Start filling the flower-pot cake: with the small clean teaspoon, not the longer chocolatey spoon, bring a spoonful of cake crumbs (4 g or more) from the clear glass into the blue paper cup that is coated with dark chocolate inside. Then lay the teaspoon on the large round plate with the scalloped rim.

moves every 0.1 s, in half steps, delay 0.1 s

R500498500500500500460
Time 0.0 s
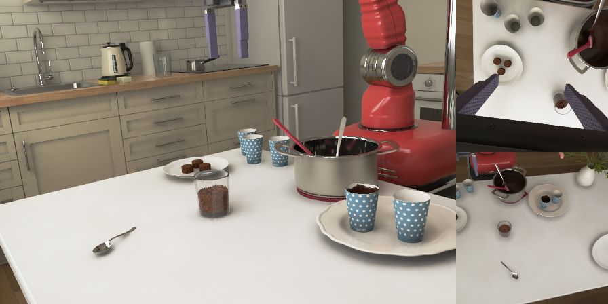C515 R500517560501600501556500417128

R499504491497504499460
R498514478493510497460
R496532455488522496500
R490548431481534493460
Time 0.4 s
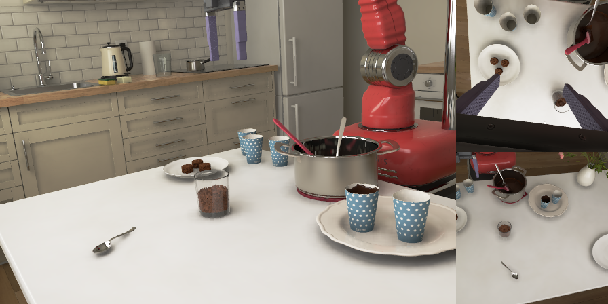C515 R500519557502600498552497414118

R486564408475546490460
R478570396470556486460
R475572391471562483460
R471570391470564481460
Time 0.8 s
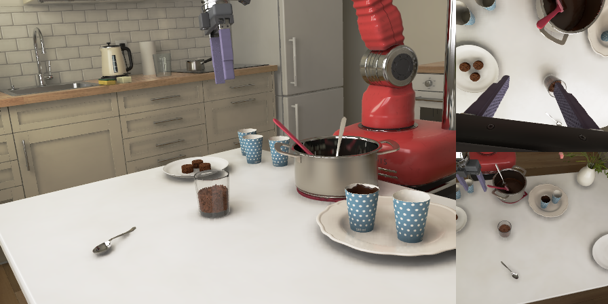C515 R496533538506598480520479404082

R467566393471564480464
R461562399472566477500
R455560403474568476500
R449558409475568475500
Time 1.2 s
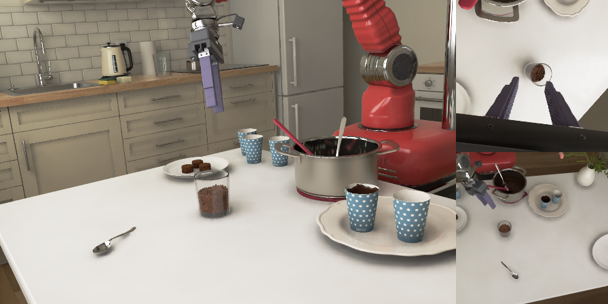C515 R489547517507591460472463411046

R446556416477566474500
R442554421477566474500
R436552427476568472500
R431552430476568472500
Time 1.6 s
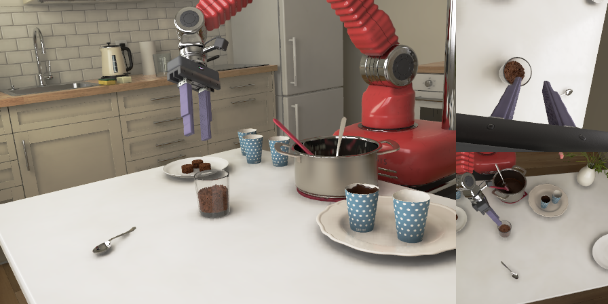C515 R478558500501584445430461440042

R428552436478566471500
R424552441478566471500
R421552448477566470500
R419552452475566471500
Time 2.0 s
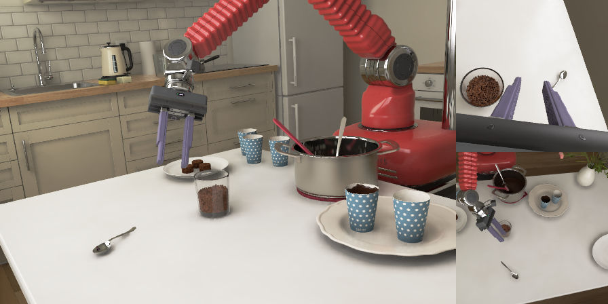C515 R464570488490576436405474483042

R420550458476562472500
R424546464477558474500
R438536475483546480500
R457524484487534487500
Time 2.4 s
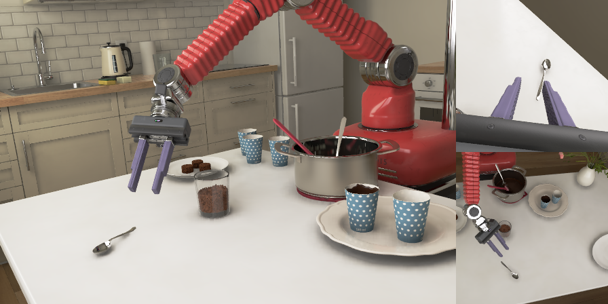C515 R448580479477569431404494526042

R476510491491520494500
R489504497
hold
hold
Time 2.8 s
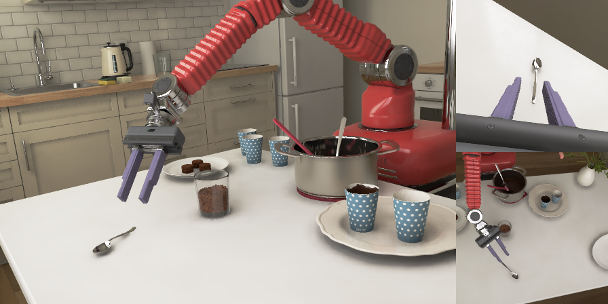C515 R444583478472567431407500538042

hold
hold
hold
R502494499
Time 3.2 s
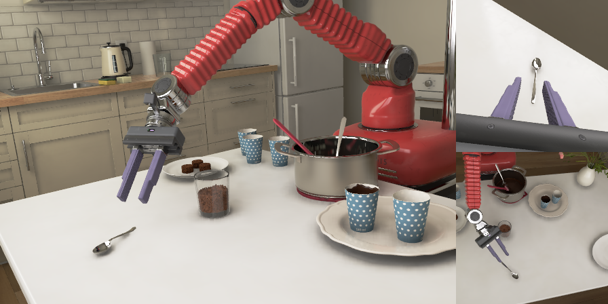C515 R444583478472567431407500538042

hold
hold
R501496502
hold
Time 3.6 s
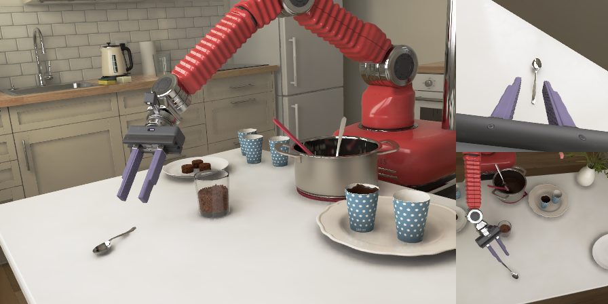C515 R444583478472567431407500538042

hold
R499502498500500500496
R495510496
R492522491
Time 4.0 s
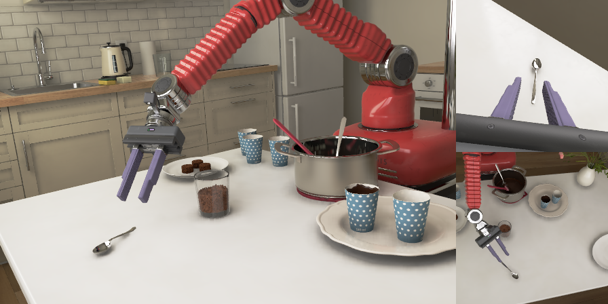C515 R444583477472567431407500538042

R488530488
R486538485500500500496
R483542484
R486540485500500500496
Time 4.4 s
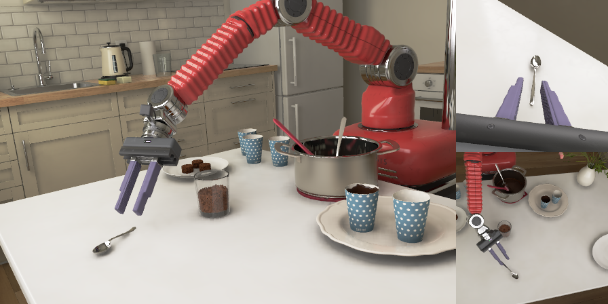C515 R441590475472567431407500537034

R489534490
R495524496498500501496
R497516499
R498508501500500500496
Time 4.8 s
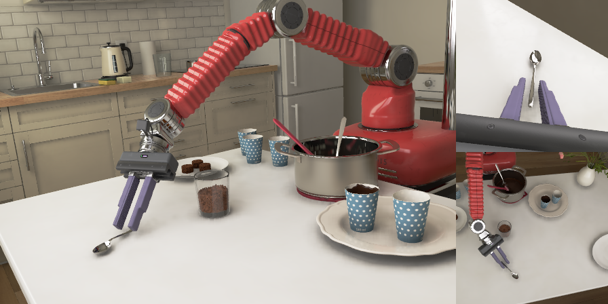C515 R440597473473567431407500537026

R500504500
hold
hold
hold
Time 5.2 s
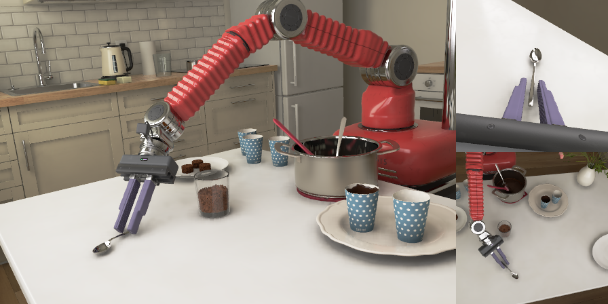C515 R439598473473567431407500537022

R500496500500500500496
hold
R500498500500500500496
R501498502
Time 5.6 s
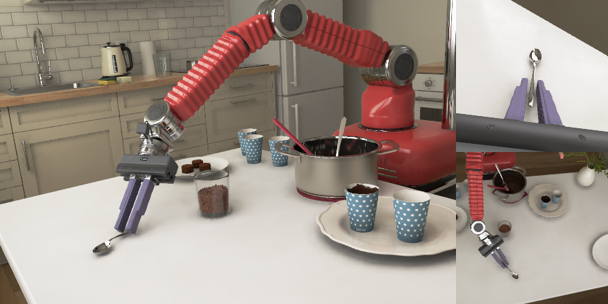C515 R439598473473567431407500537014

R501498502500500500496
hold
R500496500500500500497
hold
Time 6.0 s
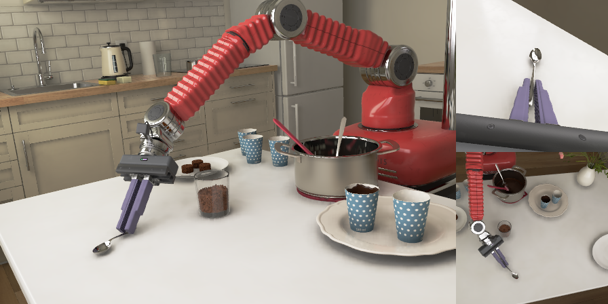C515 R439598473473567431407500537008

hold
hold
hold
hold
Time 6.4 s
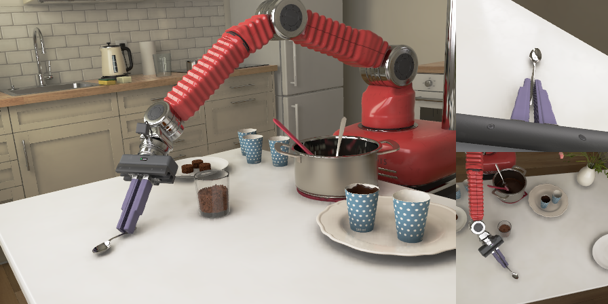C515 R439598473473567431407500537008

R504490502
R505480504
R509460506
R515446509
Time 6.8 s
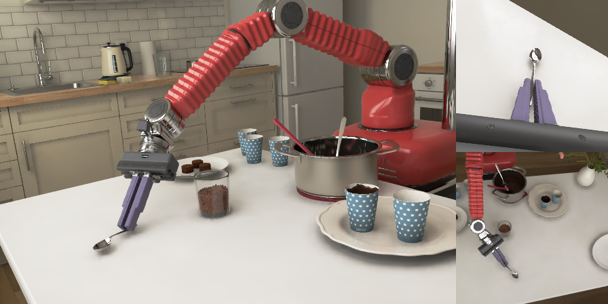C515 R440596473473567431407500537007

R526428512500498500500
R535420511502496499500
R555420506506488499500
R577432499511478495500
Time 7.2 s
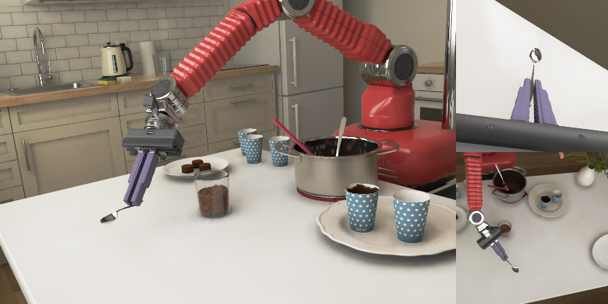C515 R445582476474568431407500536007

R601444496518468491500
R615458500528462488500
R623464513537458487500
R619466533545458489500
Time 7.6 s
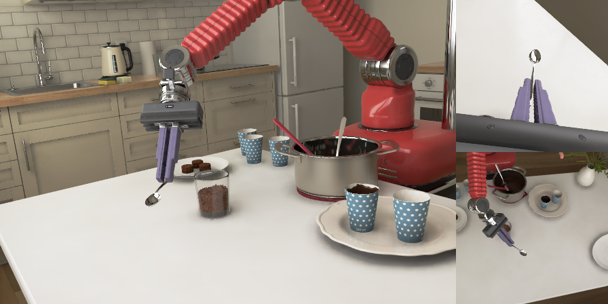C515 R466572475492578438401502515007

R604462558553462491500
R587456576560466494500
R558446591564474501500
R533436599565482507500
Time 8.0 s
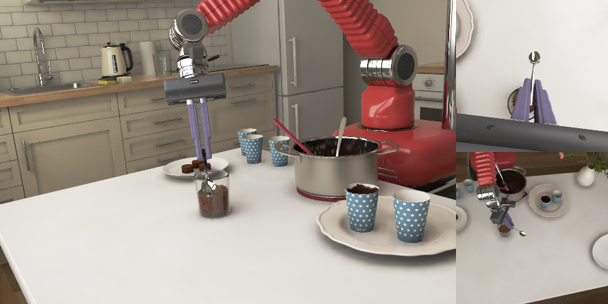C515 R485564487508595470401506491008

R510430597561492512500
R499432585555496513500
R492444564541498513500
R494462539527500509500
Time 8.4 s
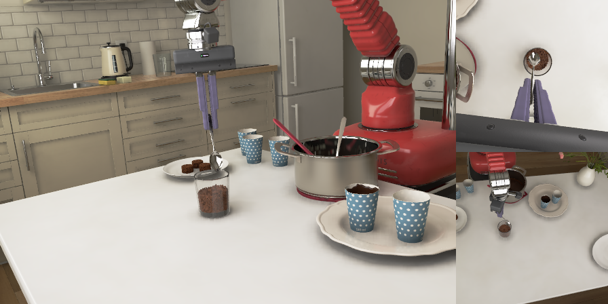C515 R487551505501600508401502487008

R496478521515502505500
hold
R499498503
hold
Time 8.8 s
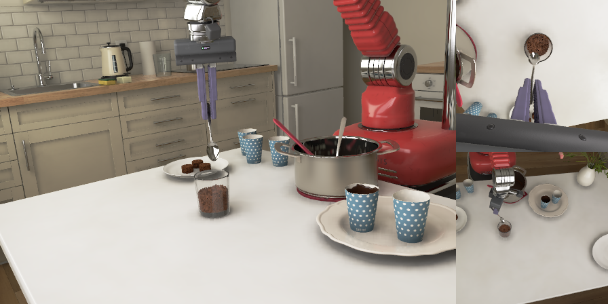C515 R486548509498599517401500488008

R500498500
hold
R500498500
R498502504496500500500
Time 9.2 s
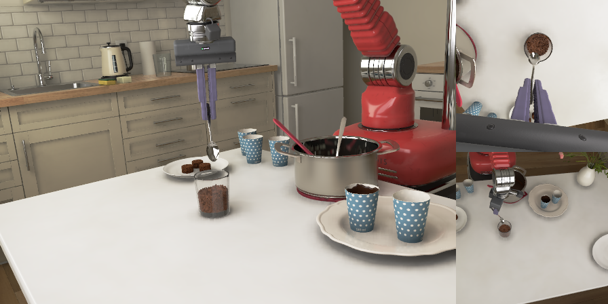C515 R486548509498598517401500488008

R497506507491500501500
R495514510487500498500
R492526510487502498500
R491536508490502499500
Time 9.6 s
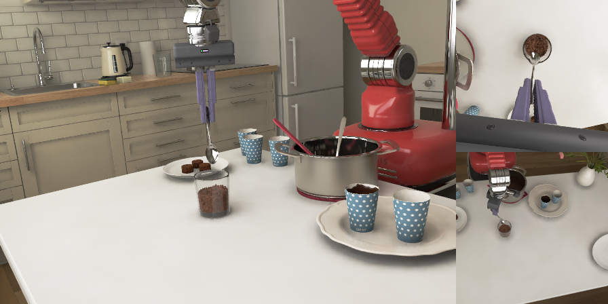C515 R485550510498599511401500488008

R495542503
R498548501503500501500
R501550497506500501500
R502548492506500501500
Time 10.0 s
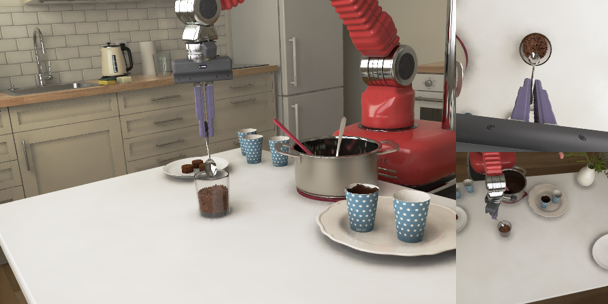C515 R484560511499600510401500488008

R501542490
R502536487
R502532487497500499500
R503526486494500499500
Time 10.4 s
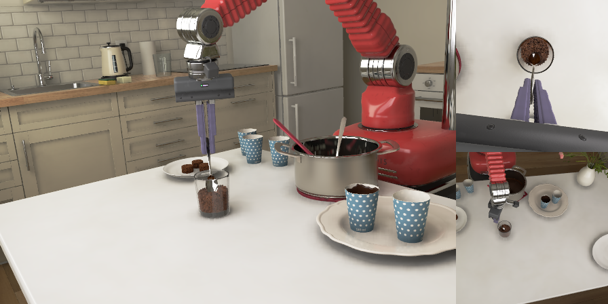C515 R484568509498599511401500489008

R503524486490500499500
R503520486486500499500
R502514492483500499500
R499508498480500498500
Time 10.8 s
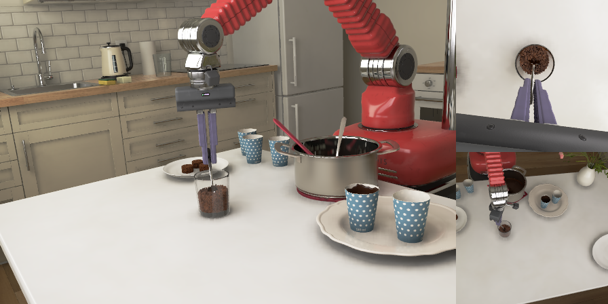C515 R485574506499600504401500489008

R498502504476500499500
R498498508473500498500
R500492512472500496500
R500490512474500495500
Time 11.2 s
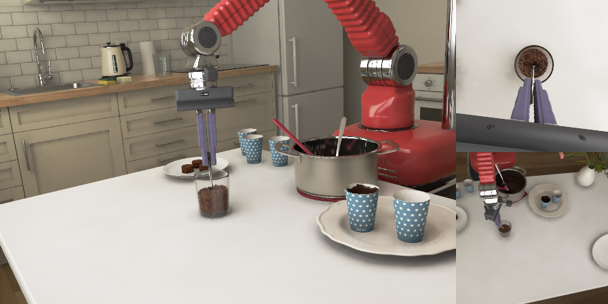C515 R485575507501599487401499489008

R498488513475500497500
R500492512475500497500
R501492513472500496500
R498494513472500496500
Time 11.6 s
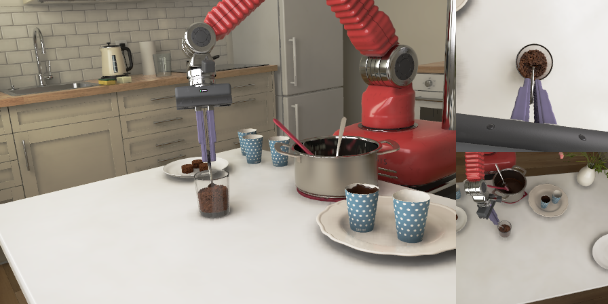C515 R485573509503595469401500489008

R498496513472500496500
R498498513472500496500
R499498514470500497500
R498498513469500496500
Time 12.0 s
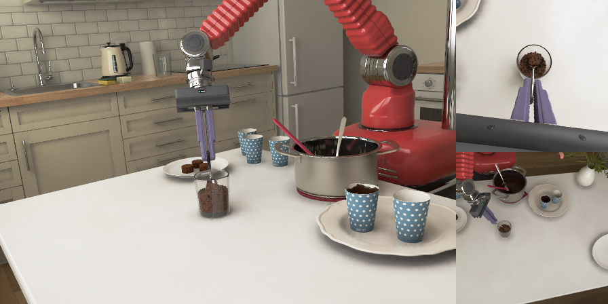C515 R484573511505587451401500489008

R500498512469500496500
R500496512470500497500
R500490512472500496500
R497484511477500498500
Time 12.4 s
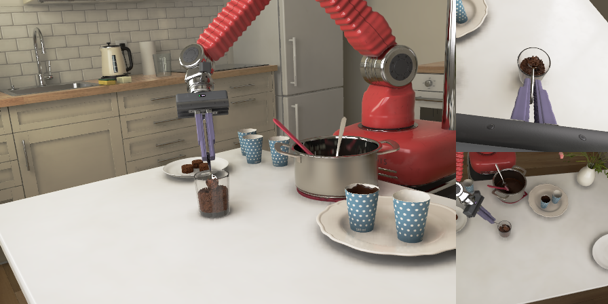C515 R484573514507575434401499489008

R498482508485500498500
R501482506
R500484504497500499500
hold
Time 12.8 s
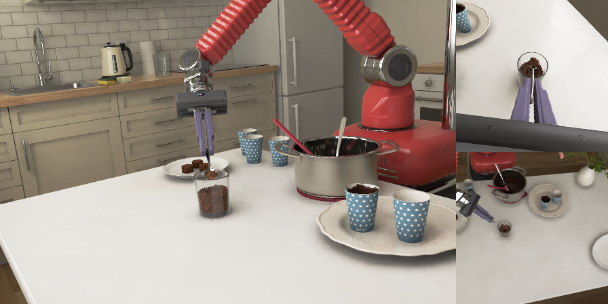C515 R484570515508568427401500489008

hold
hold
hold
hold
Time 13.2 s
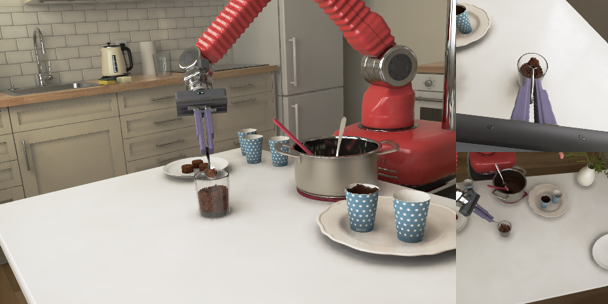C515 R484569515508568427401500489008

R501496502497500499497
hold
R500496500493500500500
R500498500490500499500
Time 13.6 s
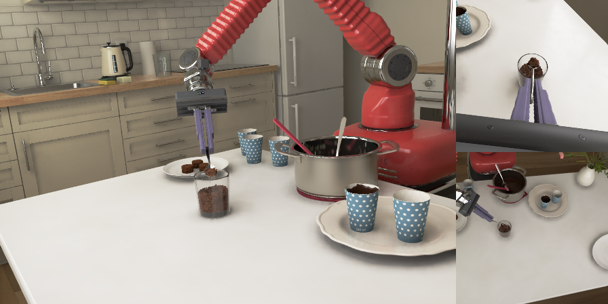C515 R484569515508567426401500489008

R501498502487500498500
R501496502485498498500
R500496500486498499500
R500496500487500498500
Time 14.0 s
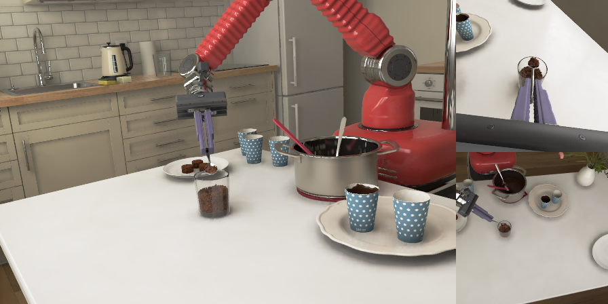C515 R484569516510560420401500488007

R501496502492500498500
R501496502494500499500
hold
hold
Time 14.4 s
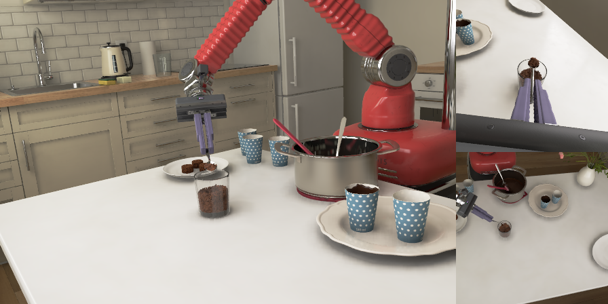C515 R484568515510555417401500488007

R500498500
hold
hold
R510496494500494500500
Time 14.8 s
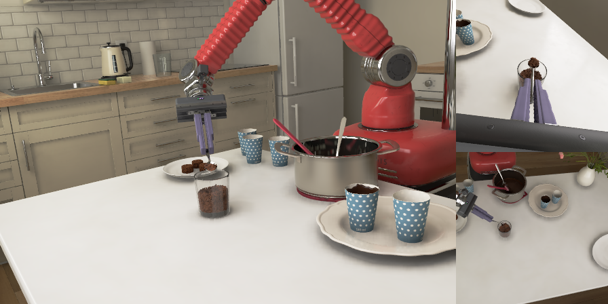C515 R484569515510555417401500488007

R520492487498490501500
R540488473497482499500
R557484463497476499500
R571484452497470499500
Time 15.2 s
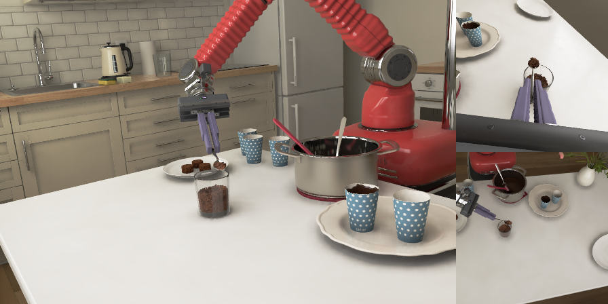C515 R489567512517554418402500480007

R578484447497468499500
R583486444496466498500
R585486443496468498500
R585490443499468498500
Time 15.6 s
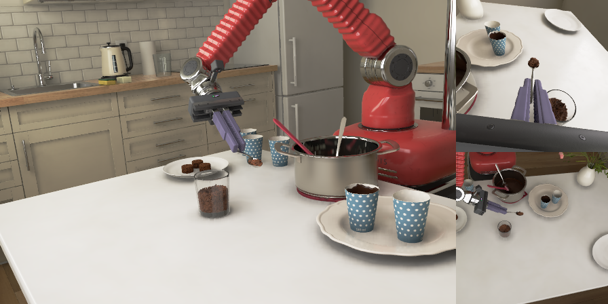C515 R505565501535553423409500458007

R584494441500468500500
R581500441500468500500
R579502442499470498500
R579504442499470498500
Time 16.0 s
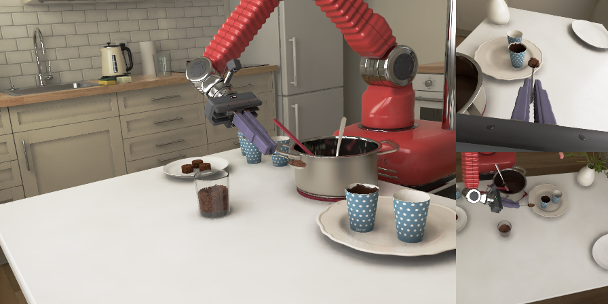C515 R521564489551553432420500440007

R579508442500470500500
R572508446498472501500
R564506451497476499500
R546506464499484498500
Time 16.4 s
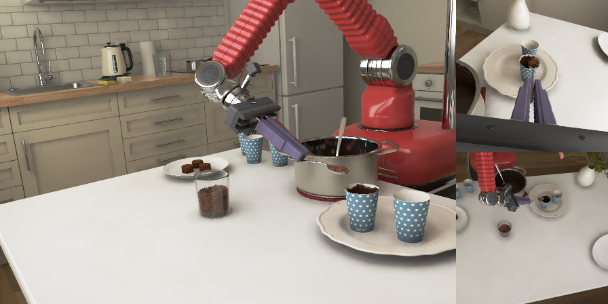C515 R537566478564553444434500425007

R532504476500490500500
R515500491500494500500
hold
R500496500
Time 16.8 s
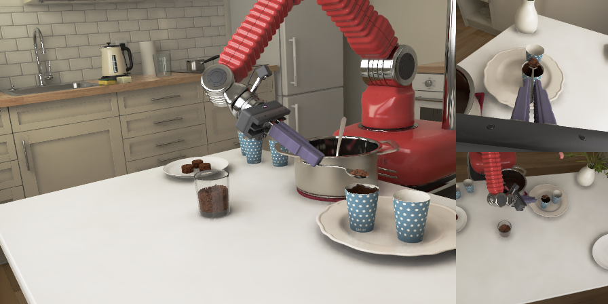C515 R542567473568553449440500420007

hold
hold
hold
R501496502502502503500
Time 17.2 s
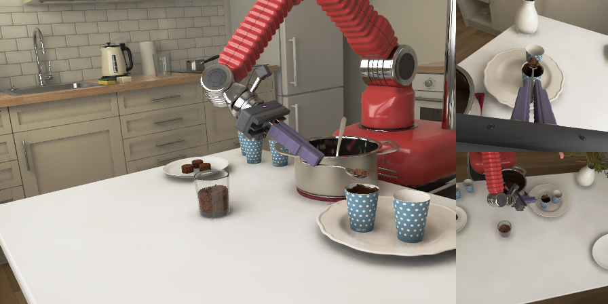C515 R542567473568552449440500420007

R503494501505502509500
R505490497512502516500
R507488496518500522500
R510484496521500527500
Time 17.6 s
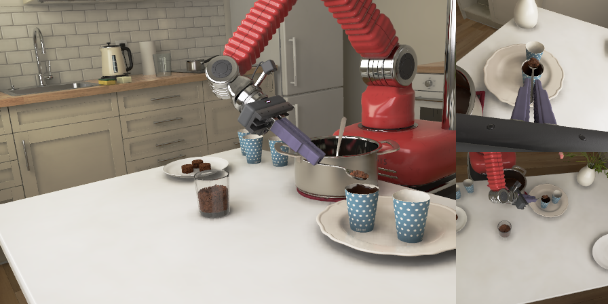C515 R543566473563560451439500421007

R508482498523502530500
R510480496524502532500
R510480494524502532500
R512482493523500530500
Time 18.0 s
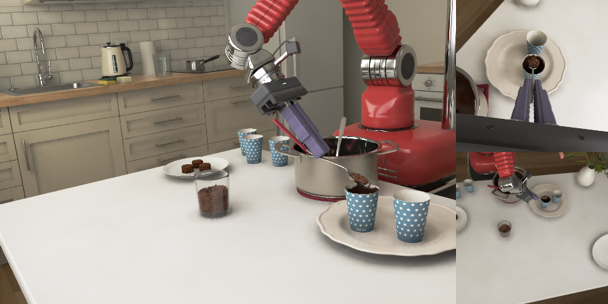C515 R544563472548579462438500422007

R513480490523500530500
R516480488525500529500
R518480487525500529500
R519484486523500530500
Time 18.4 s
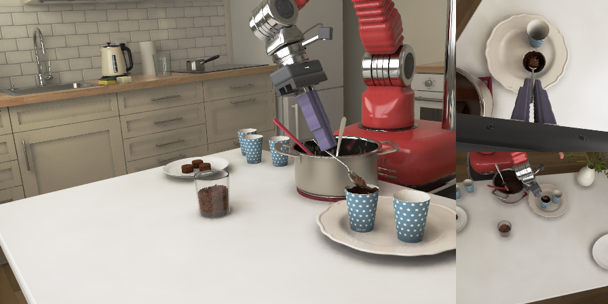C515 R547560470530592477438501422007

R519482486523500530500
R521482485523500530500
R519482486522500529500
R516480488519500523500
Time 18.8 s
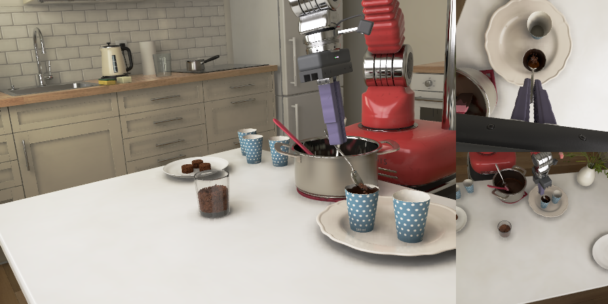C515 R551557467510599493438500422007

R512482493513500518500
R507478496508500509500
R503474501
R488468507499502498500
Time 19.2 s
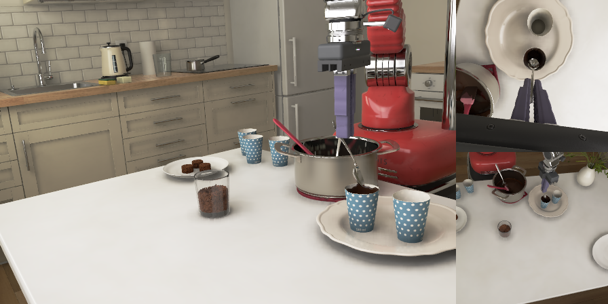C515 R553553466499600501437500422007

R474464518496506498500
R452464532495514496500
R437470543497522495500
R419476552498526497500
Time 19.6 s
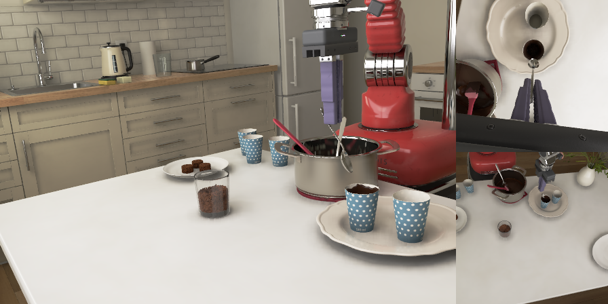C515 R546547470501600499433500426007

R411480557498530497500
R407486562496532498500
R407490562497532499500
R407494562497532499500
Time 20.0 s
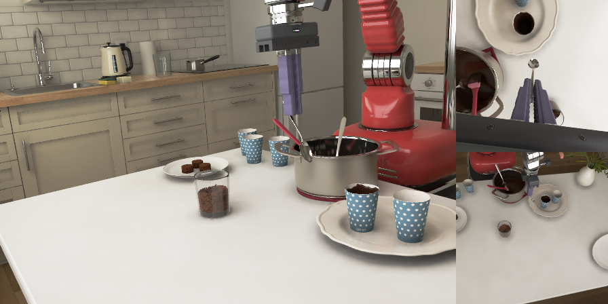C515 R528544482503600496419500442007

R407498562499532498500
R405502563497530499500
R407506562497530499500
R406512560497530499500
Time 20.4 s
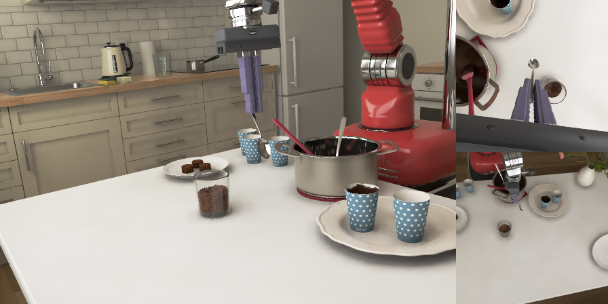C515 R509544494503600493408501461007

R407514559497530499500
R414516555496528500500
R424514549496526500500
R443512537498520501500
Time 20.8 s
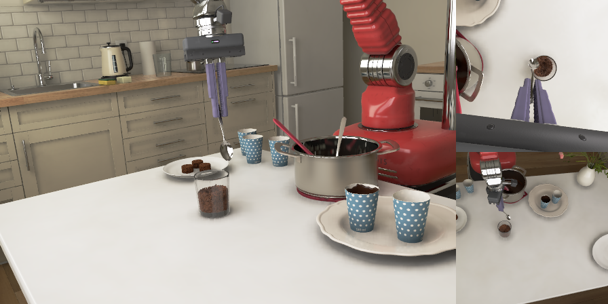C515 R491547506503599490402501480007

R462506526498512501500
R481502512
R493498504501502502500
hold
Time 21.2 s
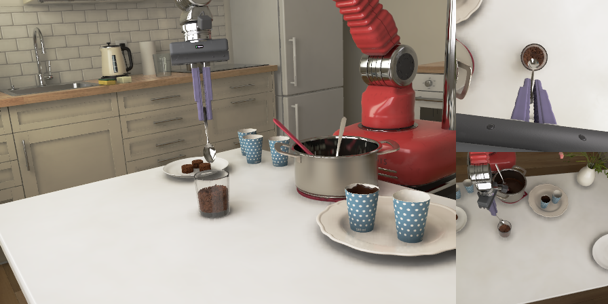C515 R484549510502599488401501488007

hold
hold
R501506502
R501516502
R501530502503500501500
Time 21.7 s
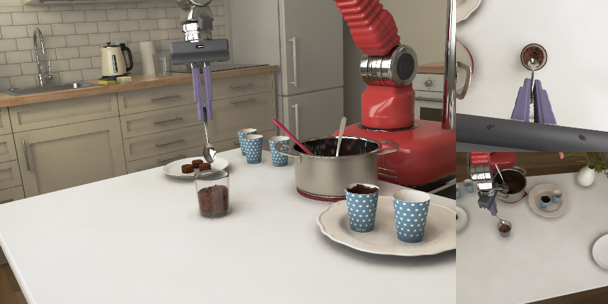C515 R484549510502599489401500488007

R501540502506500501500
R501550502506500501500
R500554500504500500500
R500550496503500501500
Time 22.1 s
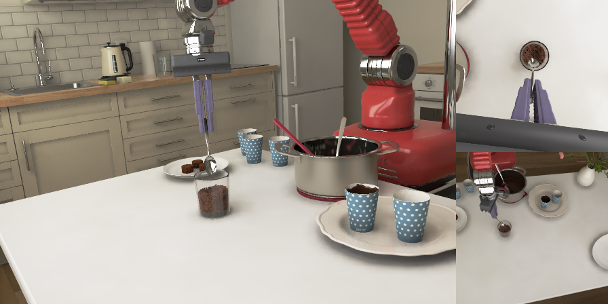C515 R484557510501600492401500488007

R502544492
R503538489
R503534486497500499500
R502528485494500499500
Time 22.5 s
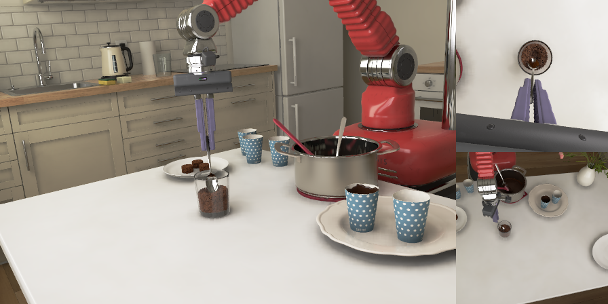C515 R485567509501600493401500488007

R503524486492500498500
R502518487486500499500
R500514493481500500500
R500508500478500499500
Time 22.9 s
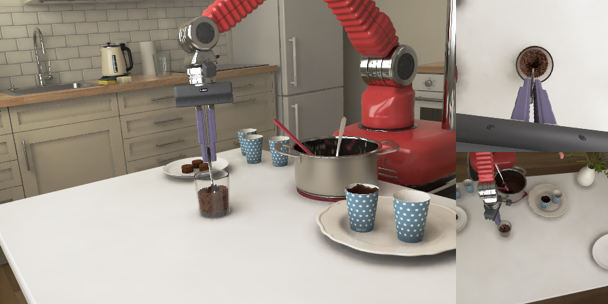C515 R485573506502599488401501488007

R499502506475500497500
R500496507474500495500
R497492511472500496500
R500492512473500498500
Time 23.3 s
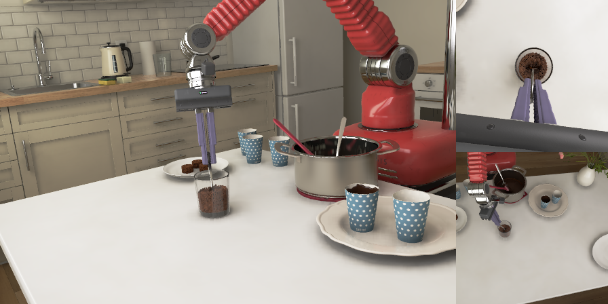C515 R485574507504596472401501488007

R499490514473500498500
R498490513474500495500
R498492513472500496500
R501496513472500496500
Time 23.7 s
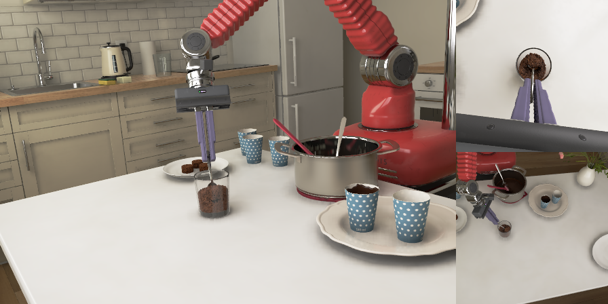C515 R484573509506589454401500488007

R499496514470500497500
R498498513469500496500
R498498513469500496500
R498498513469500496500
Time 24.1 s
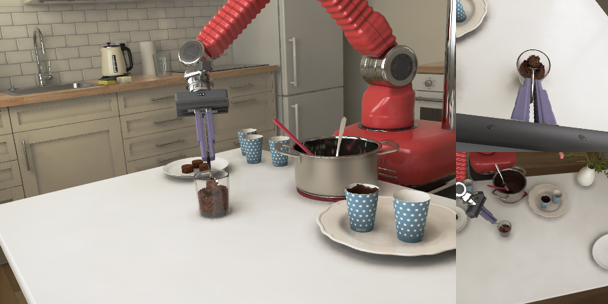C515 R484572511508577437401500488007

R498498513467500497500
R498494513470500497500
R502488511473500498500
R509480504480494498500
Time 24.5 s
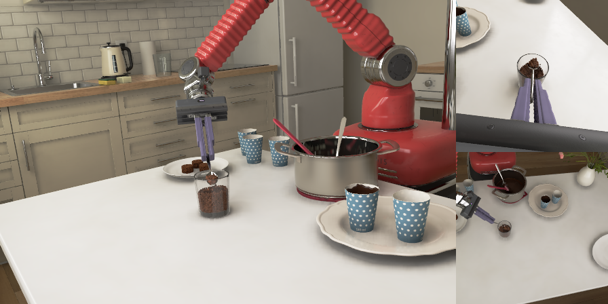C515 R484572514509562422401500488007

R522474494486488497500
R540474478492480498500
R558476464494474499500
R571478452497470499500
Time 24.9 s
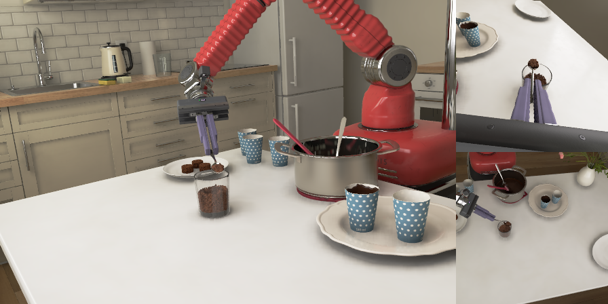C515 R488568513516553417402500481007

R580480446497468499500
R583486444497468499500
R583490444499468498500
R583492444499468498500
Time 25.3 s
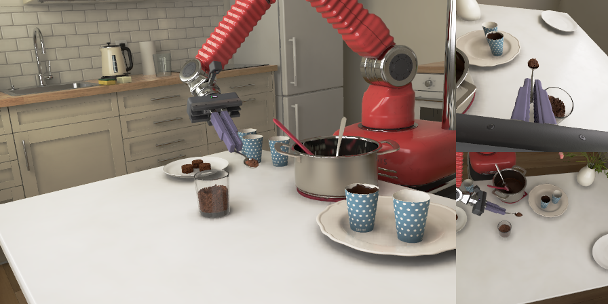C515 R503565502534551421408499461007

R582494442499470498500
R579498442499470498500
R579500442500470500500
R579506442500470500500
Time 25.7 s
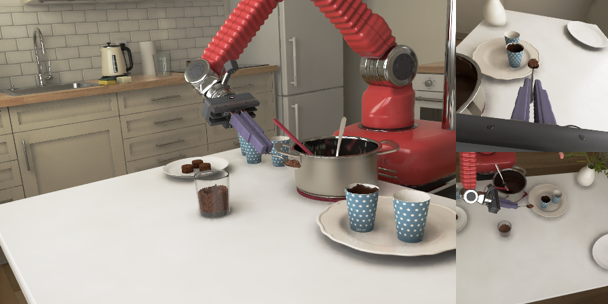C515 R519564490550551430419500442007

R578508443497470499500
R571508447499472498500
R563506454500476500500
R549504465500484500500
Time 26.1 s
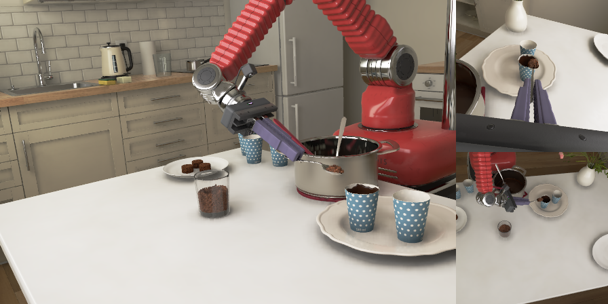C515 R535566479564551442432500426007

R531504478500490500500
R514500489
R504498495499498498500
hold
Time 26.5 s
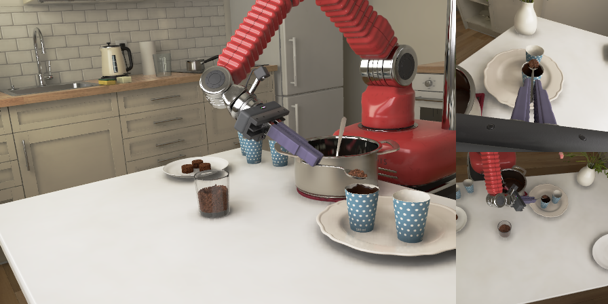C515 R542567474568551448439500421007

hold
hold
R501498502
hold
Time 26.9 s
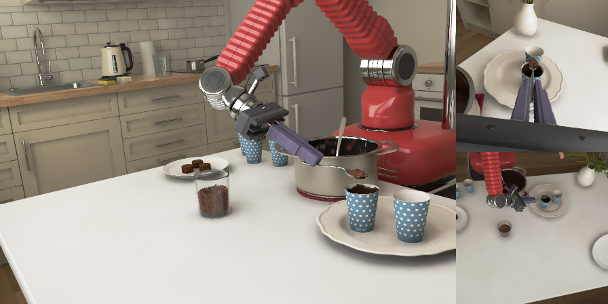C515 R542567473569550448439500421007

hold
R502494499503500505500
R503492498506500510500
R505488497510502517500
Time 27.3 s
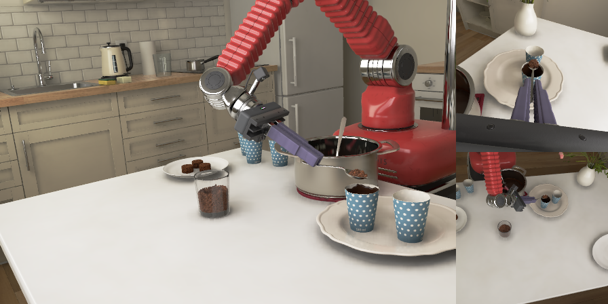C515 R542567474568551448439500421007

R508486498515502521500
R510484496521502527500
R510482496525502529500
R511480495523502530500
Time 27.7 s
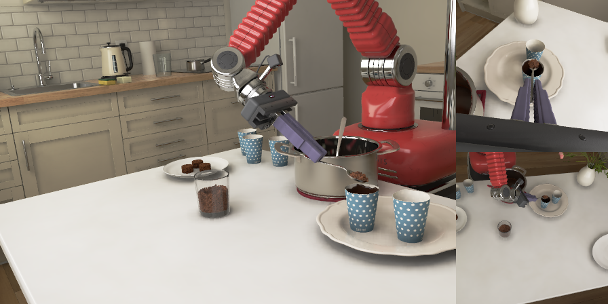C515 R543565473559565453438500421007

R512482493523502530500
R514482492523500530500
R514480489524500532500
R514480489523500530500
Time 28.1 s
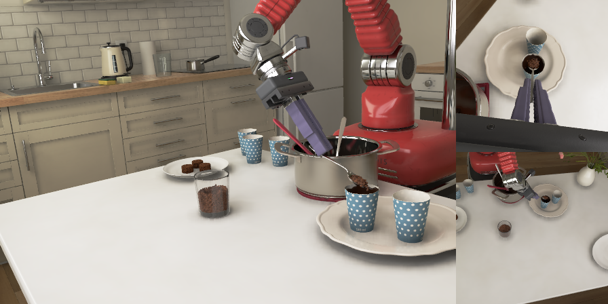C515 R545562471543583465437500422007

R518480487525500529500
R519482486525500529500
R521482485523500530500
R519482486523500530500
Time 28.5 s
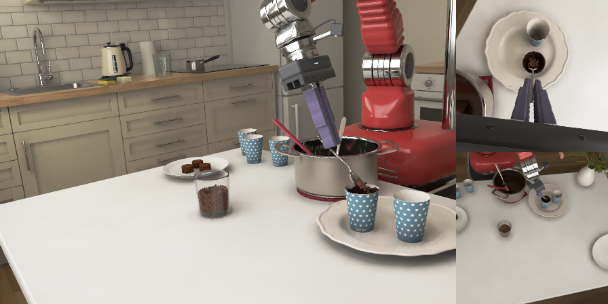C515 R549559469524595481437500422007

R519482486522500529500
R516482488519500523500
R512482493513500518500
R505478497
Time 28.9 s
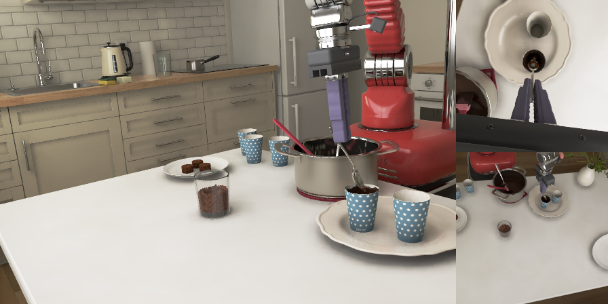C515 R552556466505600496437500422007

R500472500
R486468508499502498500
R474464518497508495500
R453466534497514495500
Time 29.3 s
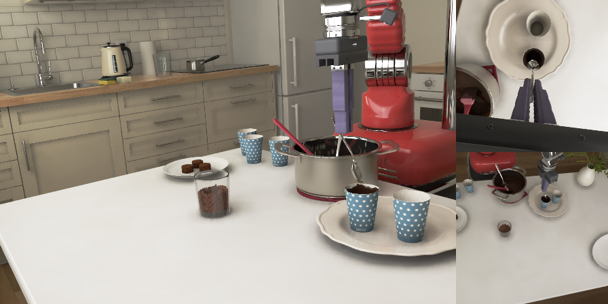C515 R552551466501600498437499422007

R435470543497522495500
R419476552496526498500
R412480559496530498500
R407486562496530498500
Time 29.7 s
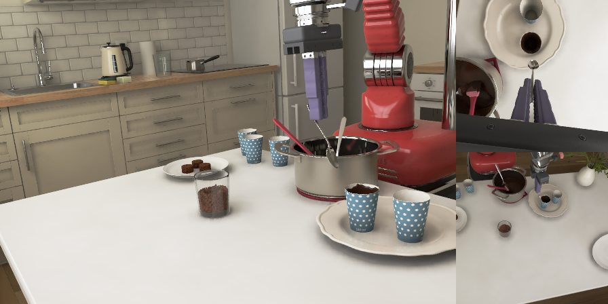C515 R540545474504600495427500432007

R407492562498532497500
R407496562499532498500
R407498562497532499500
R406502560497532499500
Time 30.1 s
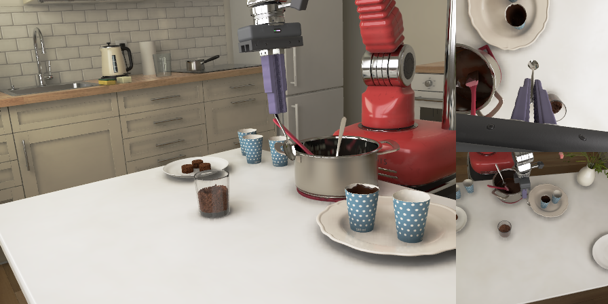C515 R521543486505600492414500449007

R406506560497532499500
R406512560497530499500
R407514559496530500500
R414514555496528500500
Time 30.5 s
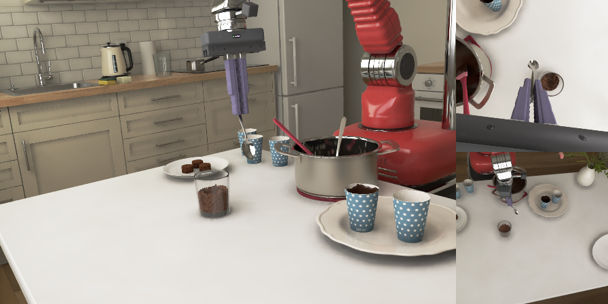C515 R502545499504599489405501469007

R424514549498524501500
R445510536498518501500
R465508524498512501500
R482502513
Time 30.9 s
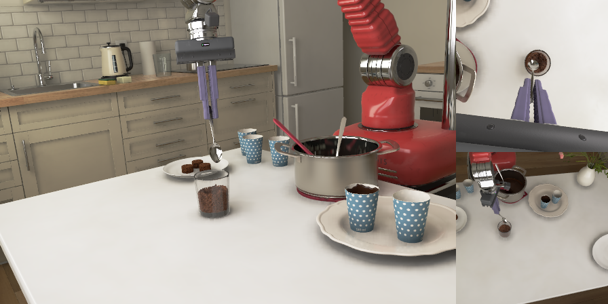C515 R487548508502599486401500486007

hold
R500498500501500502500
hold
hold
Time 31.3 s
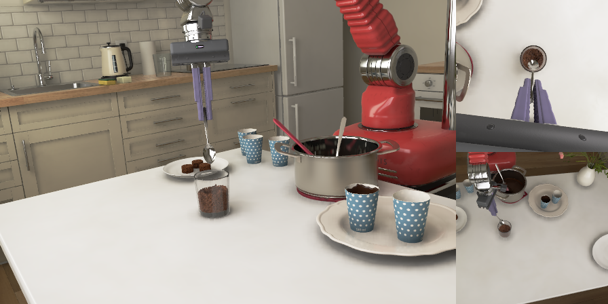C515 R484549510502599485401500489007

R501504502
R501514502503500501500
R499530503507500500500
R499542503508500502500
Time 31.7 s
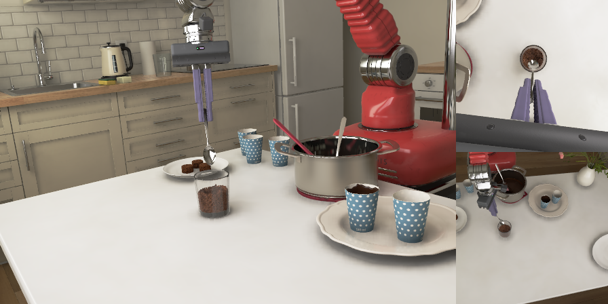C515 R484550510501599486401499489007

R501550502507500500500
R502552499506500501500
R501552494
R502544492
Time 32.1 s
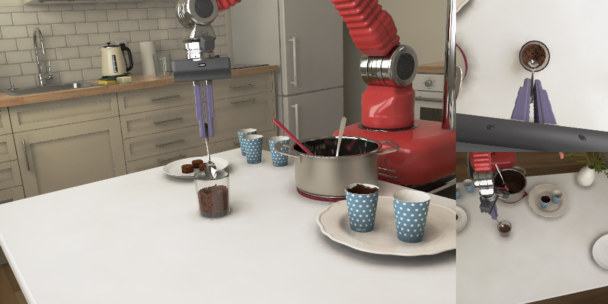C515 R484560510501600491401500489007

R503538489
R502532487
R502526485494500499500
R502524485490500499500
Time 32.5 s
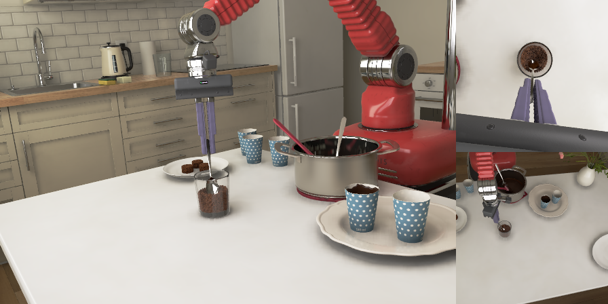C515 R485569508501600492401500488007

R503520489486500499500
R502516492483500499500
R500508500477500498500
R500502504475500497500
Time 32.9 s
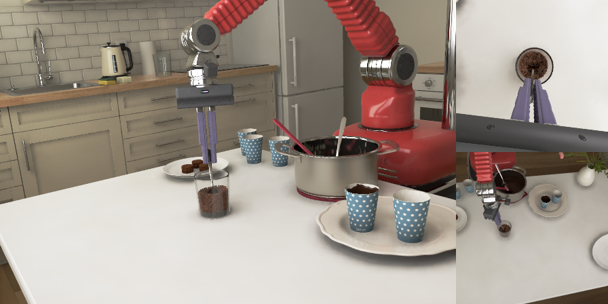C515 R485574506501599483401499488007

R499496510473500498500
R499492510474500495500
R498490513474500495500
R498490513473500498500
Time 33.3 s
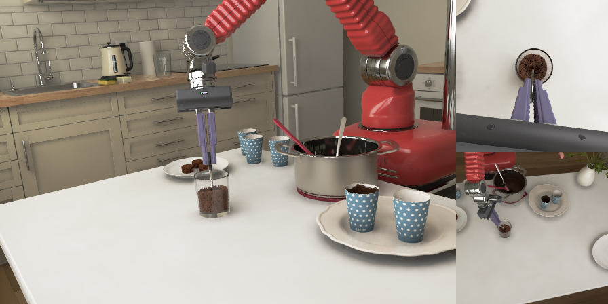C515 R485574507504594466401500489007

R499492514473500498500
R498492513472500496500
R498496513472500496500
R499498514472500496500
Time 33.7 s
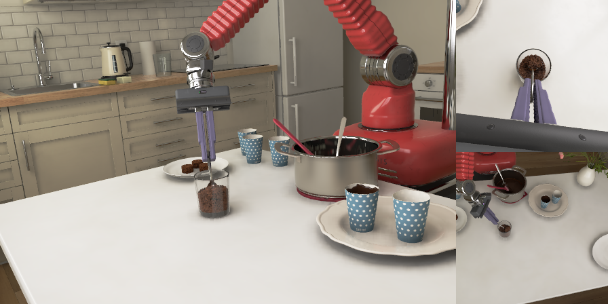C515 R485573509506586449401500489007

R499498514469500496500
R498498513469500496500
R498498513467500497500
R500496512467500497500
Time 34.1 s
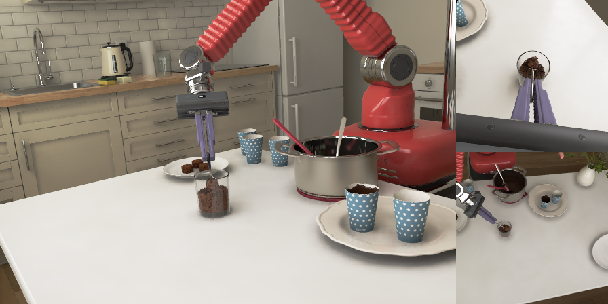C515 R484573512508573432401500489007

R498492513469500496500
R499486510475498497500
R509480504480494498500
R522476494487490498500
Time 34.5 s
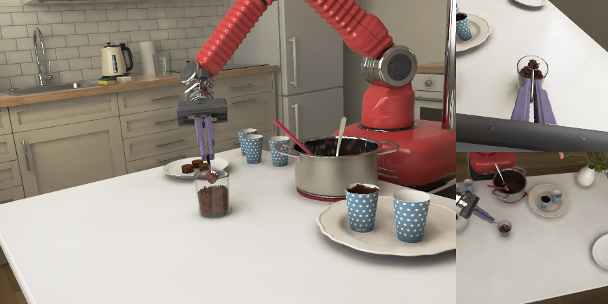C515 R484572514509557418401500489007

R540474478492482498500
R558474464494474499500
R572478453496468498500
R581482448496468498500
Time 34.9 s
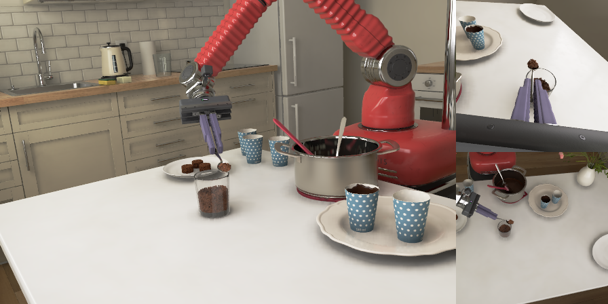C515 R491567510519551416403500477007

R583486444497468499500
R583488444497468499500
R582492442499468498500
R582496442499470498500
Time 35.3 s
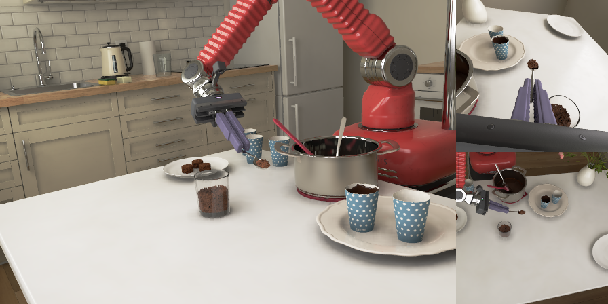C515 R507564499538550422410500456007

R582498442500470500500
R580500444500470500500
R579504442500470500500
R578508443499470498500
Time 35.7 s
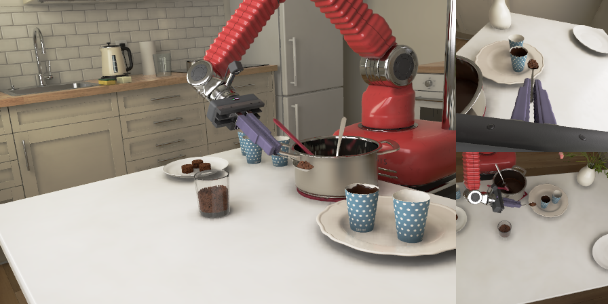C515 R524564488554550432421500438007

R571508447499472498500
R561508453500476500500
R546506464498484501500
R532502476498490501500
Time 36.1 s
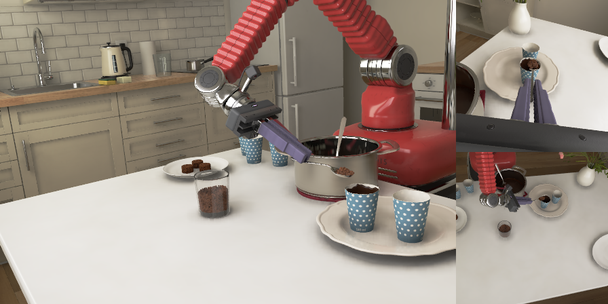C515 R538567477566550444435500424007

R515500491
R505498497499498498500
hold
R500498500
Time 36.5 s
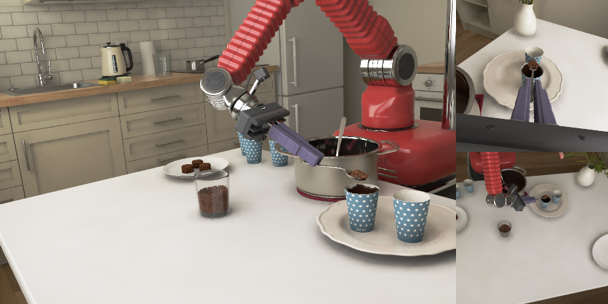C515 R542567474569549446439500421007

hold
hold
hold
R500496500502500503500
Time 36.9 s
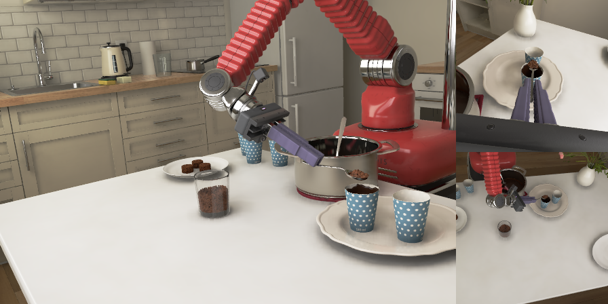C515 R542567473569549446439500421007

R502494499507500507500
R506490499511500514500
R508486498514500519500
R510482496519502523500
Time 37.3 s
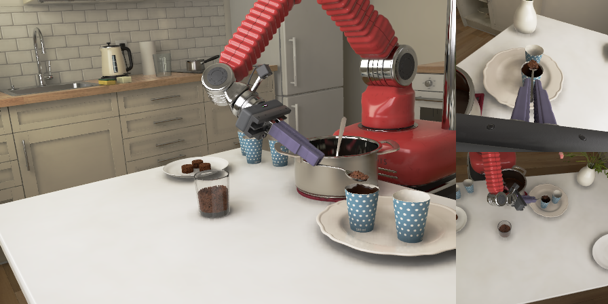C515 R542567473566554449439500421007

R509482495521502527500
R510482494522502529500
R510482494522500529500
R512482493522500529500
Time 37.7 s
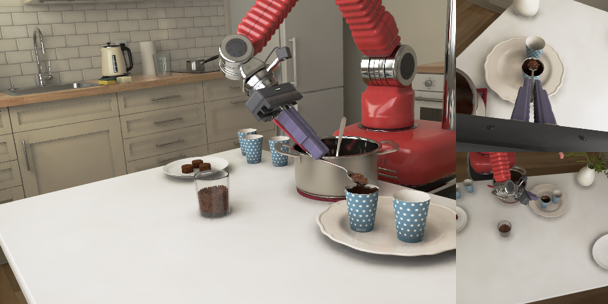C515 R544564472554572457438500422007

R512482493522500529500
R515482491522500529500
R516482488522500529500
R518482487522500529500
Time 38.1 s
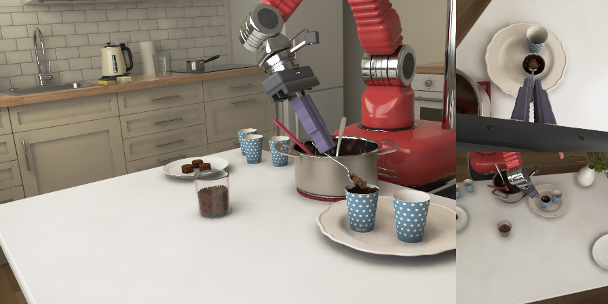C515 R546561471539587469438500422007

R518482487522500529500
R519482486522500529500
R519482486521500527500
R518484487520500525500
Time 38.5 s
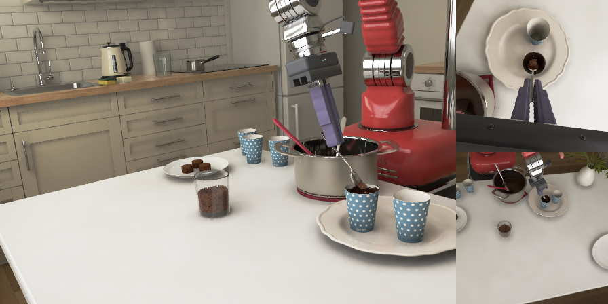C515 R550558468520597484438500422007

R514484489518500522500
R511488491512500516500
R507492496508500509500
R503496498505500504500
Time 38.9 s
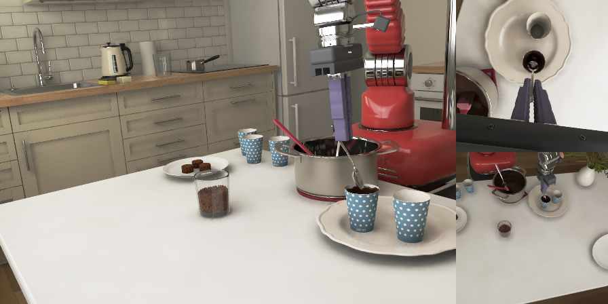C515 R553555465505600496438500422007

hold
hold
hold
hold
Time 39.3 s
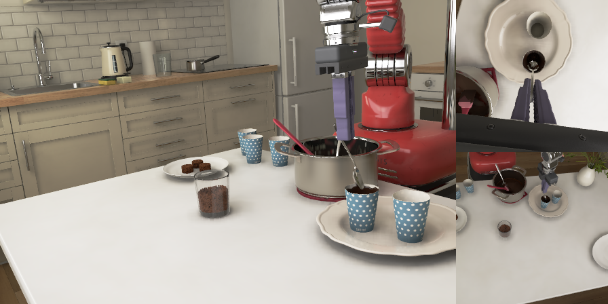C515 R553555465503600498438500422007

hold
R501498502
hold
R501498502
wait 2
R500492500
R499484503499500498500
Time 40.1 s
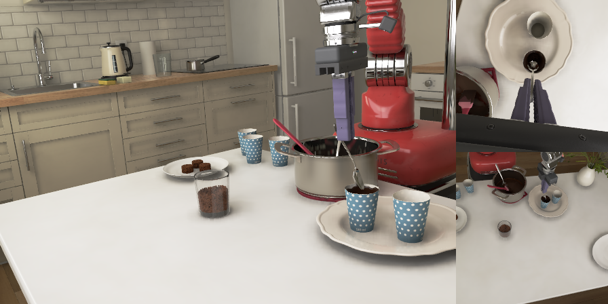C515 R553555465503600498438501422007

R499476506498498497500
R500476512498496489500
R505486523499490479500
R509504537499484468500
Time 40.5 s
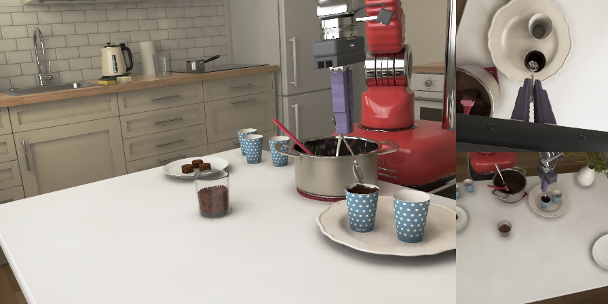C515 R553552466506600497439502421007

R516526544498478454500
R521544546495474447500
R521556539489472441500
R519556531482474441500
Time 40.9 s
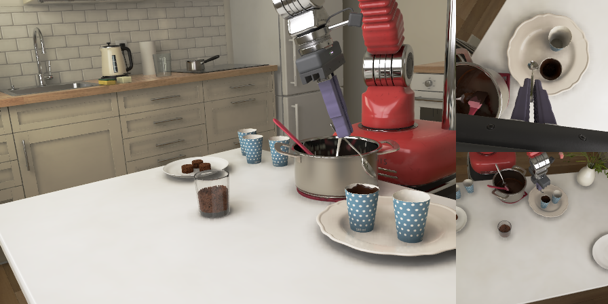C515 R556556474535594498453516413007

R510560517475478440500
R504562507469482442500
R495568496466486448500
R488568491465492458500
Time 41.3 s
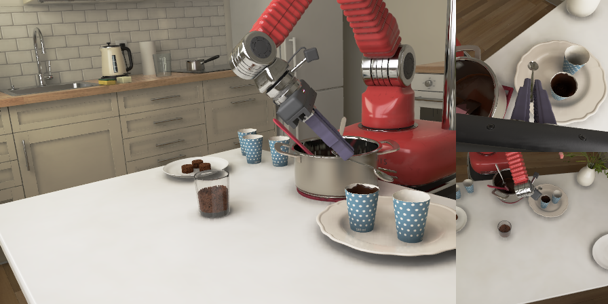C515 R558568478570571493475516405007

R487570490472496470500
R489570493481498481500
R496562493490500492500
R499552498496500498500
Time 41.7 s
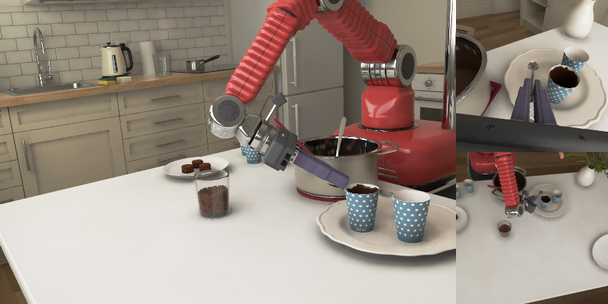C515 R556583476585551485481502402007

R500536500
R501526502
R500512500
R500506500
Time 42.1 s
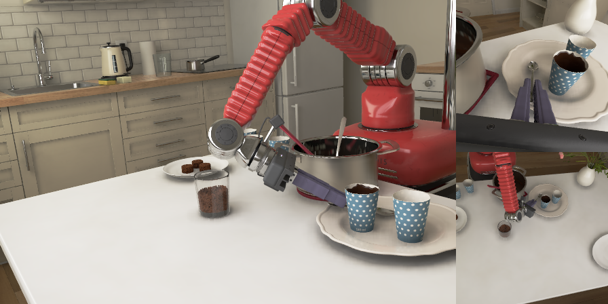C515 R556592476586549484481500402007

R500502500
hold
hold
R501498502500500500511
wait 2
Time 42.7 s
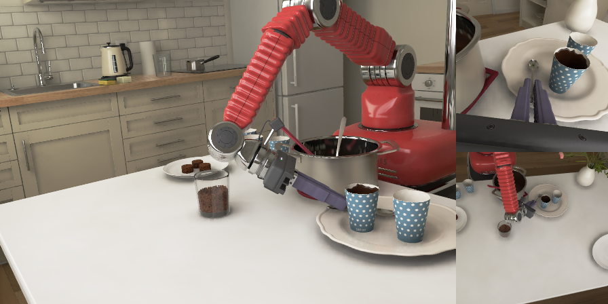C515 R556593476585549484481500402007

hold
hold
hold
hold
R500492500
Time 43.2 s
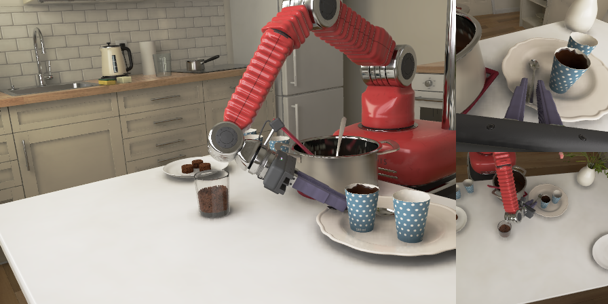C515 R556593476585549484481500402018

R500486500
R500474500
R498462501500500500532
R494444501
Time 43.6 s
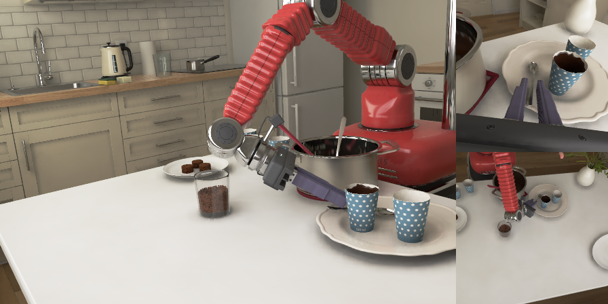C515 R556590476585549484481500402018

R489432502
R485418502
R482412504
R480416505
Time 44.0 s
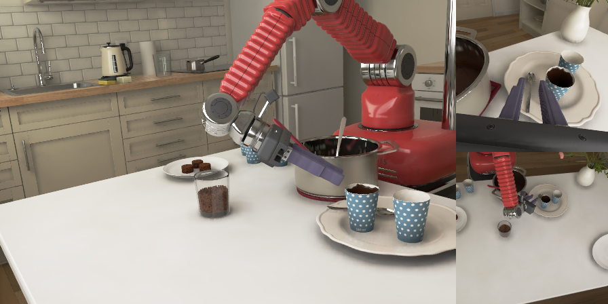C515 R553576477585550484481500402032

R482428504
R486446504
R492462502
R497482502
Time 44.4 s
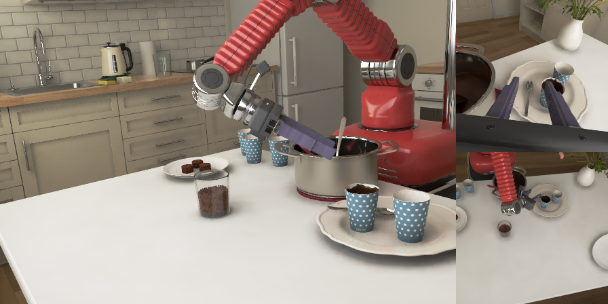C515 R550563477585550484481500402050

hold
hold
hold
hold
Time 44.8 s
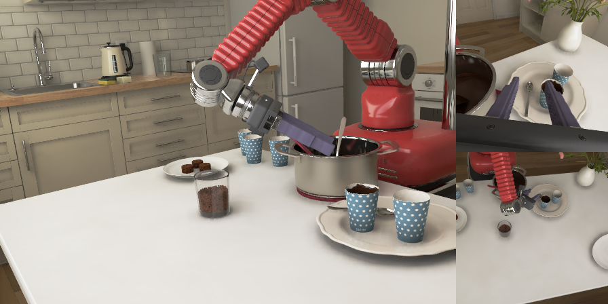C515 R549562478585549484481500402050

hold
hold
hold
hold
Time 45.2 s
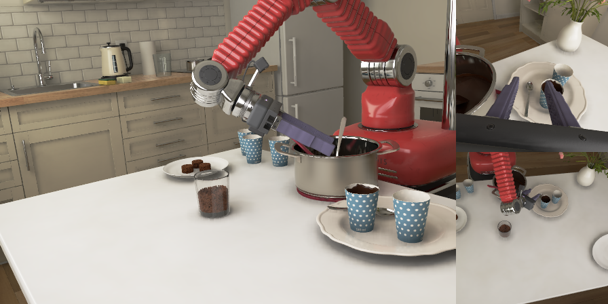C515 R549562478585549484481500402050

done
